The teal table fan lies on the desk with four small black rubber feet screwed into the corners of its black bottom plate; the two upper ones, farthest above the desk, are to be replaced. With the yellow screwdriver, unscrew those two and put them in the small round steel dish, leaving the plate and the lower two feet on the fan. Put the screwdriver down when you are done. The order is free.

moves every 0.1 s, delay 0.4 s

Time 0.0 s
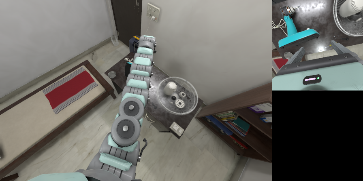C565 R521677384500600500575500433110e511590331

hold
B499504500
B496516500
B492531500
B489544500
B487552500
B486554501
B486551501
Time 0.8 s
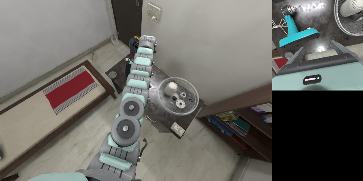C565 R521677384500600500575500433110e511590331

B488543500
B492531500
B496515500
hold
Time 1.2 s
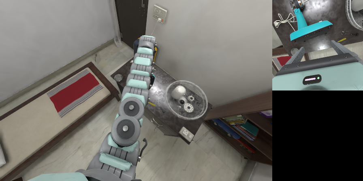C565 R521677384500600500575500433110e511590331

hold
hold
hold
hold
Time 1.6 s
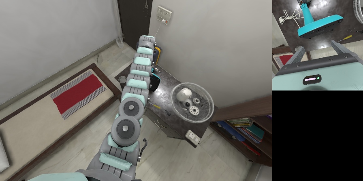C565 R521677384500600500575500433110e511590331

R507504497499493498500
R514509494499486497500e504512496
R520513490498481495500e506524491
R523517487498477494500
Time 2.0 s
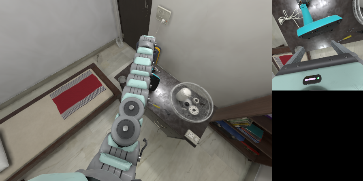C565 R521677384500600500575500433110e511590331

R526516489498473494500
R528519483496469494500
R529517481496467494500
R527519477495465495500
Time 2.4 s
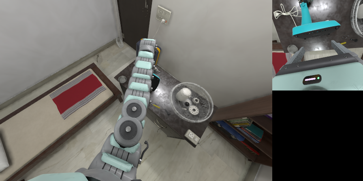C565 R529681381507600499589493455110e513598328

R527516475495464496500
R527514471494464497500
R527512463494465499500
R526510457494465500500
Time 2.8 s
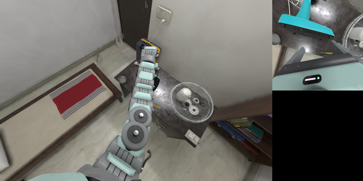C565 R539688374515599498599485495110e516607323

R526510446494466502500
R523509440495468505500e498520465
R520507438496474506500
R514506441497479507500
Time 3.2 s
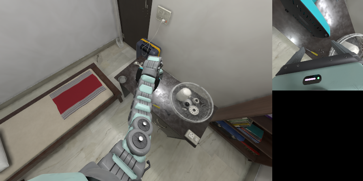C565 R551693361518598500588484545110e517621312

R508507447497484507500e497497480
R506506453498488507500
R503501461499490507500e496483488
R503502467499493505500e500489491
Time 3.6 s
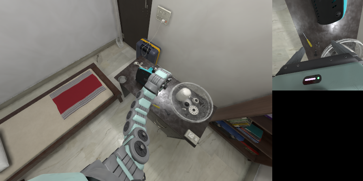C565 R560697336511599501562492578110e516632297

R501501485e500495496
hold
R500500500
hold
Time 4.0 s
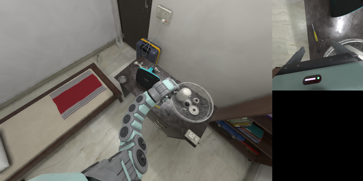C565 R562699317501600501549499587110e515631290

hold
hold
R501501500
R500504500e500504500
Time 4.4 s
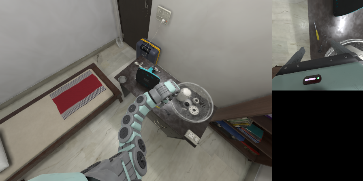C565 R562699315500600500547500588110e515630288

R500511500e501511500
R500519500e501519500
R500525500e501526500
R500528500e500528499
R500530500e500528498
R500524500e501522499
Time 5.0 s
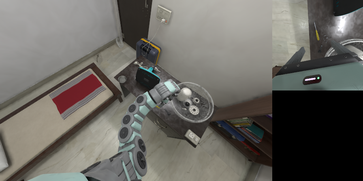C565 R563699315500600500547500588110e515630288

R500520500e500520500
R500521500e500522500
R499521500e500523500
R500516500e500520501
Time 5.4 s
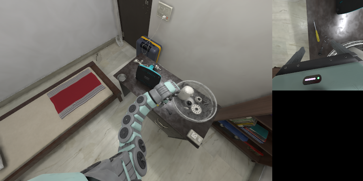C565 R563701315500600500547500588110e515631288

R500508500e499513501
Re501504500
hold
hold
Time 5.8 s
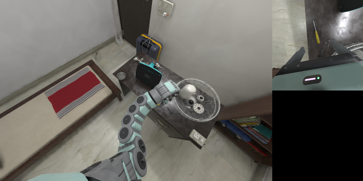C565 R563700315500600500547500588110e515630288

hold
hold
R500508501500500500460
R499516501500500500460
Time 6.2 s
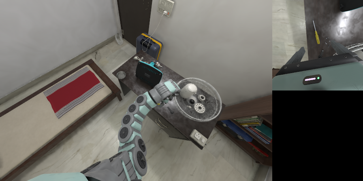C565 R563699315500600500547500588110e515630288

R499524500500500500460
R499527501
R498529502
R499528502501500500460
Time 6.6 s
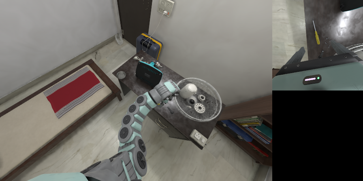C565 R562703315500600500547500588110e516632288

R499524501501500500460
R499519500501500500460
R499511501501499500463
hold
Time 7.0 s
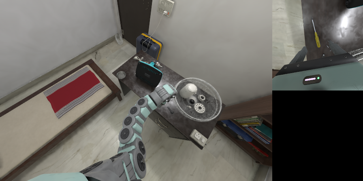C565 R562714316500600499547501588082e517638285

hold
hold
hold
R500506500500501500500
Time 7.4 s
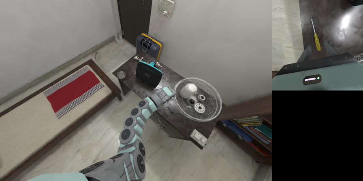C565 R562720316499600500546500589051e518641284

R500512500
R500517499
R499518500500500499500
R499517500
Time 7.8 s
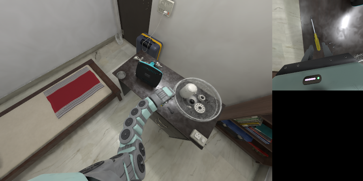C565 R562720316500600500547500588036e518641284

R499513500
R501507500
hold
R500500500
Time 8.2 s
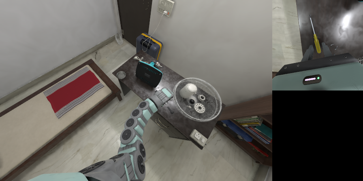C565 R562728316500600500547500588036e519645282

R499500499500500500464
hold
R500500500
hold
hold
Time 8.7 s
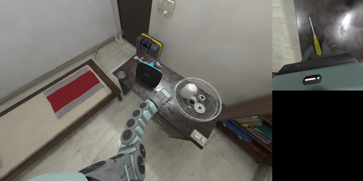C565 R562729316500600500547500588036e519646282

hold
hold
hold
hold
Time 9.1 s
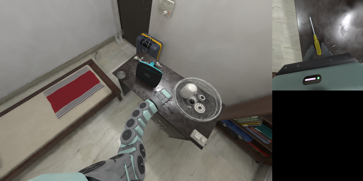C565 R562729316500600500547500588020e519646282

hold
R500490500
R499479500500502500500
R495476501500509501500
R490480501499518501500
R486487501499525500500
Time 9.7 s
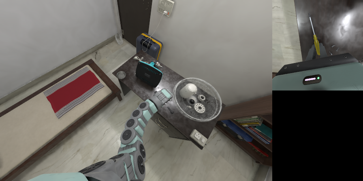C565 R562729316500600500547500588016e519646282

R483496501499529500500
R482500500499530500500e482496503
R484500500500531500500e482495502
R483499501500531500500
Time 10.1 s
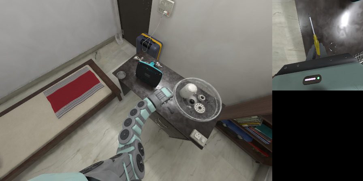C565 R560721316500600500559500581016e515642284

R483500500500531500500
R484500502500531500500e486504500
R485501504500531500500e489504500
R488500506500530500500
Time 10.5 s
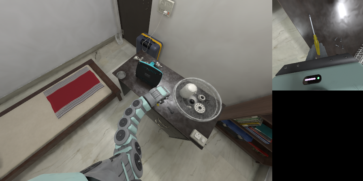C565 R552719316500600500587500549016e507640285

R488500507500530500500
R489500507500531500500
R489500508500531500500
R491500509500531501500e497503502
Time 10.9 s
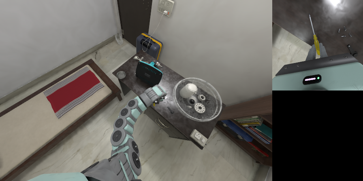C565 R546719317500600500600500505016e501641285

R491503509500529501500
R494513506500522500500
R495523504500514500500
R498523501
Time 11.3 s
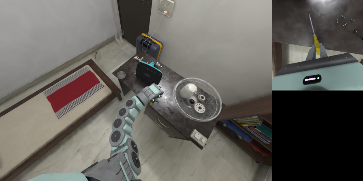C565 R540720320500600500590500457016e498641286

R500517500501502500500
R500509500
hold
hold
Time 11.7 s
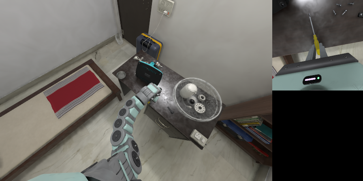C565 R538726322500600499574499433016e499644285

hold
hold
hold
R501500500
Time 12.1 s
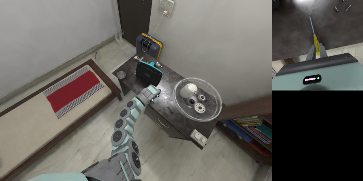C565 R538729322500600500574500433016e499645285

hold
hold
hold
R500500500500500500512
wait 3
R500500500501500499500
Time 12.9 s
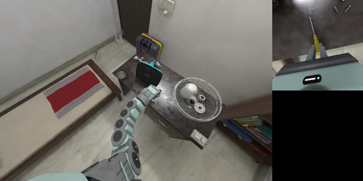C565 R538729322500600500574500433016e500645285

R501499501504500496500
R501499502507501493500
R501498502510501491500
R502497503511501489500
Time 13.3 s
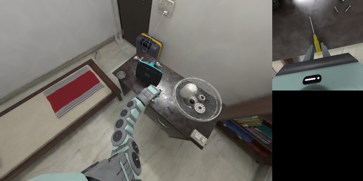C565 R538729322500600500574500433028e499646284

R501498501511500489500
R503497503513500488500e467511476
R503497503513500487500
R503496503514501486500
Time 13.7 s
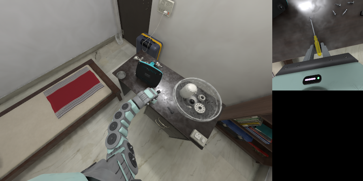C565 R539728323509599511573501432028e491647281

R501497504515501486500
R503497502515501486500e472515470
R503498502515500486500
R503498504515500485500
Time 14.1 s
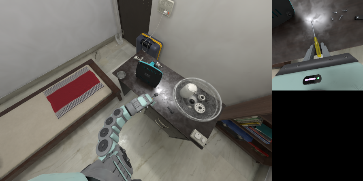C565 R540727324528591531573501432028e475651270

R500499504516501485500
R501498504516501485500
R501499501516500486500
R501499502516500486500
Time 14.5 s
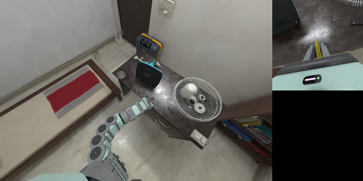C565 R541726325542578546573502431028e467655261

R501500502516500487500
R500500502515500487500
R501501501514500487500
R500502501514500488500
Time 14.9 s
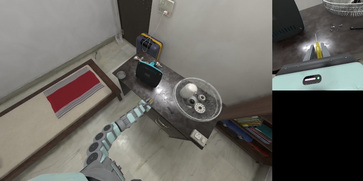C565 R542725326557553562573502431028e461668245

R500502501513500489500
R500502499512500490500
R500501500511500491500
R500501499510500492500
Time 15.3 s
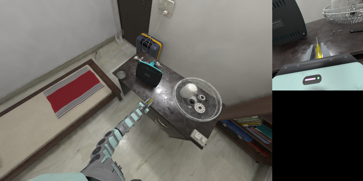C565 R542725327564532570573503432028e462676238

R501500500506500495500
hold
hold
hold
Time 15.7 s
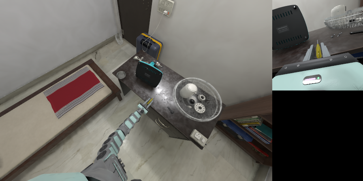C565 R542725327568508573573505432028e469684237

R500500501
hold
hold
hold
hold
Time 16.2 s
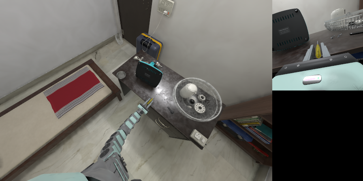C565 R542726327568506574573505432028e470685237

R499501501
R499502501
R500502500
R500500500
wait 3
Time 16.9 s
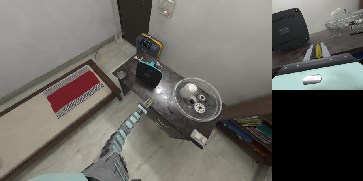C565 R542726327568506574573505432028e470685237

hold
hold
R501500500501499500472
hold
R501500500500500500500
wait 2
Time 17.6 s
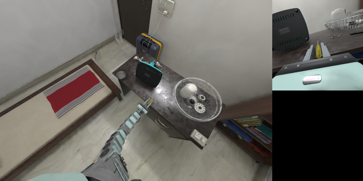C565 R542726327567506574573505432028e470685237

hold
hold
hold
hold
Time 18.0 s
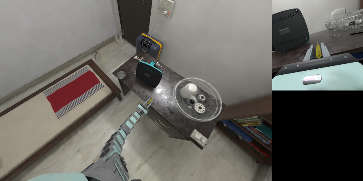C565 R542726327567505574574505433021e471685237

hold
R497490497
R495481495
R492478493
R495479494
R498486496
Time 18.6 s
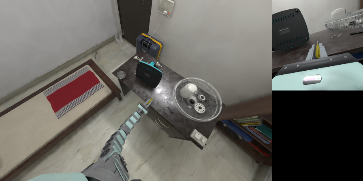C565 R542726327567505574574505433016e471685237

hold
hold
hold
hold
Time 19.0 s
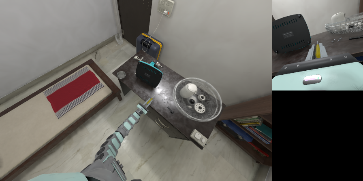C565 R540717325567506574574505433018e464682232

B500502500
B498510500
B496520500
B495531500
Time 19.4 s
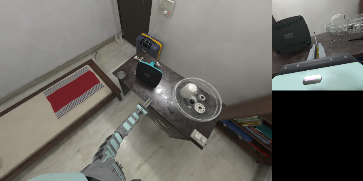C565 R540716324567506574574505433010e463682232

B493541500
B491549500
B490555500
B490560500
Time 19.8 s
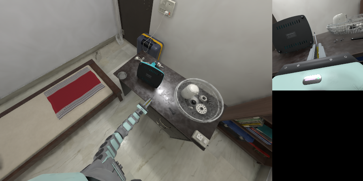C565 R540716324567505574574505433010e465682231

B489564500
B489566500
B489565499
B489563499
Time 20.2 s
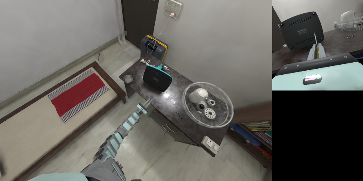C565 R540716324567505574574505433010e463682232

R501500500 B489560500
B490555500
B492547500
B493539500
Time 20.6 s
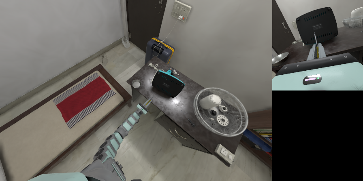C565 R540716324567505574574505433010e463682232

B495530500
B497520500
B498510500
hold
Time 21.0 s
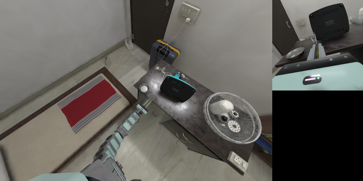C565 R540716324567505574574505433010e465682231

hold
hold
hold
hold
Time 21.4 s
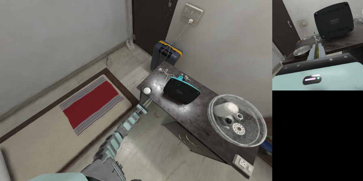C565 R540716324567505574574505433010e464682232

R503490504499500502500
R507480508499499503500
R511470511498499505500
R515464511497500506500
R517459511497500507500
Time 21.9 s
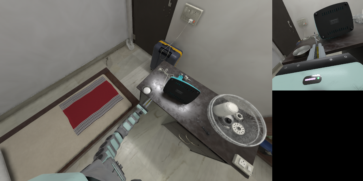C565 R540716324567506574574505433010e463681232

R518456512497499507500
R519455512497499507500
R519455513497500507500
R518455513497500507500
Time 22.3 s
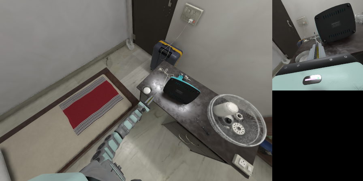C565 R545703329566514574574509433010e464675234

R519456512497500507500
R522465509497500506500
R523475506498500504500
R524487502
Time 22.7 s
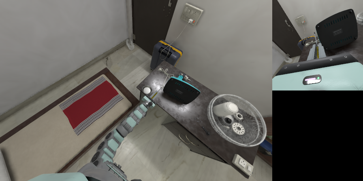C565 R552686333563522574574513433010e467669238

R521498499
R513503498
hold
hold
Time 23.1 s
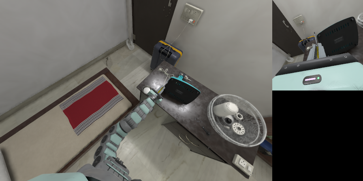C565 R561671338561530573572516433010e475662248

hold
hold
R502501503510505512500
R504502506521510525500
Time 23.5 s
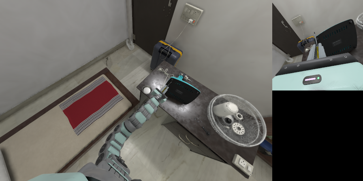C565 R567671337561530573572516433010e481664249

R505502509526513531500
R506501508526513531500
R506500507525513529500
R505500506521511524500
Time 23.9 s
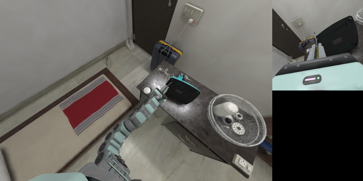C565 R567671339560531573563538432010e478661253

R502501504513506515500e500491509
Re502500501
hold
R500500500
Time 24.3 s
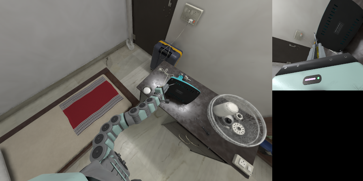C565 R569672341561531573530576443010e475653262

hold
hold
hold
hold
hold
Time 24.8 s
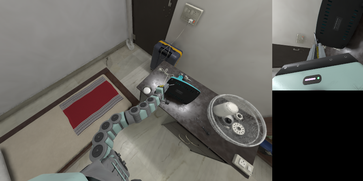C565 R570672342561531573521583448010e475651264

R501501501500501500500
hold
R501501501
R501500501
R501500502
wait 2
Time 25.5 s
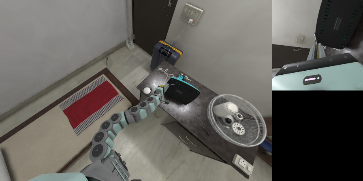C565 R570672342561531573521583448010e475651264

hold
hold
R501500501
hold
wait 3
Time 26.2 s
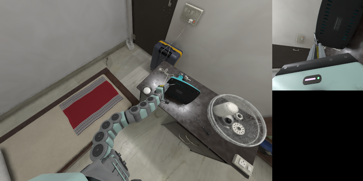C565 R570673343561531573521583448010e475651265

R501500501
hold
hold
hold
hold
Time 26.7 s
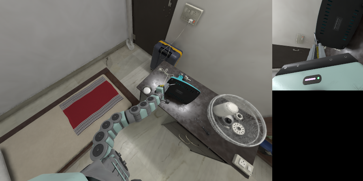C565 R571673343561531573521583448010e475651265

R500500501
hold
hold
hold
R501501501
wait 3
R494498493499499499500
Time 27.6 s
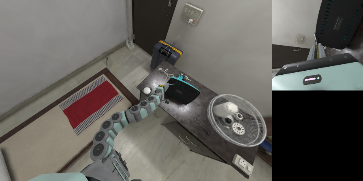C565 R571673344561531573521583448010e476651265

R489499487497498499500
R488509489492495497500
R491518498488492494500
R492523502485490493500
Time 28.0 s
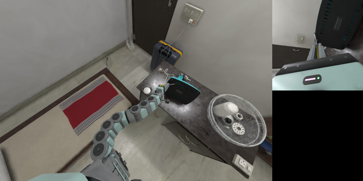C565 R571673344561531573521583448010e476651265

R492525502485489494500
R492525503485489494500
R493524502485490494500
R493523502484490494500
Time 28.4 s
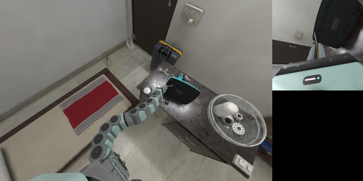C565 R567676340558535574529576441010e474653261

R493524501484489494500
R494523501485489493500
R493524501485490493500
R492524501485490494500
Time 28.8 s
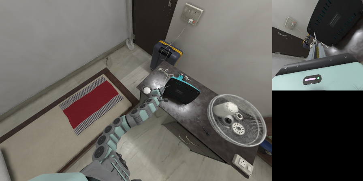C565 R563688341550547573547555432010e480659258

R493524501485490494500
R494524501485489494500
R493524501484489494500
R494526501484490494500
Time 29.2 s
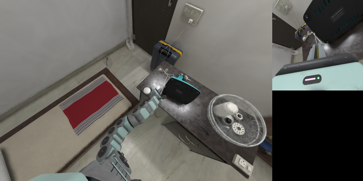C565 R561697342545556569561537430010e483662257

R495527502486491494500
R499531503490493496500
R502533505494496498500
R505527506
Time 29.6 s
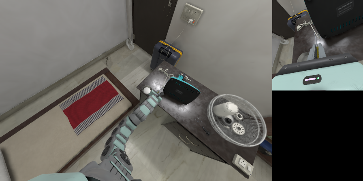C565 R557708342541568561576512436010e489665258

R503520505
R501510502
hold
hold
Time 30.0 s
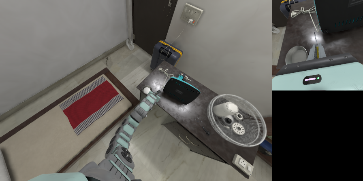C565 R558721344540573555581499442010e493669260

hold
R500501500
hold
hold
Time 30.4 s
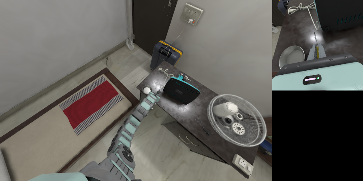C565 R558725345540573555581500441010e494669261

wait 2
R500501499
R500503499
R500504500
R500504500
R499504500
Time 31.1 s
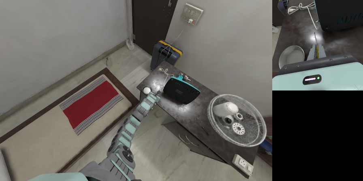C565 R558726345540573555581500441010e494669260

hold
R499503500
R500500500
hold
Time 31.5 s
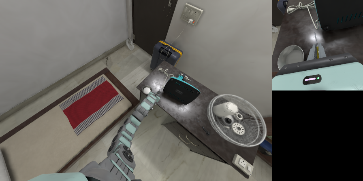C565 R558727345540574555581500442010e495670261

hold
hold
hold
hold
R500500499500500500520
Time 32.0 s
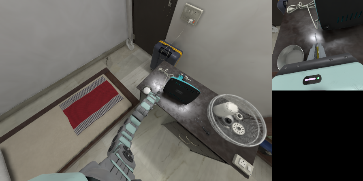C565 R558727345540573555581500441010e495670260

hold
hold
hold
hold
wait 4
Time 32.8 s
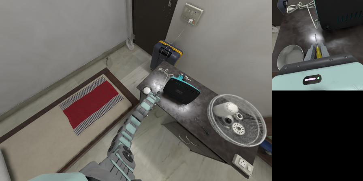C565 R558727345540573555581500441029e495670260

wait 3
R498498500504500497500
R496496500509500494500
R494497499512501492500
R496496499513501492500
R497496499513501491500
R497498496514501490500
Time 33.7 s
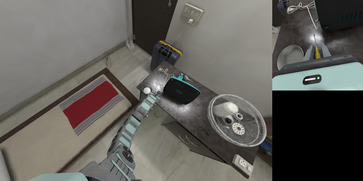C565 R558727345541572556581500441030e494670259

R497498496515500490500
R497499495515500490500
R498499495515500490500
R496500496515500490500
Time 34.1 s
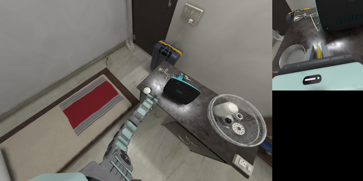C565 R556725344550554568580501440030e485676249

R497500495515500491500
R497501495513500492500
R498500496512500492500
R498500497510500493500
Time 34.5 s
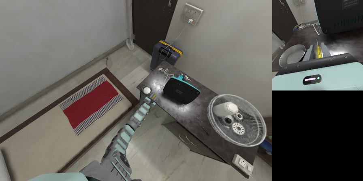C565 R555725343555534576580503441030e484681244

R499500498507500496500
hold
hold
hold
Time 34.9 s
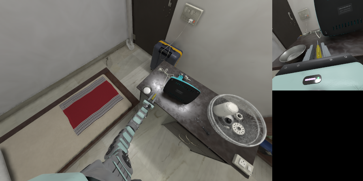C565 R553725340558509581581504441030e486686243

R500500500
hold
R500501500499500500500
R500502499
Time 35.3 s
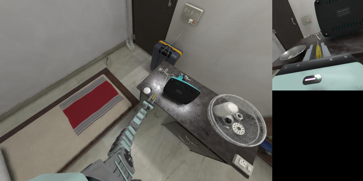C565 R553725340558505581581505441030e487686243

R500502499
R501503500
hold
R500500500
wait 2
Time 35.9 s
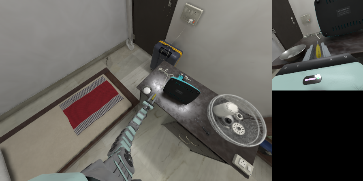C565 R553726340558506581581505441030e487686243

hold
hold
hold
R500500500500500500470
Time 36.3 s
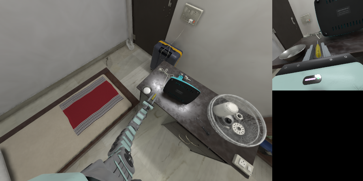C565 R553726340559506581581505441030e488686243

hold
hold
hold
hold
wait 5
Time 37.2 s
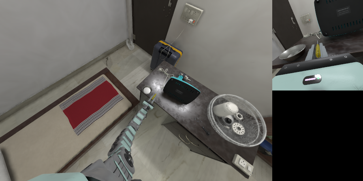C565 R553726340558506581581505441017e488686243

R495494494
R488488487
R481485480
R480483479
R483483482
R486487485
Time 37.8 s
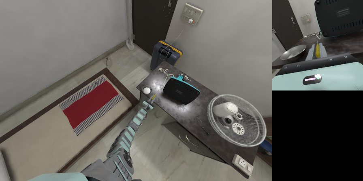C565 R551723337558506581581505441016e483686239

R492493492
hold
hold
hold
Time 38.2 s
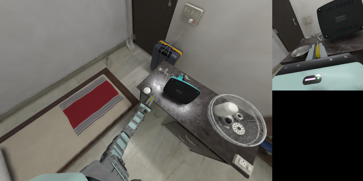C565 R544718330558506581581505441016e475685232

hold
B498502500
B491508500
B481516500
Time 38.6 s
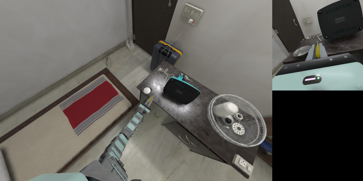C565 R543716329558506581581505441016e473684229

B471524500
B463530500
B458535500
B454539500
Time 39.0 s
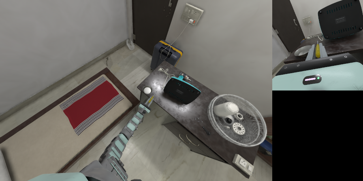C565 R543716329558506581581505441016e474684229

B452541500
B452540500
B455538500
B460534500
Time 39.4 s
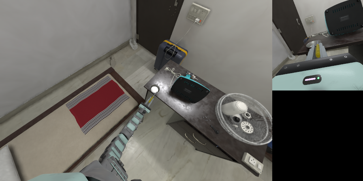C565 R543716329558506581581505441016e476684230

B467528500
B475521500
B484513500
B493505500
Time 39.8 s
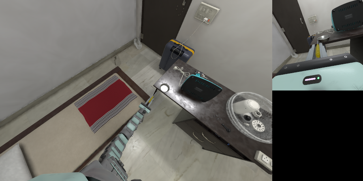C565 R543716329558506581581505441016e473684229

hold
hold
hold
hold
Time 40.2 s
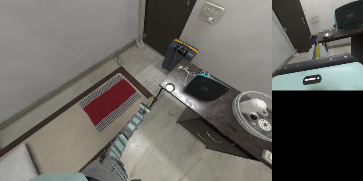C565 R543716329559506581581505441016e473684229

hold
R510494502500500501500
R522487504499501502500
R534480506498501503500
R539478506498501504500
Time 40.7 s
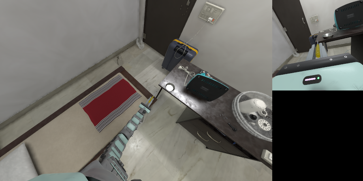C565 R543716329558506581581505441016e473684229

R544474507498501504500
R546474507497502505500
R546472507497502505500
R546473507498502505500
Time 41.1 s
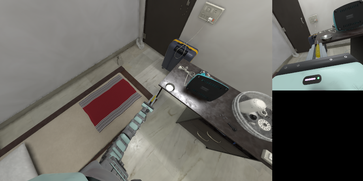C565 R551712330559508581580506441016e478684230

R548472507498502504500
R548473507498502504500
R547473506497502504500
R547472507497502505500
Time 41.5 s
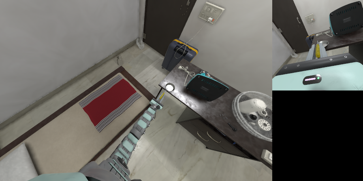C565 R570701334559514579579509439016e493681231

R547471508498503505500
R547472508498503504500
R547472508498502504500
R547473507497502504500
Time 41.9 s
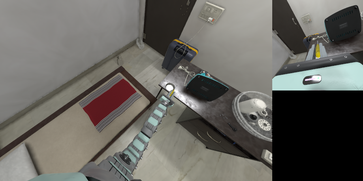C565 R590689337560520578577512437016e514675234

R544478508498502504500
R539484510498501503500
R532491510499501501500
R524499509
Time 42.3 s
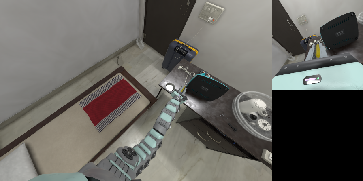C565 R610677341561526575574515435016e535664239

R512502505500501500500
R503502502
hold
hold
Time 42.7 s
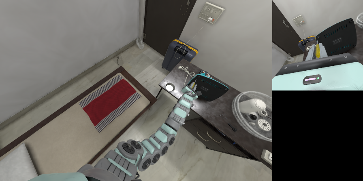C565 R628670345561530573573517433016e550651248

R500501500
R501502502505502507500
R503503505515507518500
R506503507523511527500
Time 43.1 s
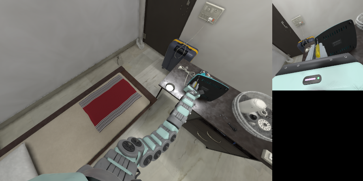C565 R630670346561530573572517433016e550651249

R506503508526513531500
R505503508526513530500
R504504507524512527500
R503503505517508520500
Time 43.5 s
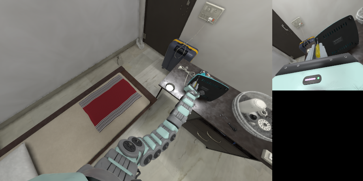C565 R630671347561531573566531432016e550652251

R502500503508504510500
hold
hold
hold
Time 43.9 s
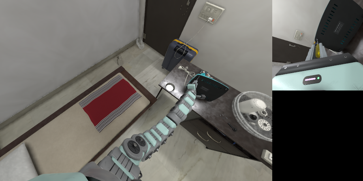C565 R633673351561531573526579445016e549654258

hold
hold
R500499500500500499500
R501498501
hold
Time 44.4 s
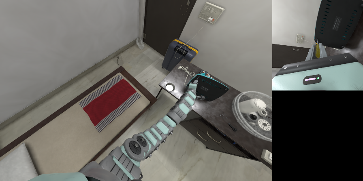C565 R633673351561531573521582448016e549654258

R502499502
hold
R501500502
hold
R500501501
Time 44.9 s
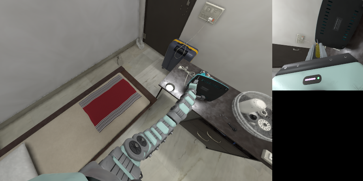C565 R633672351561531573522582448016e549654258

hold
R500500500
hold
hold
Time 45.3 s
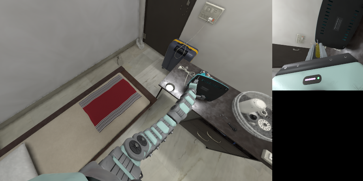C565 R634673352561530573522582448016e549654259

R501500501
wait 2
R502501501
R504501501498499497500
R504501501486493483500
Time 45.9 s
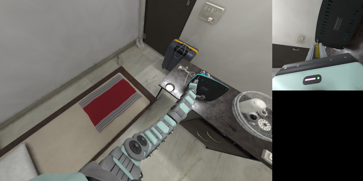C565 R634673352561530573522582448016e549654259

R504501502473487468500
R503500502466484460500
R503500501464484459500
R503501501464484458500
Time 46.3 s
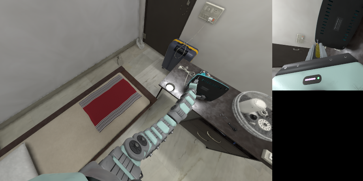C565 R634673352561530574527580446016e550654259

R503501500464483458500
R503501500464483458500
R503501500464484458500
R503501500464484457500
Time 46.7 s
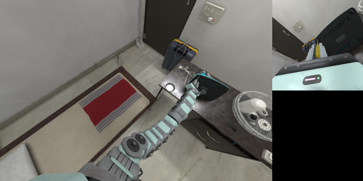C565 R634672352560530574571521433016e551652258

R503501500464483458500
R503500500463483458500
R503501500464484458500
R503501500464484458500
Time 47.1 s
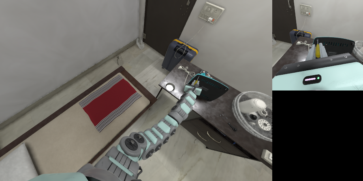C565 R634673352560530574577454456016e551651258

R503501500466485461500
R503501500477490475500
hold
hold
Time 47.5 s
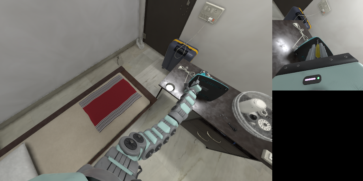C565 R634673352560529574529405514016e551651257

R503501500499501499500
hold
hold
R502500501
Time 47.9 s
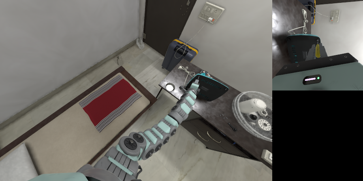C565 R634673352560530574497408539016e551651257

R501499501501502503500
R501499501514508518500
R501499500529515534500
R501500500536518542500
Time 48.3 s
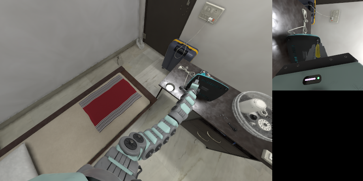C565 R634673352560530574496408539016e551651257

R501499500537518543500
R501499500538518544500e501500499
R501500500538519544500
R501500500538519544500
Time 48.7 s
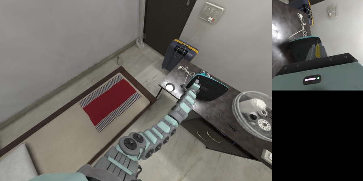C565 R634672352561530574532406512016e551651258

R501500500537519544500
R501499500537518544500
R501500500538519543500
R501500500538519543500
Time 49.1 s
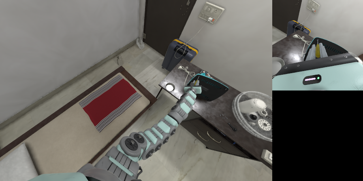C565 R634673352561530574574443463016e551652258

R501500500538519544500
R501500500537518544500
R501500500537519543500
R501500500537519543500
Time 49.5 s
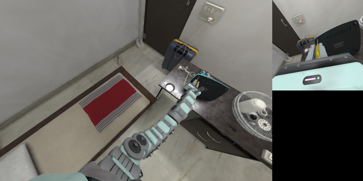C565 R634673352560530574570523433016e550654259

R501501499538519544500
R501501499538519544500
R501501499537519543500
R501501500537519543500
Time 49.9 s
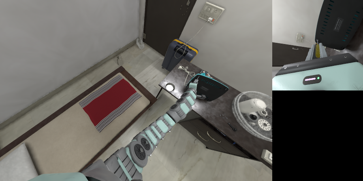C565 R634672352561531573507590457016e546655264

R501501500537519544500
R501500500537519544500
R501500500535517541500
R502501500522511526500
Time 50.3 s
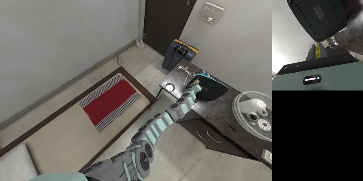C565 R634673352560530574450586506016e544654266

R503501500508505510500
R503502501
R504502501497500497500
R504502501485493482500
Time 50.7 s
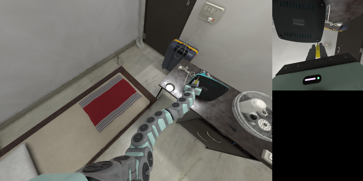C565 R634672352560530574420525555016e543648268

R504502501471487466500
R504502501463484456500
R504502501461483454500
R504501501460482454500e507512494
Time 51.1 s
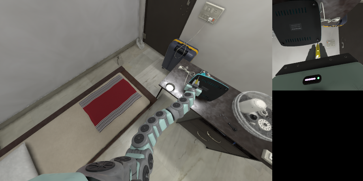C565 R634673352560530574420519557016e543648268

R504501501460483455500
R504501502461483454500
R504501501461483454500
R504500501460483455500
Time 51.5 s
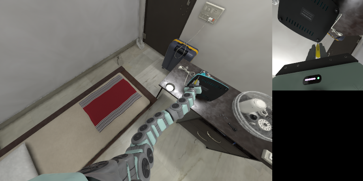C565 R634673352560529574443581514016e545654266

R504500501460483455500
R504501501461482454500
R504501501461482454500
R504500502460483454500
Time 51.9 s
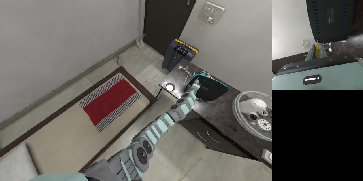C565 R634673352560529575499593464016e547656263

R504500502460483454500
R504500502461483455500
R504500502461483455500
R503500502460482455500
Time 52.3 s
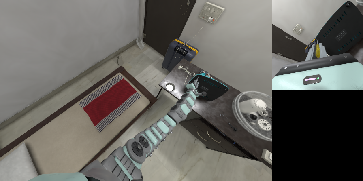C565 R634673352560529574566534433016e550654259

R504500502460482454500
R504501502461482454500
R503501502461483455500
R503500502461483455500
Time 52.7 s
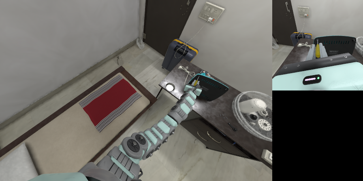C565 R634673352560529574577453457016e551652258

R503500502463484457500
R504500502475489472500
hold
hold
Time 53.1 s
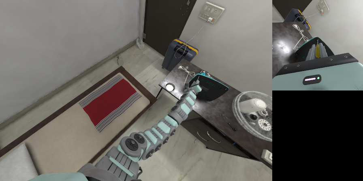C565 R634673352560529574531406512016e551652257

hold
R502499501
R500499501500502502500
R500498501513508517500
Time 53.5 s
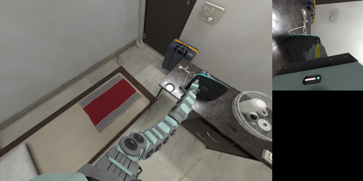C565 R634673352560529574497408539016e551652257

R500499500528514534500
R501499500536517542500
R501499500537519543500
R501499500537519544500
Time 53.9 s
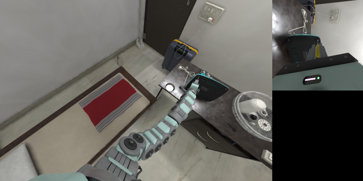C565 R634673352561530574502407536016e551651257

R501499500538518544500
R501499500538519544500
R501499500537519544500e497502504
R501499500538519544500
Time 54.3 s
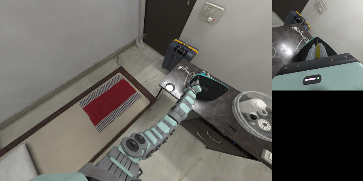C565 R634672352561530573559421483016e550652258

R501500500538519543500
R501500500538519544500
R501500499537519544500
R501500499538519544500
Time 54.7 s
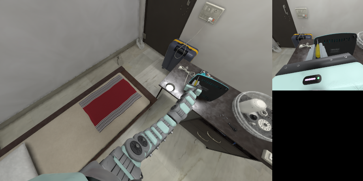C565 R634672352560531574577502436016e549654260

R501501500538519543500
R501501500538519544500
R501501499537519544500
R502501499537519544500
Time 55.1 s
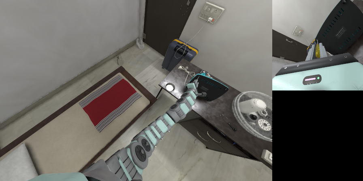C565 R634672352560531574532575442016e546655263

R501500499537519544500
R501500500537519544500
R501501500537519544500
R501501499537519544500
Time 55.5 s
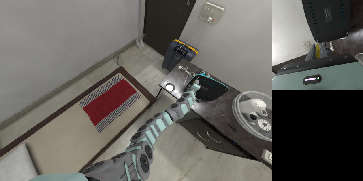C565 R634672352561530574464593491016e543652267

R501501499535517541500
R502501499522511526500
R503501500508505510500
R503501501
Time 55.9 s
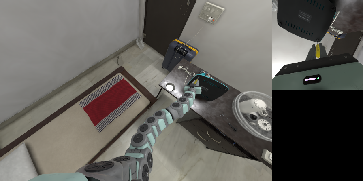C565 R634672352560530574422543546016e542647268

R503502501497500497500
R503503501485493482500
R503503501471487465500
R503502501463484457500
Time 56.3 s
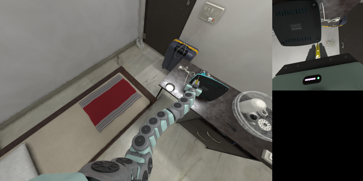C565 R634672352560530574421513559016e543644267

R503502501461483455500
R504502500461482454500
R504502500461482454500
R504501501461483454500
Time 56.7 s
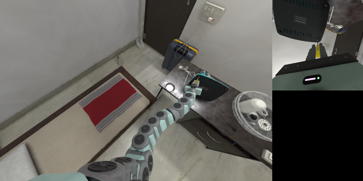C565 R634672352560530574425552540016e543647268

R504501501461483455500
R503501501461483455500
R504500501461483454500
R504501501461483454500
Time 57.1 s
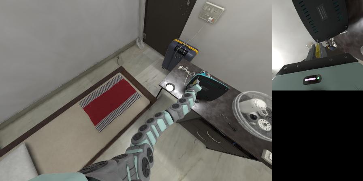C565 R634672352560530575473595484016e544652267

R504501501461483454500
R503501501461483454500
R503500502461482454500
R503500502461482454500
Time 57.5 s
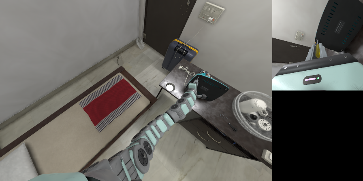C565 R634672352560530574541569440016e546655264

R503500502461483455500
R503500502461483455500
R503500502460482455500
R503500501460482454500
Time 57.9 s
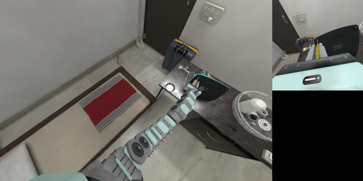C565 R634673352560529575579492439016e549655260

R503500501461482454500
R503500501461482455500
R503500501463484458500
R503500501476490472500
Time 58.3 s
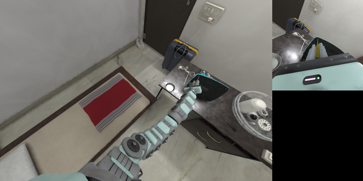C565 R634672352560530574560422483016e550653258

hold
hold
hold
R502500501
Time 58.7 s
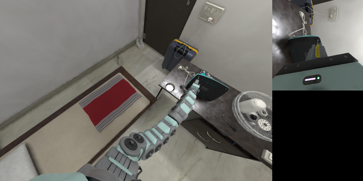C565 R634672352560530574501407536016e551651257

R501499501501502502500
R501499501514508517500
R501499501528514533500
R501499501535517542500
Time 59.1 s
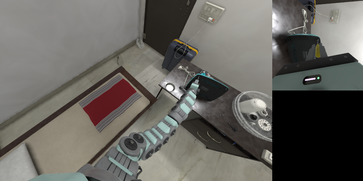C565 R634672352560530574497408539016e551651257

R501499501537518544500
R501499501538519544500
R501500501538519544500
R501499501538519544500
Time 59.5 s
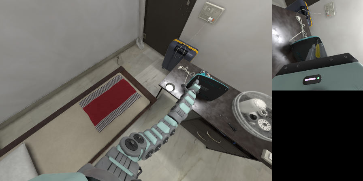C565 R634672352560530574539408506016e551652258

R501499501537518544500
R501499501537518544500
R501499500538519544500
R501500500538519544500
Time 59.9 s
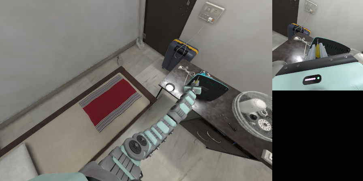C565 R634672352561530574578462451016e549654259

R501500500538519543500
R501500500537519543500
R501500500537519544500
R502500500538519544500
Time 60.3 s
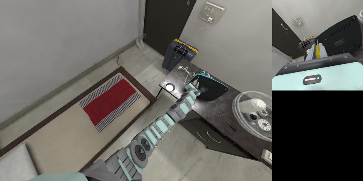C565 R634672352560531574560543433016e546655263

R502500500538519544500
R502500500537519544500
R501500500537519544500
R501501500537519544500
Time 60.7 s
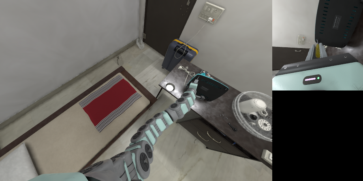C565 R634672352560530574507590457016e543654266

R501501500537519544500
R501501500537519544500
R502501500535517541500
R502501500523511526500
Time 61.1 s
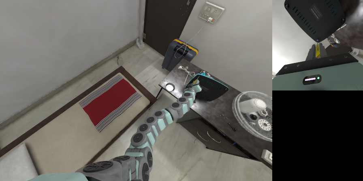C565 R634672352560530574437575520016e542647268

R503501500509505511500
R503501501
R504502501497499497500
R504502501484493481500
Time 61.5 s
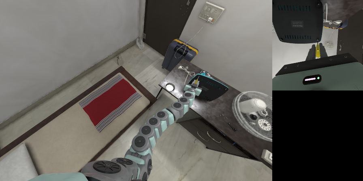C565 R634672352560530574420519557016e543644267

R504502501470487465500
R503502502463484457500
R504502501462483455500
R504502501461482454500
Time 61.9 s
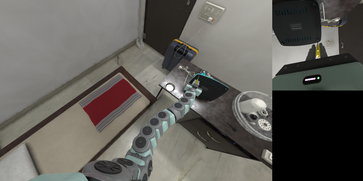C565 R634672352560530574420526554016e544644267

R504502501461483454500
R504501501461483454500
R504502501461483454500
R504501501461483455500
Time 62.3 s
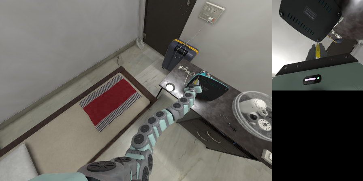C565 R634672352560530575443581513016e543647268

R504501501461483455500
R504500501461483454500
R504500501460483454500
R504500502460483454500
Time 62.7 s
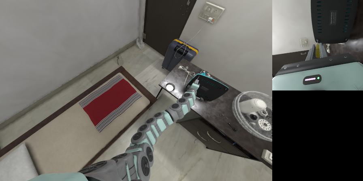C565 R634672352560530575508590458016e543652267

R504500502461482454500
R504501502461482454500
R504500502461483455500
R503500502461483455500
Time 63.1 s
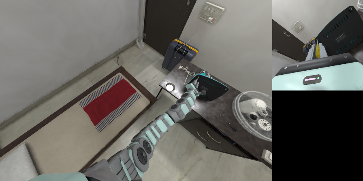C565 R634672352560530574571523433016e547655262

R504500502461482455500
R504500502460482454500
R503500502460483454500
R503500502461483455500
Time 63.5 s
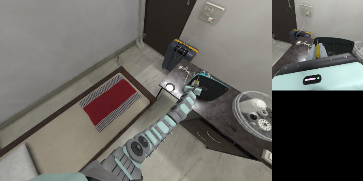C565 R634672352560530574577453457016e549655259

R503500502463484458500
R504500502476489472500
hold
hold
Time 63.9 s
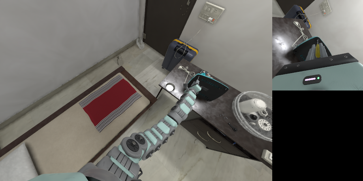C565 R634672352560530574531406512016e550653258

R503500502497501499500
hold
hold
hold
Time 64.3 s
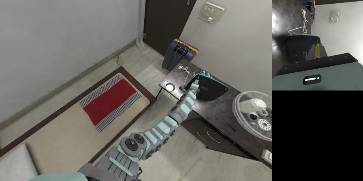C565 R634672352560529575497408538016e551652257

R502500502
R501499501501502503500
R500499501514508517500
R501499501528514533500
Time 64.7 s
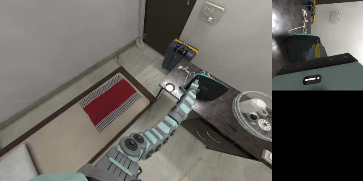C565 R634672352560529574497408539016e551652257

R501499501535517542500
R501499501537518544500
R501499501537519544500
R501499501537519544500
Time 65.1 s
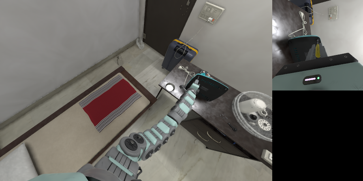C565 R633672352561530574523405519016e550652257

R501499501538519544500
R501499500538519544500
R501499500537519544500
R502499500537518543500
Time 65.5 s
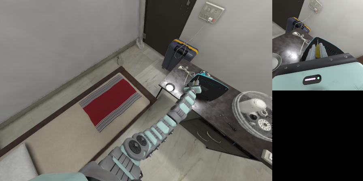C565 R633672352561530573570435469016e549654259

R501500500538519543500
R501500500538519544500
R501500500537519544500
R502500500537519543500
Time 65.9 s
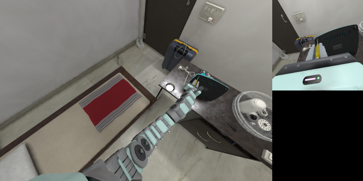C565 R633672352560531574570523433016e546655263

R502500500537519544500
R502500499537519544500
R502500499537519544500
R501501500538519544500
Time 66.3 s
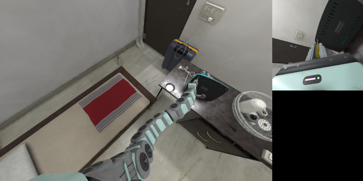C565 R633672352560530574524581447016e543654266

R502500499537519544500
R501501500537519544500
R501500500537519544500
R501501500535518541500
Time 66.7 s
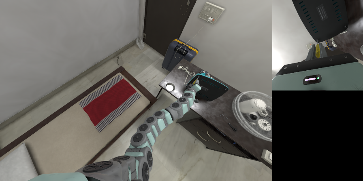C565 R634672352560530574450586506016e542648268

R502501500522512527500
R503502500509505510500e501502499
R504502500
R504502501497499497500
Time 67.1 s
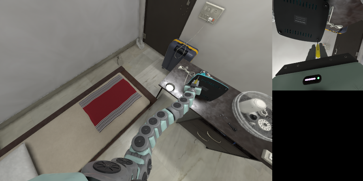C565 R633672352561530574420526555016e543643267

R504502501484493482500
R504502501471487466500
R503502501463484457500
R504502501461483455500
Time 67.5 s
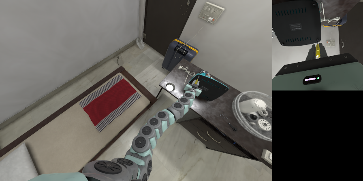C565 R634672352560530574420515558016e544643267

R504502501461483454500
R504502501462483454500
R504502501461483454500
R504502501461483454500
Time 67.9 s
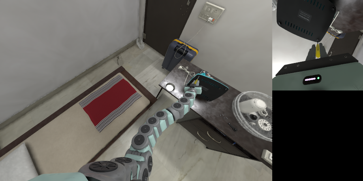C565 R634672352559530574437575520016e543647268

R504501501461483455500
R504501501461483455500
R504500501461483454500
R504500502461483454500
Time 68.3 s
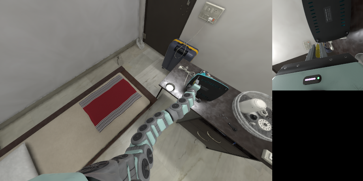C565 R634672352560530575490595470016e543651267

R504500502461483454500
R504500502461483454500
R504500502461482454500
R504500502461482454500
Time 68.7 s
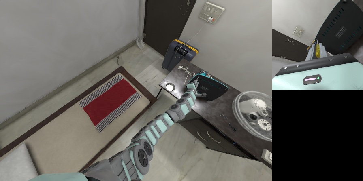C565 R634672352560530574561544434016e546655263

R504500502461483454500
R503500502461483454500
R503500502461483455500
R504500502460482455500
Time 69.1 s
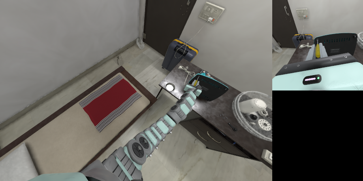C565 R633673352560530575579462452016e549655259

R504500502460482454500
R503501502463484457500
R503501502476490473500
R504500502490496489500
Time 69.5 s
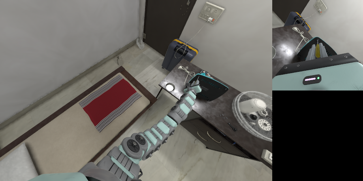C565 R633672352560530574539408505016e551652257

hold
R504500502498501499500
hold
hold
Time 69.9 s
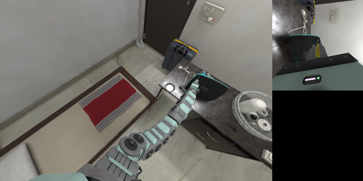C565 R633672352560529574497408539016e551652257

hold
R502500501
R500499501501502502500
R500499501514508517500
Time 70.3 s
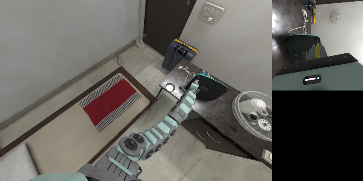C565 R633672352560530574497408539016e551652257

R500499501528514533500
R500499500536517542500
R500499500538518544500
R500499500537519544500
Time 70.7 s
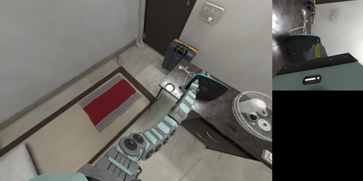C565 R633672352561530573508406532016e550652257

R500499501537519544500
R501499501538518544500
R501500500538518543500
R501499500538518543500
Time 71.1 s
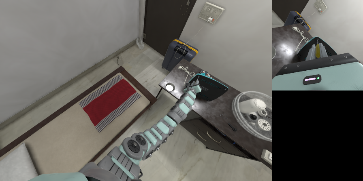C565 R633672352561530573565428476016e549654259

R501499500538519544500
R501500500538519544500
R501500500538519543500
R501500500538519543500
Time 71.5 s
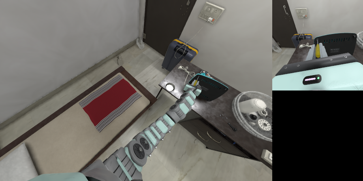C565 R633672352560531574577502436016e546656262

R501500500537518544500
R501500499537518544500
R501500499537519543500
R501501500537519543500
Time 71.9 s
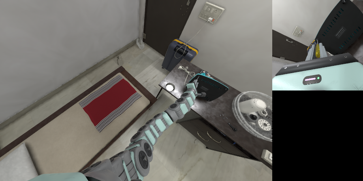C565 R633672352561530574532575443016e543654266

R500502500537519544500
R501501499537519544500
R500502500538519544500
R501501499538519544500
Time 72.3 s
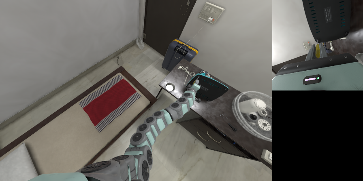C565 R633672352560530574465593491016e542649268

R501501500535517541500e503495497
R502501500522511526500
R502502500508505510500
R503502501
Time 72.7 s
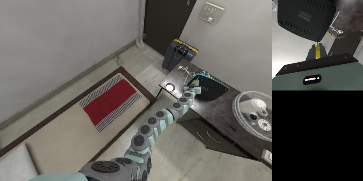C565 R633672352561530574425552541016e542645268

R503502501497500497500
R503503501485493482500
R504503501471487466500
R503502501463483457500
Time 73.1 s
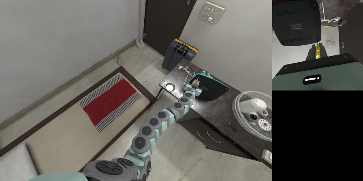C565 R633671352560530574421514559016e543643267

R503502501461483455500
R504502501461483455500
R503502501461483454500
R504502501461483454500
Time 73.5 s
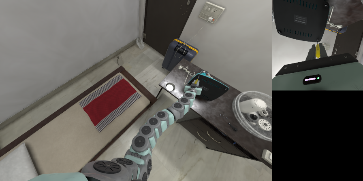C565 R633672352560530575424552540016e543644267

R502502501461483455500
R504501500461483455500
R503501501461482454500
R504501501461482454500
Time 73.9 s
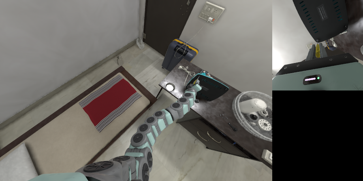C565 R633672352560530574481595477016e542650268

R504500501461483454500
R503499502461483454500
R503499502461483454500
R503499502461483455500
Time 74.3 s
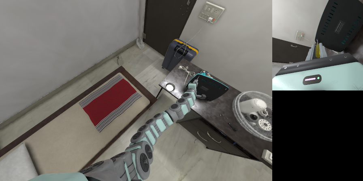C565 R633672352560529575541569440016e543654266

R503500502461482454500
R503500502461482454500
R503500502461482454500
R503499502460483455500
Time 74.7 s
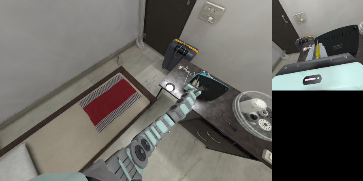C565 R633672352560530574580482442016e548655261

R503499502460483455500
R502499502460482455500
R502500502463483458500
R502500502476489473500
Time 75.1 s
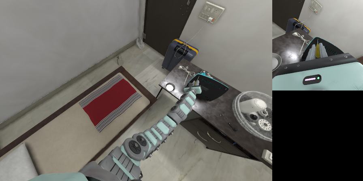C565 R633672352560529574559421483016e549654258

R502501502489496489500
hold
R502500502498500499500
hold
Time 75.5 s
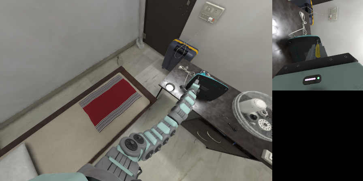C565 R633672352560529574499407537016e551652257

hold
hold
R501500502
R500499501501502502500
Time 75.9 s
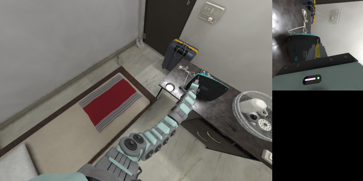C565 R633672352560529574497408539016e551652257

R500499501514508517500
R500499501528514534500
R501499501535517542500
R501499501537518544500
R500499501537519544500
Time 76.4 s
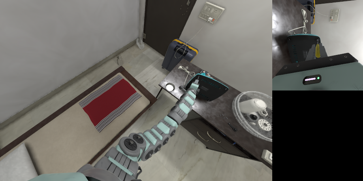C565 R633672352561530573508405532016e550652257

R500499501537519544500
R501499500538518544500
R501499500538518544500
R501499500537519544500
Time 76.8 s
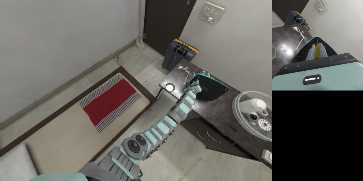C565 R633672352560530574560422483016e550653258

R501499500537519543500
R501500500538519543500
R502500500538519543500
R502499500537519544500
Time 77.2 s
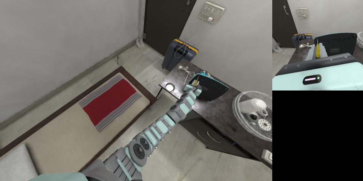C565 R633672352560531574579492439016e547655261

R502500499537519544500
R502500499537519544500
R502500499537519543500
R502501499537519544500
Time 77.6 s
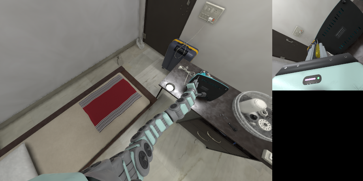C565 R633672352560530574540568439016e544655265

R500502500537519544500
R501501499537519544500
R500502499537519544500
R502501499537519544500
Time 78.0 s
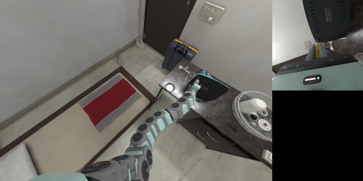C565 R633671352560530574473595484016e542650268

R501501500534518541500e502493499
R502501499522512527500
R502503500
R503503500
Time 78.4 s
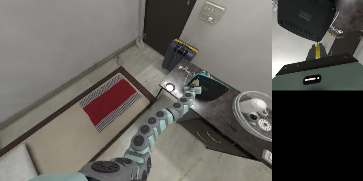C565 R633671352560530574425552540016e542645268

R503503501497500497500
R503503501484494482500
R503504501470487466500
R503503501463483457500
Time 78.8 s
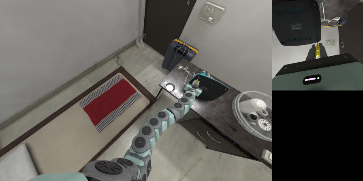C565 R633672352560530574420514559016e543643267

R504503500462483455500
R504503500461483454500
R504502501461483454500
R503502501461483455500
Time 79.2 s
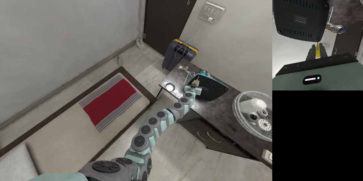C565 R633672352560530575428561533016e543645268

R503502501461483455500
R504502501461483454500
R504502501461483454500
R504500501461483454500
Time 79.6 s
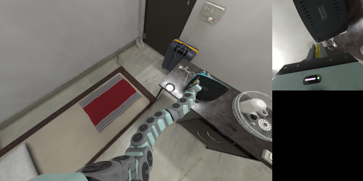C565 R633672352560530575481595477016e542651267

R504500501461483454500
R504500501461482454500
R504500501461482454500
R504500502461483454500
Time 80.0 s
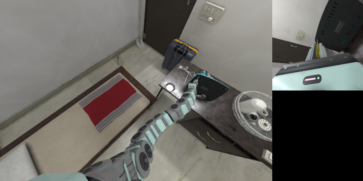C565 R633672352560530574548561437016e544655264

R503500502462483454500
R503500502461482454500
R503499502461482455500
R503499502461482455500
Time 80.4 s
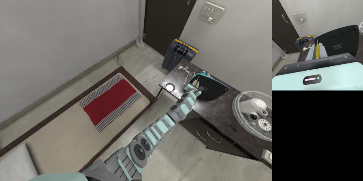C565 R633672352560530574579492439016e547655261

R503500502461482454500
R503500502461482454500
R503500502463484458500
R503500502476490473500
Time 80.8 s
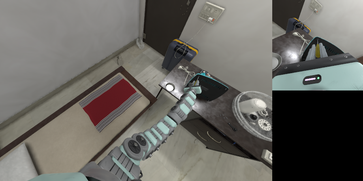C565 R633672352560530574560422483016e550654258

R503501502489496489500
hold
R503501502498500499500
hold
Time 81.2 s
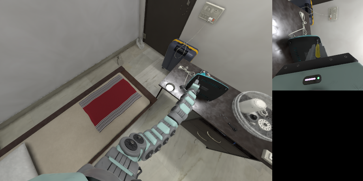C565 R633672352560530574499407538016e551651257

hold
hold
R501500501
R500499501501502502500
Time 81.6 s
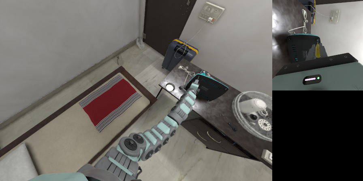C565 R633672352560529574497408539016e551652257

R499499501513507516500
R500499501526513531500
R500499500533516539500
R500499500535517541500
R500499500535517541500
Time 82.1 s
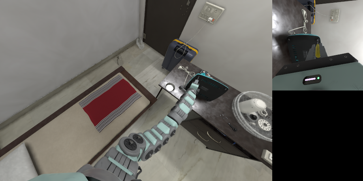C565 R633672352561530573501407537016e550651256

R500499501535517540500
R500498501535517540500
R500499500535517541500
R501499500535517541500
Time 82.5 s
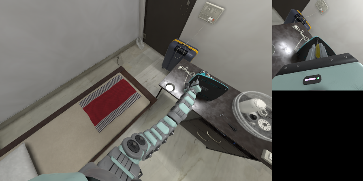C565 R633672352561531573562424480016e549654258

R501499500535517540500
R501500500535518540500
R501500500535518540500
R501500500535518540500
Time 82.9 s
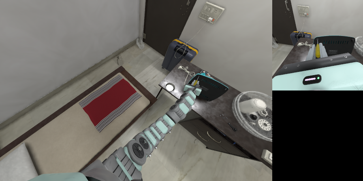C565 R633672352560531573580480443016e547655260

R502500499535517540500
R502500499535517540500
R502500499532517538500
R502500500520511524500
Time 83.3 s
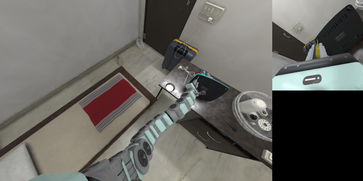C565 R633672352560531573552555434016e544655265

R503501500508505509500
R503502501
R502503502497499497500
R501504502485493483500
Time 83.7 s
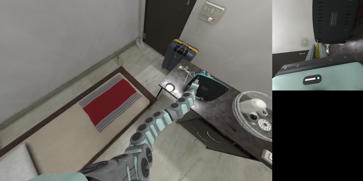C565 R633671352560531574496593465016e542651268

R502504502473487468500
R502502502466485460500
R504500501464484458500
R504500501463484457500
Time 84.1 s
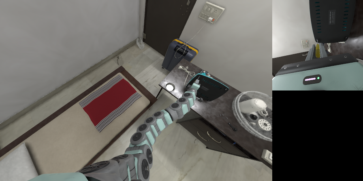C565 R634671352560530574497594465016e542651268

R504500501464484457500
R503501501464484457500
R503500501464484457500
R503500501464483457500
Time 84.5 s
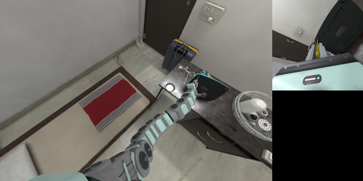C565 R633672352560531574552555435016e544654265

R503500502464483457500
R503500502464484458500
R503499502464484458500
R503499502464483458500
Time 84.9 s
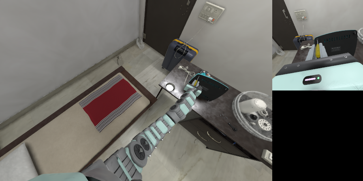C565 R633672352560530574580471447016e548655260

R503499501464483458500
R502500502464484458500
R502500502466485460500
R502500501477490474500
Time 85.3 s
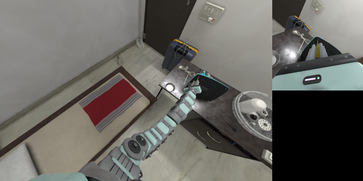C565 R633672352560530574550414494016e550653257

hold
hold
hold
R501500501
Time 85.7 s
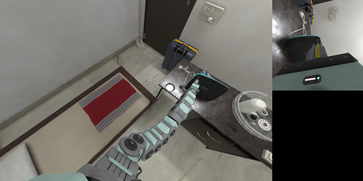C565 R633672352561530574499408538016e551652256

R500499501
R499499500
R497498497
R492495489500500500500
R487493481503501503500
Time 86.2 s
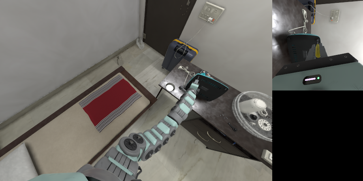C565 R633672352561530574497408540016e551651257

R487494479513504515500
R491496482523507528500
R496496485530510536500
R497499486532512540500
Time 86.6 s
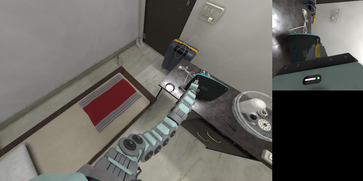C565 R632671350561530573498408540016e550651254

R497499487533512542500
R498498487532512543500
R498499487531512544500
R498498488531512544500
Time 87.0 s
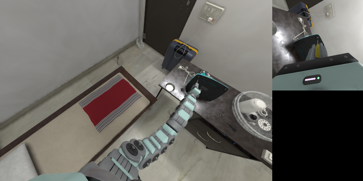C565 R628669341558531576540409506016e547656245

R498498487530512545500
R499498486529513545500e494500506
R499498487528512545500e494498508
R498497488527512545500e497496507
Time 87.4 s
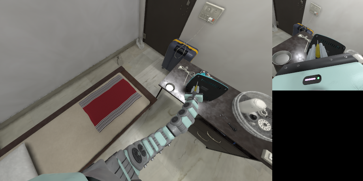C565 R627669335553530579582458462016e545659244

R498498488526512546500
R499498488526512547500
R500498488525512547500
R499498487524512547500
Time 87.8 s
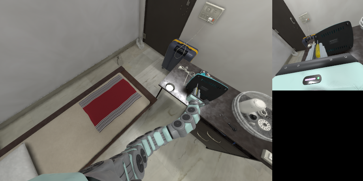C565 R627668330548530582579525444016e543660246

R499498488521511543500
R498499492518509537500
R495501501512506525500
R491503509506503513500
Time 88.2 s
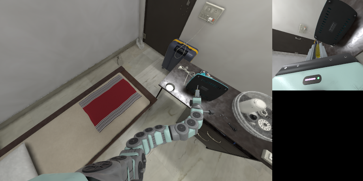C565 R626667324542530586522588458016e542656248

R492503509
R497501504500500501500
hold
hold
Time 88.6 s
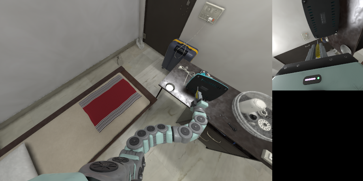C565 R625667322538530587477595478016e542653249

hold
B502497500
B506489500
B513478500
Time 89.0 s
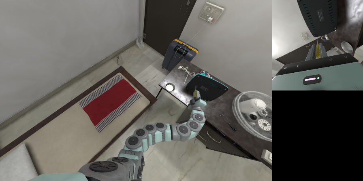C565 R623667324538530588473594479016e541653251

B519467500
B524458499
B527451499
B530447499
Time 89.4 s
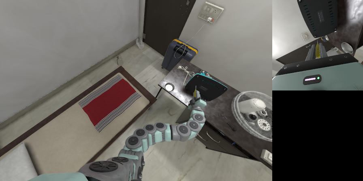C565 R623668324538530587473594479016e540653251

B531446500
B530448500
B527452499
B524458499
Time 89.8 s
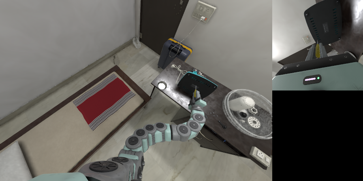C565 R623667324538530588473594479016e538653252

B519467500
B513477500
B506489500
R499500500500501500500
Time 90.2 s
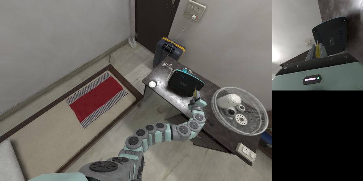C565 R623667324538530588473594479016e538653251

hold
hold
hold
R500500500
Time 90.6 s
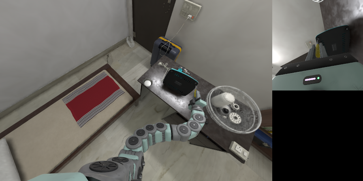C565 R623667324538530587473594479016e541653251

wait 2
R501500501501501502500
R503503505505504512500
R505506510510507522500
R506507511512509525500
R505506510511508523500
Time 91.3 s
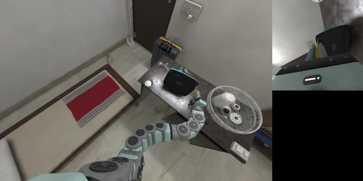C565 R623667324538530587472594480016e541653251

R503503505507505514500
hold
R499501501
hold
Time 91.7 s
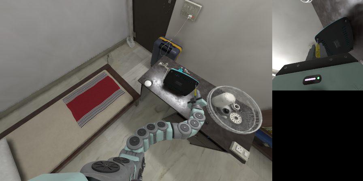C565 R625670328538530587445583496016e543651253

R500500500500500500500
hold
hold
hold
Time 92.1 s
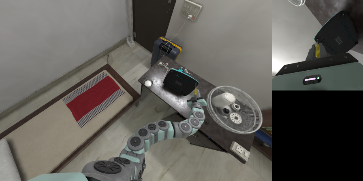C565 R626670329538530588438578501016e543650253

R500501500
R500501501
R501501502
hold
R502500501
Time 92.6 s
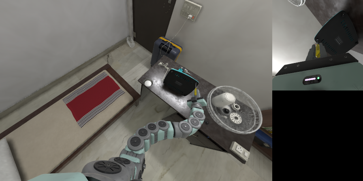C565 R626670329538530588438578501016e543650253

R501500501500501500500
R501500501
hold
hold
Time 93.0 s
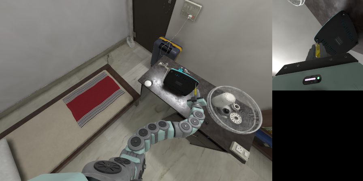C565 R626671330538530588438578501016e544650253

hold
hold
R501500500
R501500501
hold
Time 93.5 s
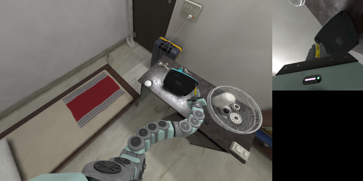C565 R626671330539530587438578501016e543650254

hold
hold
R501501501
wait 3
R499501503
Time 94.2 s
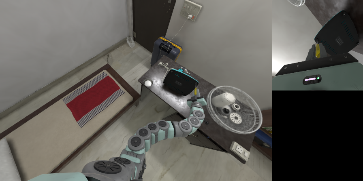C565 R626671330539529587438578501016e544650254

R498502504498499497500
R498502504490493480500
R498502504481486462500
R499502504476482453500
R499503504475482451500
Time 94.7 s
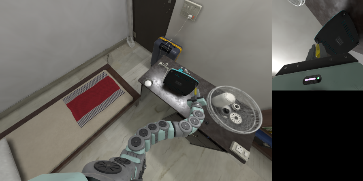C565 R626671330539529587438579501016e543651254

R499503504476481450500
R499503504475481450500
R499502504474481450500
R499502504475482450500
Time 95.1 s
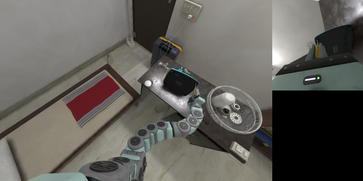C565 R626671331540529587481595477016e543654252

R499502504475481450500
R500502504475481450500
R499502504475481450500
R499502504475481450500
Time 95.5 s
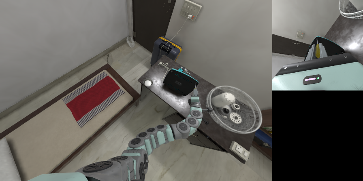C565 R626671330540529587554569452016e545658247

R499502504475481450500
R499501504475481450500
R499501504475481450500
R499501504475481450500
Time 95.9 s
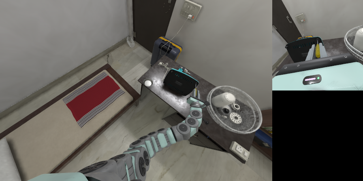C565 R626672330540529587591496459016e547660242

R499501504475481450500
R499501505477483453500
R499501505484488470500
R499501505493494488500
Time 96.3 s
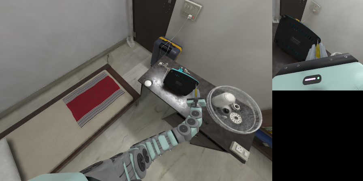C565 R627671330540529587560420499016e550659238

hold
hold
hold
R500501502
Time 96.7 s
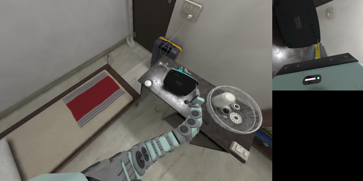C565 R627671330540529587508404528016e551659237

R500500501501500505500
R500500500509506522500
R499501501518513541500
R499501501523516551500
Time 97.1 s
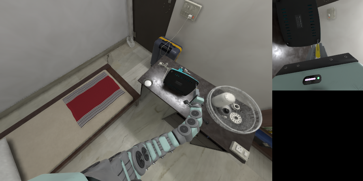C565 R627671330540529587507404528016e551659237

R499501501524517552500
R499501501524517553500
R499501501524518553500
R499500501524518553500
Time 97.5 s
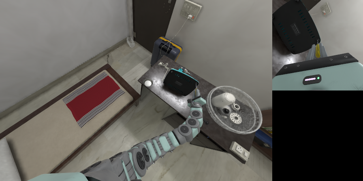C565 R627671330539529587555417503016e551659238

R499500501524518553500
R499501501524517553500
R499501501524517552500
R499501501524518552500
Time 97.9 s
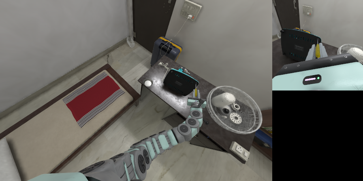C565 R626671330539529587591473468016e549660240

R499500501524518553500e494493515
R499500501524518553500
R499500501524518553500
R499501501524518553500
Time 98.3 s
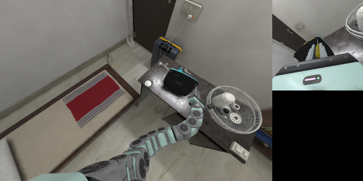C565 R626671330539530587562561451016e546658246

R500500500525517553500
R500500500524517552500
R500500501524518552500
R500500501524518553500
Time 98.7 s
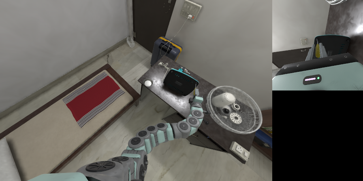C565 R626671330539530587497595469016e544655250

R500500500524518553500
R501500500524518553500
R500501501522517549500e502494501
R499501502514510531500
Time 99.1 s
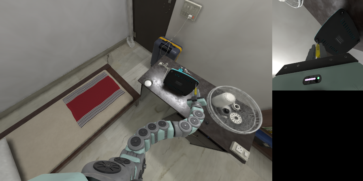C565 R626671330539530587427568510016e543650254

R498502503505504512500e501506499
R498502504
R499502504498498497500
R499502504489491479500
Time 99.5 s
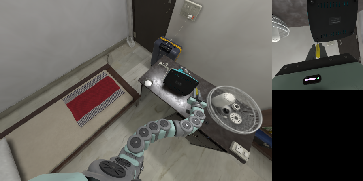C565 R627671330539530587409497542016e543646256

R499502504480485460500
R498502504475481450500
R499502504474480447500
R499502504473480447500
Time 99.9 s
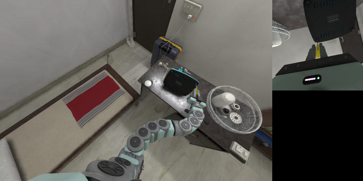C565 R626671330540529587409497542016e542648256

R498502505474481447500
R498502505474481447500
R499502504473480447500
R499501504472480447500
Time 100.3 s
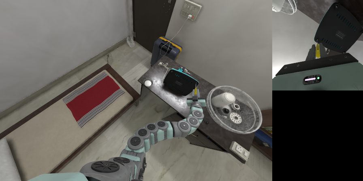C565 R626671330540529587427568510016e543652253

R499501504473480447500
R499502504473480447500
R499501504473480447500
R499501504473480447500
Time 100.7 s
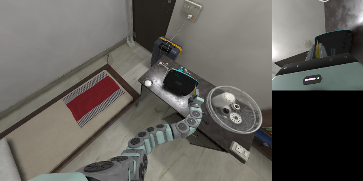C565 R626671330540528587497595470016e544658249

R499501505473480447500
R499501505473480447500
R499501505473481447500
R500500505473480447500
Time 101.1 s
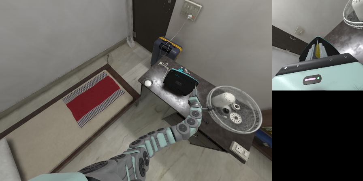C565 R626672330540528587569553451016e546660243

R500500505473480447500
R499500505473480447500
R499500506473481446500
R499500506473480446500
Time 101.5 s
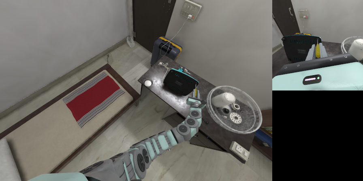C565 R626672330540529587588463472016e549660238

R499500506474481451500
R498500506482487468500
hold
R498501506
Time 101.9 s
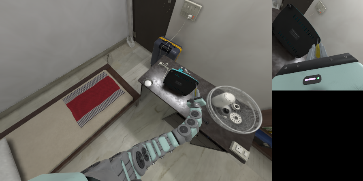C565 R627672330540528587537408512016e551659236

hold
hold
R499500503
R500500501499499503500
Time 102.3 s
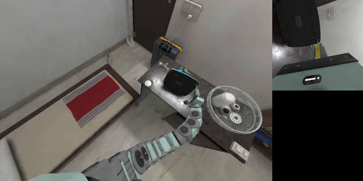C565 R627671330540528587508404527016e551659235

R500500500508505521500
R499500501517513540500
R499500501521517551500
R499500501523517553500
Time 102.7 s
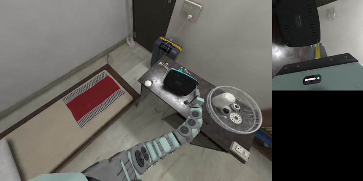C565 R627671329539528587510404527016e552659235

R499500501523517553500
R499500501523517552500
R499499501523517552500
R499499501523518553500
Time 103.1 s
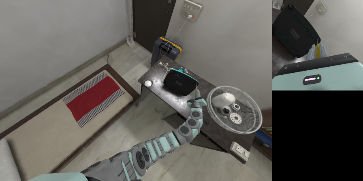C565 R627672329539529587570429492016e551659236

R499499501523518553500
R499499501523518553500
R500499501523518553500
R500499501523518552500
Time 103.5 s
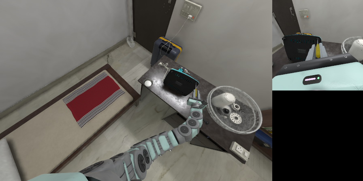C565 R626672330539529587591504458016e549660239

R500499501524518552500
R500499501524518553500
R501499500523518553500
R501500500523518552500
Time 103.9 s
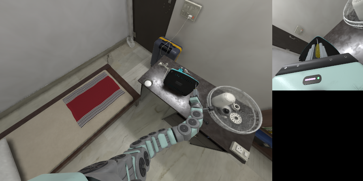C565 R626672330539530587546576454016e547659244

R500500500523519552500
R500500500524519553500
R500500500523518553500
R501501500523518553500
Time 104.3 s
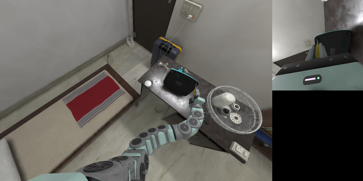C565 R626671330538530588477595478016e546657247

R501501500523518553500
R500502500522517549500
R500502501513511532500
R499502502
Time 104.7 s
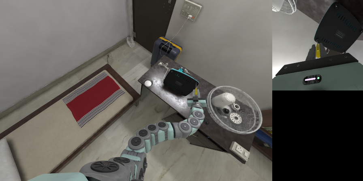C565 R626671330538529588416551520016e544653252

R499503503
R499503503497498497500
R499503503489492479500
R499503503479485460500
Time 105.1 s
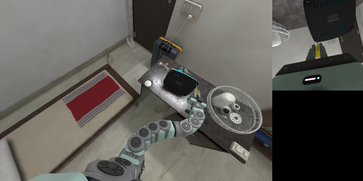C565 R627670330539529587410491543016e543648255

R499503503474482450500
R499503503473481447500
R499503503473481447500
R500503503473481447500
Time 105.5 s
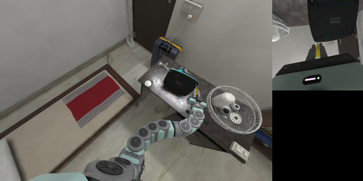C565 R626671330539528587409523534016e543650254

R500503503473481447500
R500502503473481447500
R500502504473481447500
R500502504473481446500
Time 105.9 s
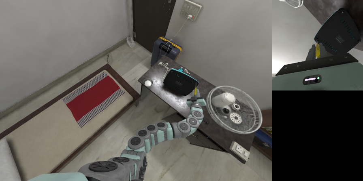C565 R626671330539528587441581500016e543654251

R500502503473481446500
R500501504473481447500
R500501504473481447500
R500501504473481447500
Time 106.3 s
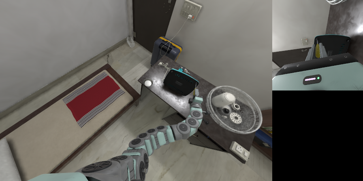C565 R626672330539528588527587460016e546659245

R500500504473481447500
R500500504473481446500
R500500504473480446500
R499499505473480447500
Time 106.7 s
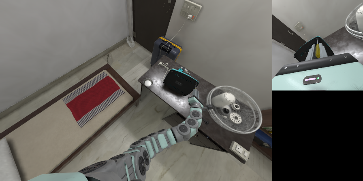C565 R626672330540528587581535452016e548660242

R499499505473481447500
R498499505473481447500
R499499505473480447500
R499500505474481450500
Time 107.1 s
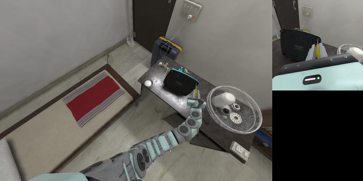C565 R627672329540528587585453477016e550660238

R498500505483487468500
R497501505492494487500
hold
R498501505
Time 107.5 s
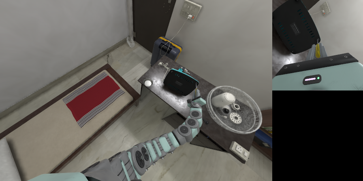C565 R627671329540528587520404522016e551659235

hold
R499500504
R500500502
R500500501503502512500
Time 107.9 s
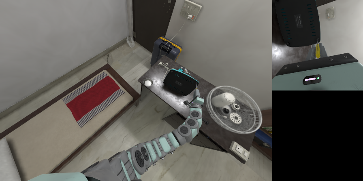C565 R627671329541528587508404527016e551659235

R500500501512509532500
R499500501519515547500
R499500502522517552500
R499500502523517552500
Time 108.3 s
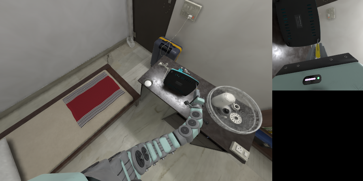C565 R627671329540528587509404527016e552659235

R499500502523517553500
R499499502523518553500
R499499502523518553500
R500499502524518552500
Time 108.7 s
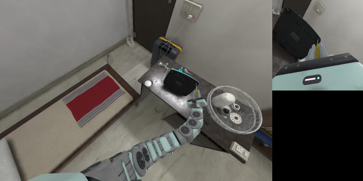C565 R627672329539529587570429493016e552659236

R500498501524518552500
R500498502523518553500e499497507
R500498501523518553500
R500498501524518552500
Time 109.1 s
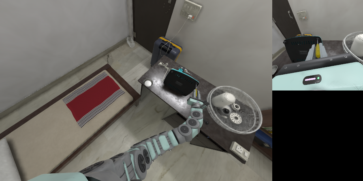C565 R627672329539529587591504458016e550660239

R500498501524518552500
R501499501524518553500
R501499500524519553500
R501499501524519552500
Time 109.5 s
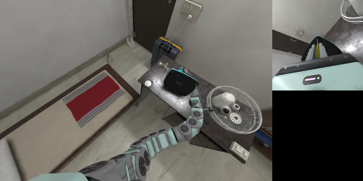C565 R627672330538530587545576454016e549659242

R501500501523519552500
R501500500524518553500
R500501500524518553500
R501502500524518553500
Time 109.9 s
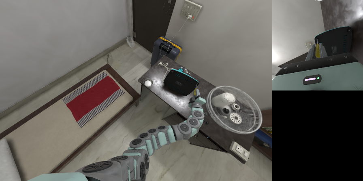C565 R627671330539529587458590488016e546657248

R501502500523518553500
R500502501517514542500
R499502502507508521500
R499503503501503506500
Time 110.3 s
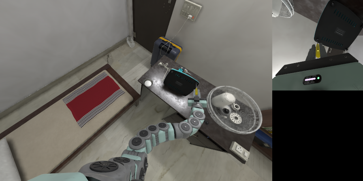C565 R627671330538529588413542525016e545654251

R499504503499500501500
R500504503493495489500
R500504503483489469500
R499504504477484454500
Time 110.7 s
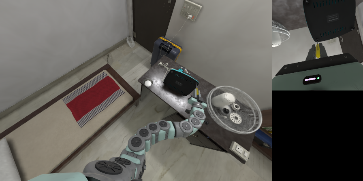C565 R627670330539529587410492543016e544650254

R499504504474482448500
R500503504473481447500
R499503504473481447500
R500503504473481447500
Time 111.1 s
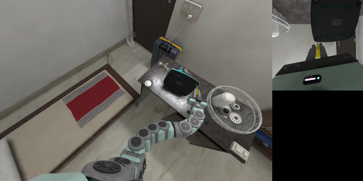C565 R627671330540528587410533530016e544653252

R499502504473481447500
R500502503473481447500
R500502503473481447500
R500502503473481447500
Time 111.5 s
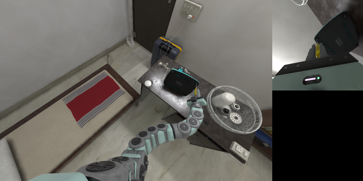C565 R627671330539528587450586495016e545656249

R500501503473481446500
R500501503474481446500
R500501504474480447500
R500500504474480447500
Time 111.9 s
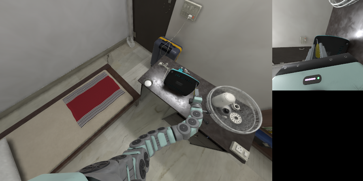C565 R627672330539529587527587459016e547659245

R500500504473480447500
R499499504473481446500
R499499505474480446500
R499500505474480447500
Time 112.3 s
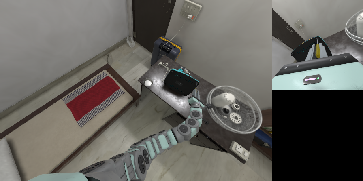C565 R627672330540529587585525453016e549660240

R499499505473480447500
R498499505473480447500
R498500505473480447500
R498500505479483459500
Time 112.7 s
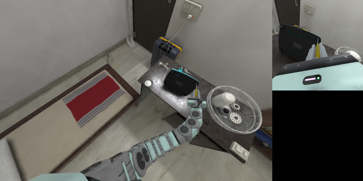C565 R627672329540529587581444481016e550660237

R497501506488490479500
hold
R497501505
hold
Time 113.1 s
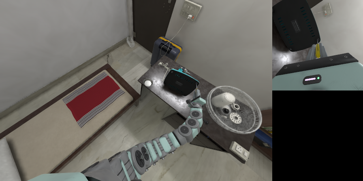C565 R628671329541528587514404525016e552659235

hold
R499501503
R500500502500499503500
R500500501508505521500
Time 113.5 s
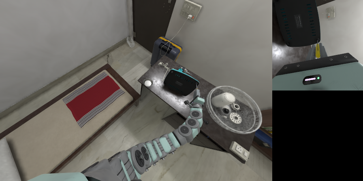C565 R628671329541529587508404528016e552659235

R499500501517512540500
R499500502522516551500
R499500502523517553500
R499500502524517553500
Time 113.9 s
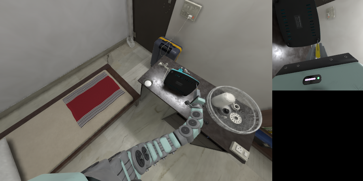C565 R628671329540529587520405522016e552658235

R499499502524517552500
R499499502524518552500
R500499502524518553500
R500499501524518553500
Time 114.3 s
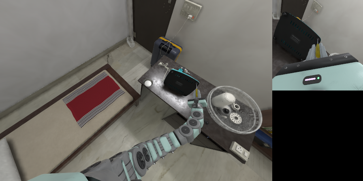C565 R628672329539529587581445482016e552659237

R500498501524518552500e499499505
R500498501524518552500
R501499501524518552500
R501499501524519553500
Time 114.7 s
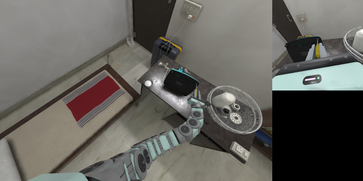C565 R627672329539530587589515456016e551659239

R501499501524519553500
R501499501524519552500
R502500500524519552500
R501500500524519553500
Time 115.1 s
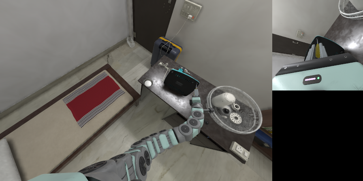C565 R627671330538530587527587458016e549659242

R501500500524518553500
R500501500524518553500
R500502500523519553500
R500502500523519553500
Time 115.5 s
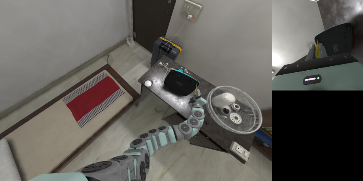C565 R627671330538530587449586493016e547657247

R500502500521517549500
R499503501513511532500
R499503502
R499503503
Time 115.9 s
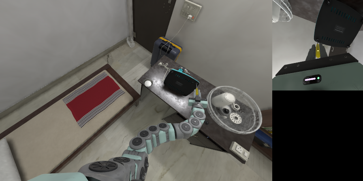C565 R628670330538529588410532529016e546654250

R499504504497498497500
R499504504489492480500
R499504504479486460500
R499503504474482450500
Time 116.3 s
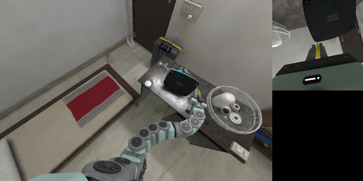C565 R628670330539528587410492543016e544651253

R499503504473481448500
R499503504473481447500
R499503504473481446500
R499503504473481446500
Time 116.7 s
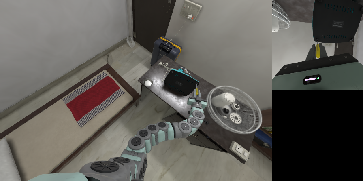C565 R627671330540528587413542526016e545654251

R500503504473481447500
R500502504473481447500
R500502504473481447500
R500502504473481447500
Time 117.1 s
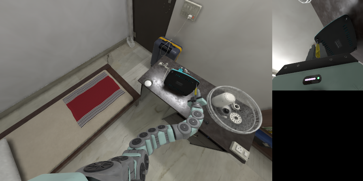C565 R627671330539528587468593484016e546658247

R500501504474480447500
R500501504474480447500
R500500504473480446500
R499500505473481446500
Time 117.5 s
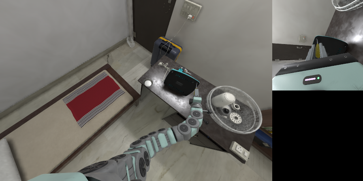C565 R627672330540529587545576454016e548660242

R499499505474480447500
R499499505474480447500
R499499505473480447500
R498499506473480447500
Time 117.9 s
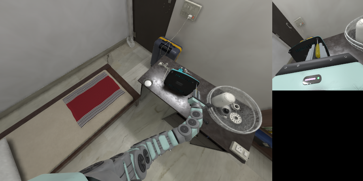C565 R628672329540529587590503457016e550660238

R498499506474479447500
R498500506474479447500
R497500506475480450500
R497500506483487468500
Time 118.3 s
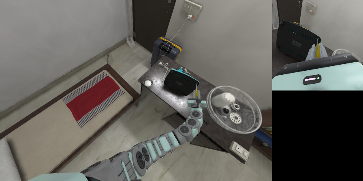C565 R628672329541529587575436486016e551659237

R497501506492493488500
hold
hold
hold
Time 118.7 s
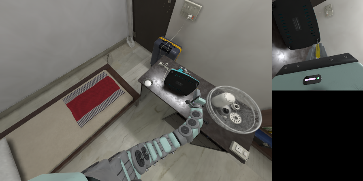C565 R628671329541528587510404527016e552659235

R499501504
R500500501500498504500
R500500501508505521500
R499500501517512540500
R498501502522516550500
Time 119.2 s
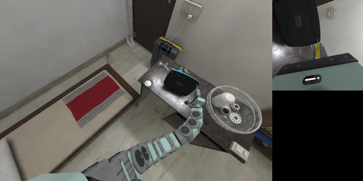C565 R628671329541528587508404527016e552658235

R499500502524517553500
R499500502524517553500
R499499502524517553500
R499499502524517553500e500500502
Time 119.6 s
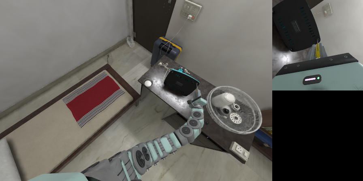C565 R629672329539529587546412509016e553658235

R499499502524518552500
R500499501524518552500
R500499501524518553500
R501499501525518553500
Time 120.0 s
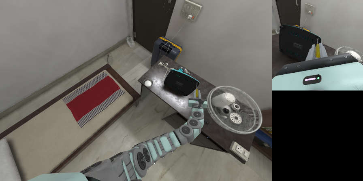C565 R628672329539530587591473469016e552659237

R501499501524519552500
R501499501524519552500
R501499501524519552500
R501499501524519553500
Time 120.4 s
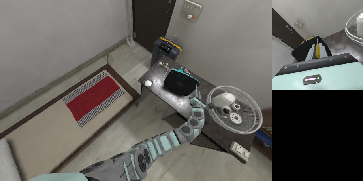C565 R628671329538530587569553452016e551659239

R501499500524519553500
R501500500524519552500
R501501500524518552500
R501501500524518553500
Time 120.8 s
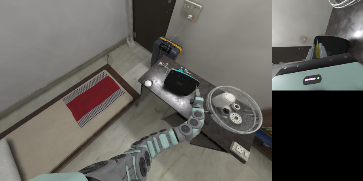C565 R628671329538530587497595469016e549658244

R501501500523518553500
R500502500523519553500
R500503500522517550500
R499503501513511532500
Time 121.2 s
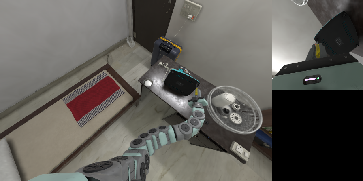C565 R628670329538529588427568510016e547656248

R498503502
R498503504499501503500
R499504504497498497500
R499504504488491480500
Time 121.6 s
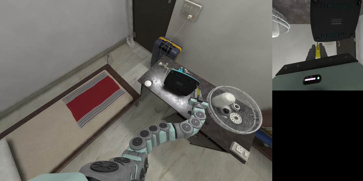C565 R628670329539528588408503539016e546653251

R498504504479485460500
R498504504474482450500
R499504504473481447500
R499503504473481447500
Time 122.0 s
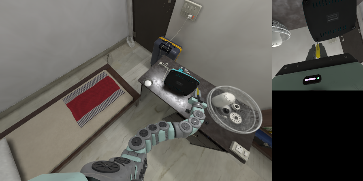C565 R628670330540528587410493543016e545652252

R499503504473481447500
R499503504473481447500
R499503504473481447500
R499502504473481447500
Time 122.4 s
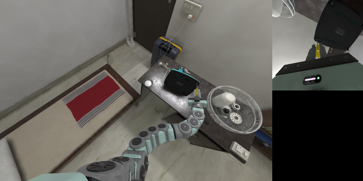C565 R628670330539528587422560516016e546656249

R500502504473481447500
R500501504473480447500
R500501504473480447500
R500501504473480447500
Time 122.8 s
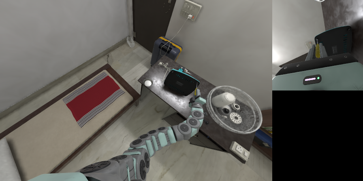C565 R627671330540528587487596475016e548659244

R499501504474480446500
R499500505474480446500
R499499505474480447500
R499499505473480447500
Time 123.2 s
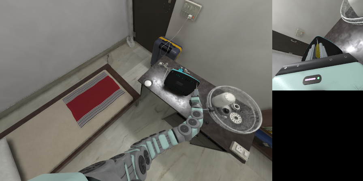C565 R628671329540529587562562451016e550659240

R499499505474480447500
R498500505474480447500
R498499506474480447500
R498499506473479447500
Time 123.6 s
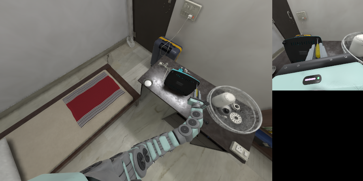C565 R628672329540529587590472468016e552659237

R498500506475480451500
R497500506483486469500
R496501506493493488500
hold
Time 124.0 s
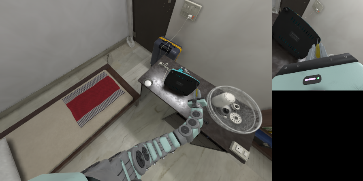C565 R629671329541529587554416502016e552659236

R497502506498497500500
R497501506
hold
hold
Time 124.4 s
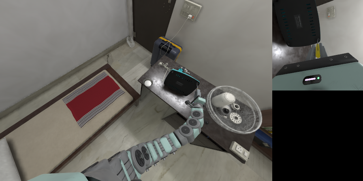C565 R629671329541528587508404528016e552658235

R498501504
R500500502500498504500
R500500501508504520500
R499501501516511538500
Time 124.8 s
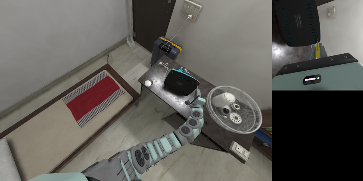C565 R629671329541529587508404528016e553658235

R498501502521515547500
R498500502522516549500
R499500502522516549500e502498501
R499500502522516549500
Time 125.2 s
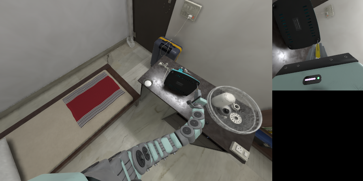C565 R629671329539529587536408515016e554658235

R499499502523516549500
R499499502523516549500
R500499501522516549500
R500499501522517549500
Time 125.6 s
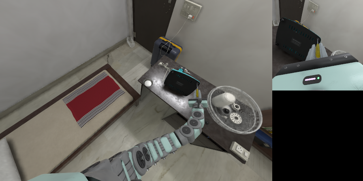C565 R629671329539530587583447481016e553658235

R500499501523517548500
R500499501523517548500
R501499501523517549500
R501499501522517549500
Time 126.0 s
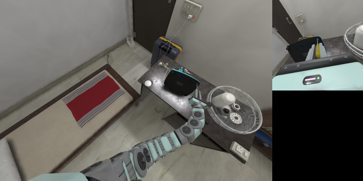C565 R628671329538531587586522455016e553658237

R501499501522518549500
R501500501520517545500
R500501502513511529500
R499501502505504511500
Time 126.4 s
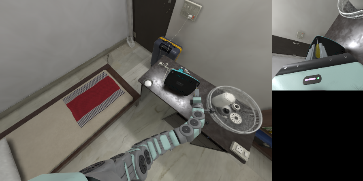C565 R628671329538530588535583457016e551659239

R499502503
R500502504498499497500
R500502504490493481500
R500502503481486462500
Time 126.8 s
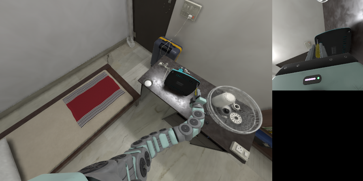C565 R628671329539530587480595477016e549658243

R500502503477483453500
R500502503476482451500
R500501503476482450500
R500501503476482450500
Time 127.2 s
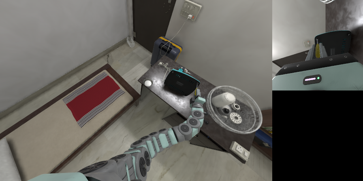C565 R628671330539529587508593465016e550659242

R500500504476482450500
R500500504476482450500
R500500504476482451500
R499500504476482451500
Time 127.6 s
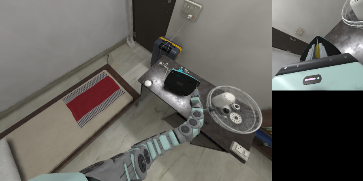C565 R628672329540529587572549451016e551659239

R499500504476481450500
R499500504476481450500
R499500505476481451500
R499500505476481451500
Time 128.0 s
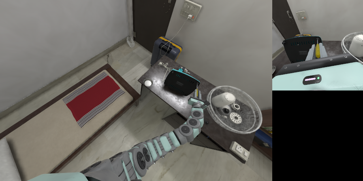C565 R629672329540530587591473467016e552658237

R498500505476481451500
R498501505477482454500
R498501505485487470500
hold
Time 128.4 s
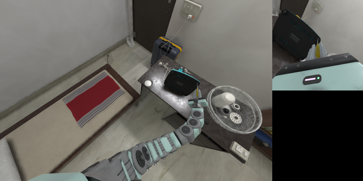C565 R629671329540529587559419500016e553658236

hold
hold
R499501503
R500500501
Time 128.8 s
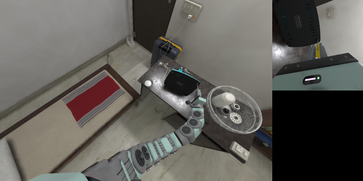C565 R629671329540529587508404528016e554657235

R500500499499498500500
R497499497
R492497490
R487495482501500501500
R482500475505504507500
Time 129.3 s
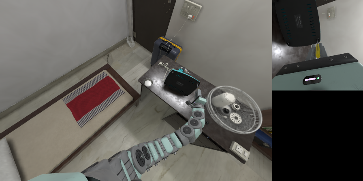C565 R630671329539530587508405529016e554657235

R479510473510508515500
R478522473515512522500
R481528475519514527500e461525484
R481533476522515530500e459526488
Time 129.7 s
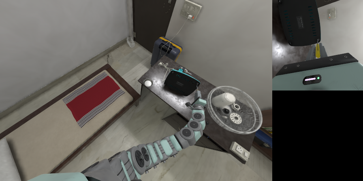C565 R627669325539530587508405529016e552657230

R481533476523516530500
R481532475523515529500
R481532476523514529500
R482533476524513529500
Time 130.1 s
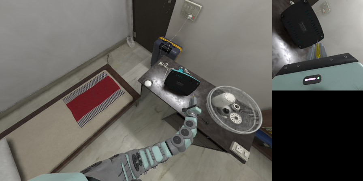C565 R618678312545525586545411502016e535669220

R482533477525513529500
R481533476526512527500
R481531476524511525500
R483530477518509517500
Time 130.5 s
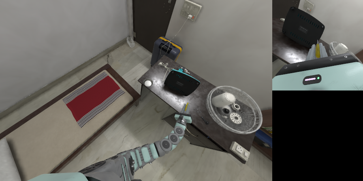C565 R611690303553519583572438468016e521676219

R484528479511507509500
R487522483506505503500
R491516488503503500500
R496508493501502499500
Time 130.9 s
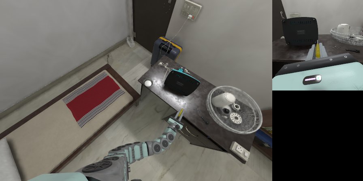C565 R602706291562513578579492439016e503683222

hold
R500500500
hold
hold
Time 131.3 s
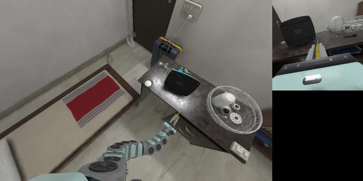C565 R597714285567509574574500433016e498685224

B504500500
B516500500
B532501501
B545501501
B551500501
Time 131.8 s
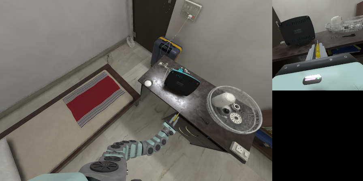C565 R597715284567509574574500433016e497685224

B549500501
B539500501
B524500500
hold
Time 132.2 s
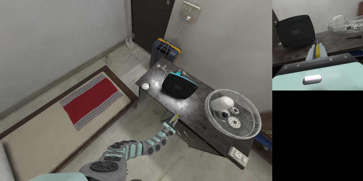C565 R597714285567509574574500433016e498685224

hold
hold
hold
hold
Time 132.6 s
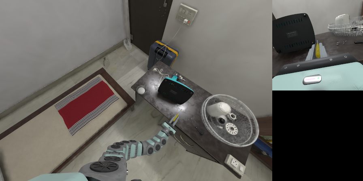C565 R597714285567509574574500433016e497685224

hold
R501505501
R503510502
R505513502
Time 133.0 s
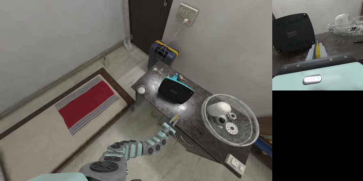C565 R597714284567509574574500433016e498685224

R505515502
R505516502
R504517503
R504514502
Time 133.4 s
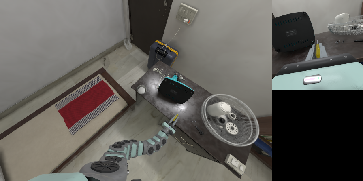C565 R598718285567508574574500433016e500686225

R503511502
R502506501
hold
hold
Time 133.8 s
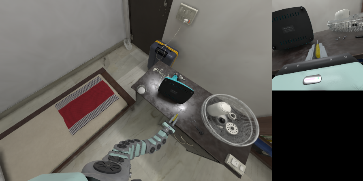C565 R600724286567508574574500433016e505687225

hold
hold
R500500500500500500518
hold
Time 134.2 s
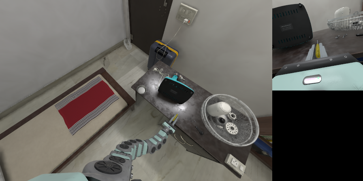C565 R601726286567509574574500433016e507687225

hold
hold
hold
hold
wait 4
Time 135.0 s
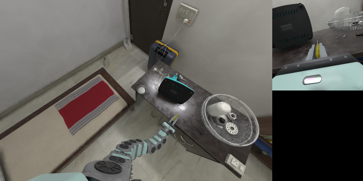C565 R601726287567509574574500433025e507687225

R497490497
R495479495
R495469498
R498462503499499501500
R501460515498498502500
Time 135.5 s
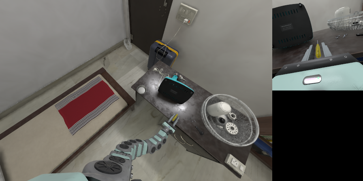C565 R601726287567509574574500433034e507687225

R506461524496497503500
R510460531496497503500
R510460531496498503500
R509459531497497503500
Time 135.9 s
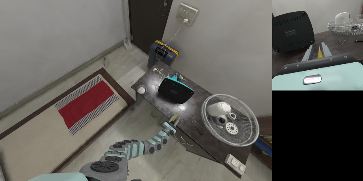C565 R599714286566510574575500434034e499684224

R509459531497497503500
R509462531496497503500
R509463530496498503500
R510470527497498504500
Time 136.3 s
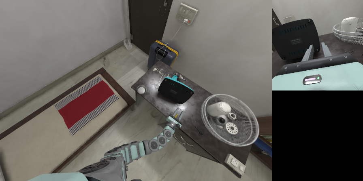C565 R602696299561520576578499437034e506678223

R512476524497498503500
R514485520498498501500
R512495516
R507500508
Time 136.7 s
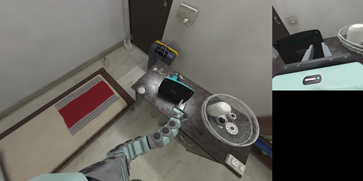C565 R605682310558526577580499440034e512672232

hold
hold
R499501500
hold
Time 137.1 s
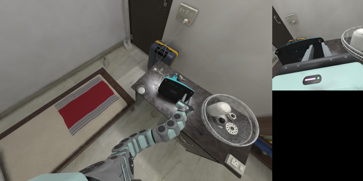C565 R610675319555529578581500442034e519667241

R502501502
R507502505500498500500
R511503507500497500500
R514505507500497500500
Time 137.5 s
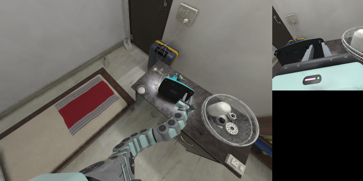C565 R611675320555529578582500442034e520667242

R513506509500497500500
R513504511500498500500
R511504511
R508504510
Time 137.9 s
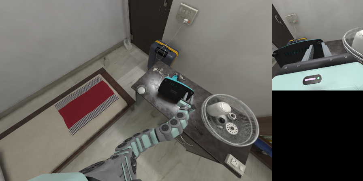C565 R615676323553529580583500445034e526667242

R506503507
hold
R500501501499499501500
R499500500500499501466
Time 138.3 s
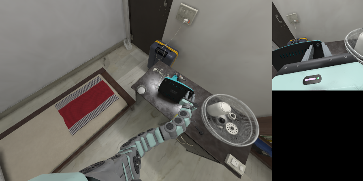C565 R619678327551529581584500446034e532666244

R500499500500500500500
R500500500
hold
hold
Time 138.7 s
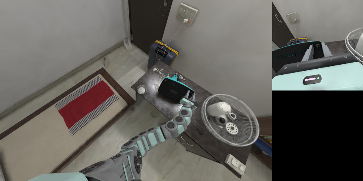C565 R620678328550530581585500447034e533666244

hold
hold
hold
R499500500492495488500
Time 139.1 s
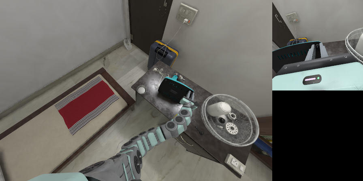C565 R620678328551530581585500447017e533665244

R499500499484491476500
R499500498482490473500
R498499498485491477500
R498500499491494486500
hold
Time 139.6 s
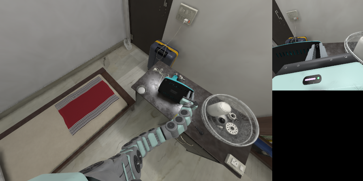C565 R620678328551530581586480453017e535666242

R500500500500500499500
R500500500
hold
R497498495
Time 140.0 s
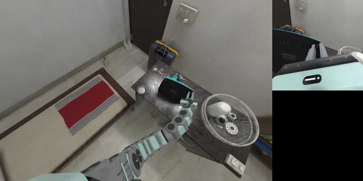C565 R619678328551530581582455465017e536666238

R491495486
R480494483500501502500
R467494487499502504500e468503497
R456499497497504507500e457502510
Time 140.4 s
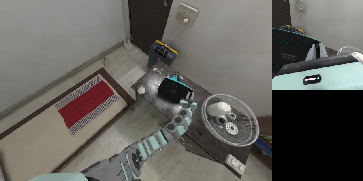C565 R619678327551529581582455465017e536666237

R451500506496505509500e452498522
R449504511496506510500
R449505512496507511500
R447508513495507512500
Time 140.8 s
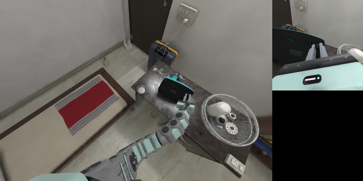C565 R607676322552534578583458463017e523667236

R448508514495507511500
R448511514495507511500
R448512514495507511500
R449515516495507512500
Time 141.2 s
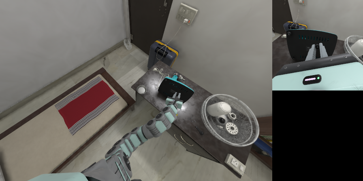C565 R588677325553545572585467458017e507665244

R449517518495506512500
R450518518495506511500e464483521
R452519518495507511500
R453520520495507511500
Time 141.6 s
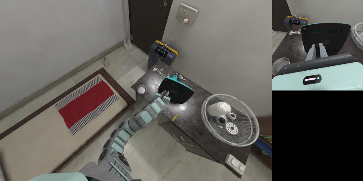C565 R566681331552558563584477452017e488660254

R455522519495506510500
R454525519495506511500
R455524520495506511500
R458524520496506511500
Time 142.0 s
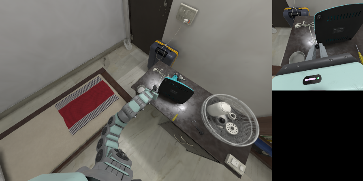C565 R546689338547570553582487444017e473653262

R463523517496505510500
R469520514497504508500
R475514512498503506500
R484509507498502505500
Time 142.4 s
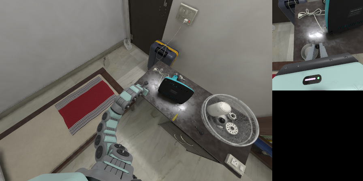C565 R526699346541580544578495438017e464649269

R493505503499501503500
hold
hold
hold
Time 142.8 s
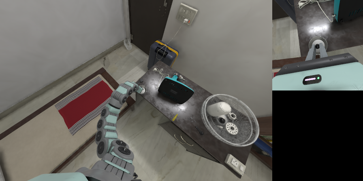C565 R514707352534586537574500433017e462647276

R501507500
R502515500
R503521500
R503524500
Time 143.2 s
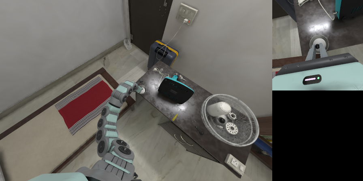C565 R513708352533587537574500433017e462647276

R502526499
R501526499
R501520500
R500515500501499500511
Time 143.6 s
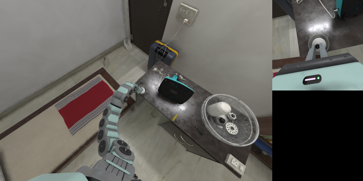C565 R514714352534587537574500432017e464650276

R499508499
R500503499500500500500
hold
hold
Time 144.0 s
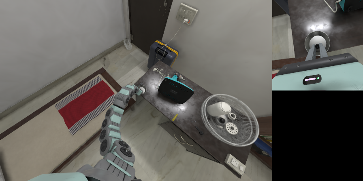C565 R515724352534587537574500433017e467655275

hold
hold
hold
hold
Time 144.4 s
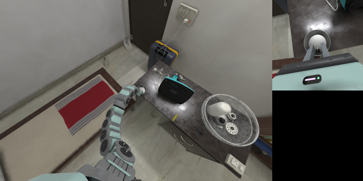C565 R515726352534586537574500433028e467656274

hold
R498489499
R497476497500500500506
R499465495501499499500
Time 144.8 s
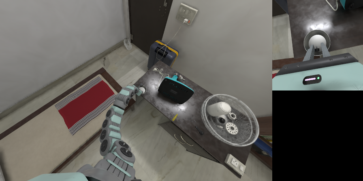C565 R515725352534586537574500433028e467656274

R505459494503499498500e485482495
R516457495506498495500
R528456497510498492500
R536457497512497490500
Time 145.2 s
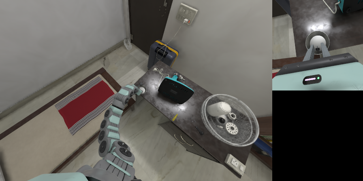C565 R514719351533586538574500433028e465654274

R538460497513497489500
R540463497513497488500
R542465497514497488500
R542470497515496488500
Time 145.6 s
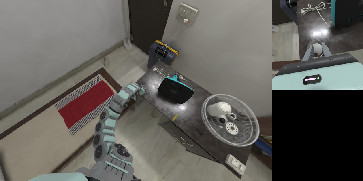C565 R522700349538579548577502436034e461648270

R541475496515496488500
R541480495515496488500
R540484497515496488500
R537490498513496490500
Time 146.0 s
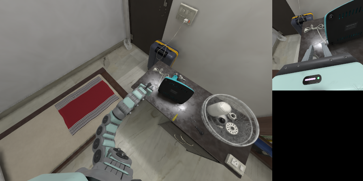C565 R538685349546562564580502440034e465650264

R533493500511497492500
R527497506507499495500
R519500511
R510500510
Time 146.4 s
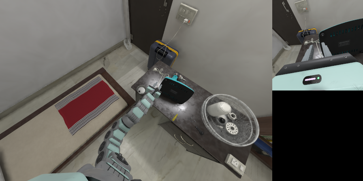C565 R557677347550537578584501446034e482664252

hold
hold
hold
hold
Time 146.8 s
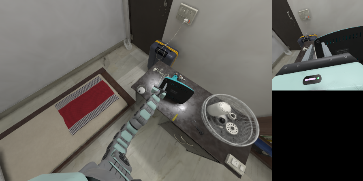C565 R565676351551530581585500447034e491668251

R503501505
R506503510
R509504514500500499500
R509505514
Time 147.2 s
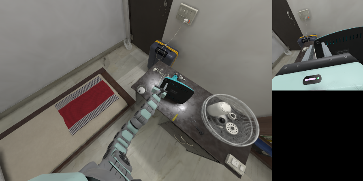C565 R565676351551530581585500447034e491668252

R508505513
R507505511
R504503506
hold
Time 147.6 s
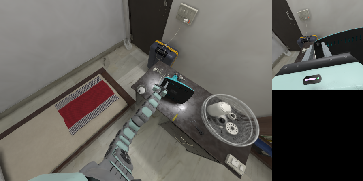C565 R569678356551529581585500447034e495668256

hold
R500499500500500500466
hold
hold
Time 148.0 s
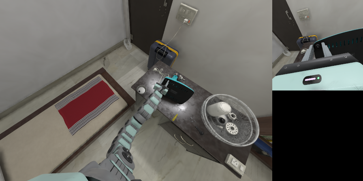C565 R570679359551529581585500447034e497668258

hold
hold
hold
hold
hold
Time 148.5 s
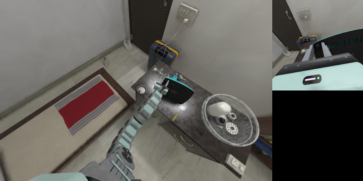C565 R570679359551529581585500447024e497667258

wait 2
R499500500492496488500
R499500500484491476500
R499499499482490473500
R498499498485491477500
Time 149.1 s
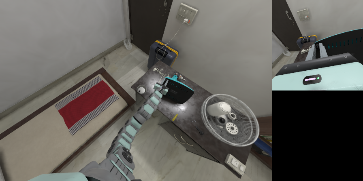C565 R571679359551529581585500447017e497667258

R498500498491495486500
R500501499497498495500
R500501500
hold
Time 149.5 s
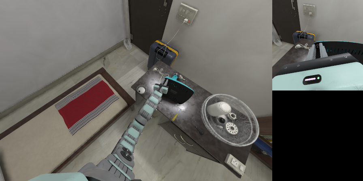C565 R570679359551530581583460462017e503669253

hold
R494497490
R486494482
R475495479498503504500
R468495484497505508500
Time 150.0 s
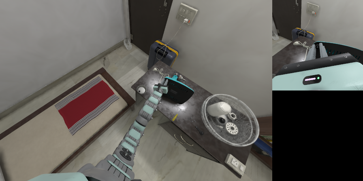C565 R570679358551529581582455465017e504669252

R464501490495508512500
R464504494494510514500
R463509499493510516500
R464512499493510516500
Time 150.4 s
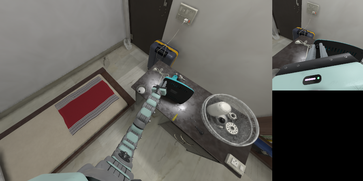C565 R564677352551531580582456464017e498669248

R465515501493510516500
R465519502492510516500
R467523504492509515500
R469526506493509515500
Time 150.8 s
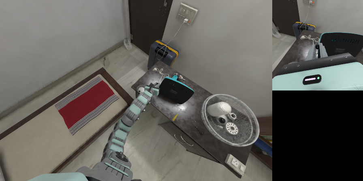C565 R548679349553550569585471456017e474659257

R470529508493509516500
R471532508493509516500
R474531508494509514500
R477530508494508513500
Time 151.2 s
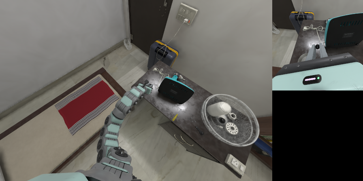C565 R533688350549567556583484447017e465652267

R482525506495505511500
R487518504497504508500
R492510502499502505500
hold
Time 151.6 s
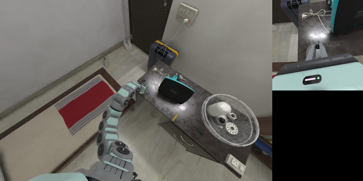C565 R522701353540581542577495436017e465649275

hold
hold
hold
R502506503
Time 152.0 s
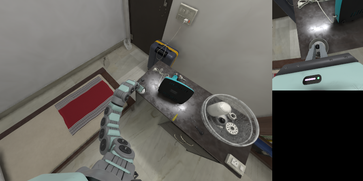C565 R517708354534587537574500433017e466648278

R504514505
R505520507
R504523506500500500500
R503526504
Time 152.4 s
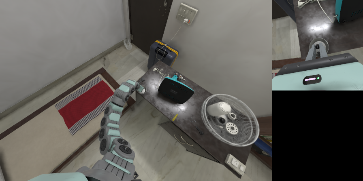C565 R517708354533587537574500433017e467649278

R503526502
R500522500
R499515500500500500511
R499508499
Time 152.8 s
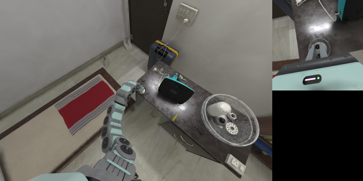C565 R519717357534587537574500432017e471653280

hold
hold
hold
hold
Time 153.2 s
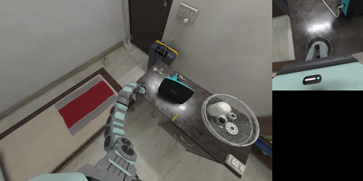C565 R519724358534587537574499432017e473656279

hold
hold
R499491498
R497480497500500500540
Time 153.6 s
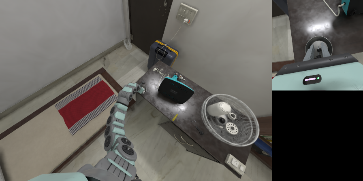C565 R519725357534587536574499432028e473656279

R494471494500500500540
R492465492500500500540
R487463488500500500540e476481493
R484464484500500500540e474481491
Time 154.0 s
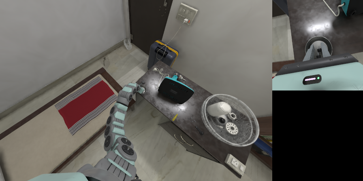C565 R519724357534587536574499432028e473655279

R483467482500500500532e475483489
R484471482
R486476485
R489481490
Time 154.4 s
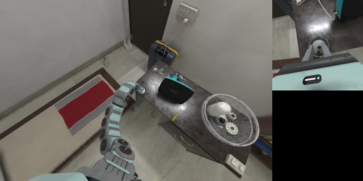C565 R515708352533587537574500433042e463647276

R494490494
hold
hold
hold
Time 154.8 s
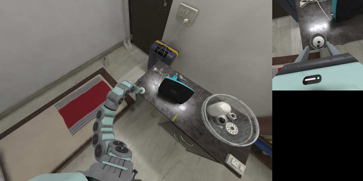C565 R509698346533587537574501433070e456643272

hold
hold
hold
hold
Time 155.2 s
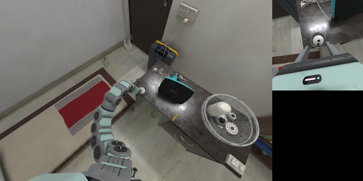C565 R507695344533587537574500433070e454642271

hold
hold
hold
hold
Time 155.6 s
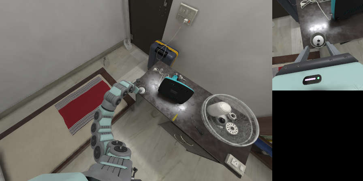C565 R508695344534587537574500433070e454642271

hold
hold
hold
hold
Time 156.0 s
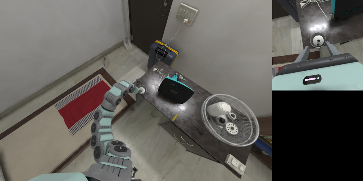C565 R508695344534587537574500433070e454642271

done
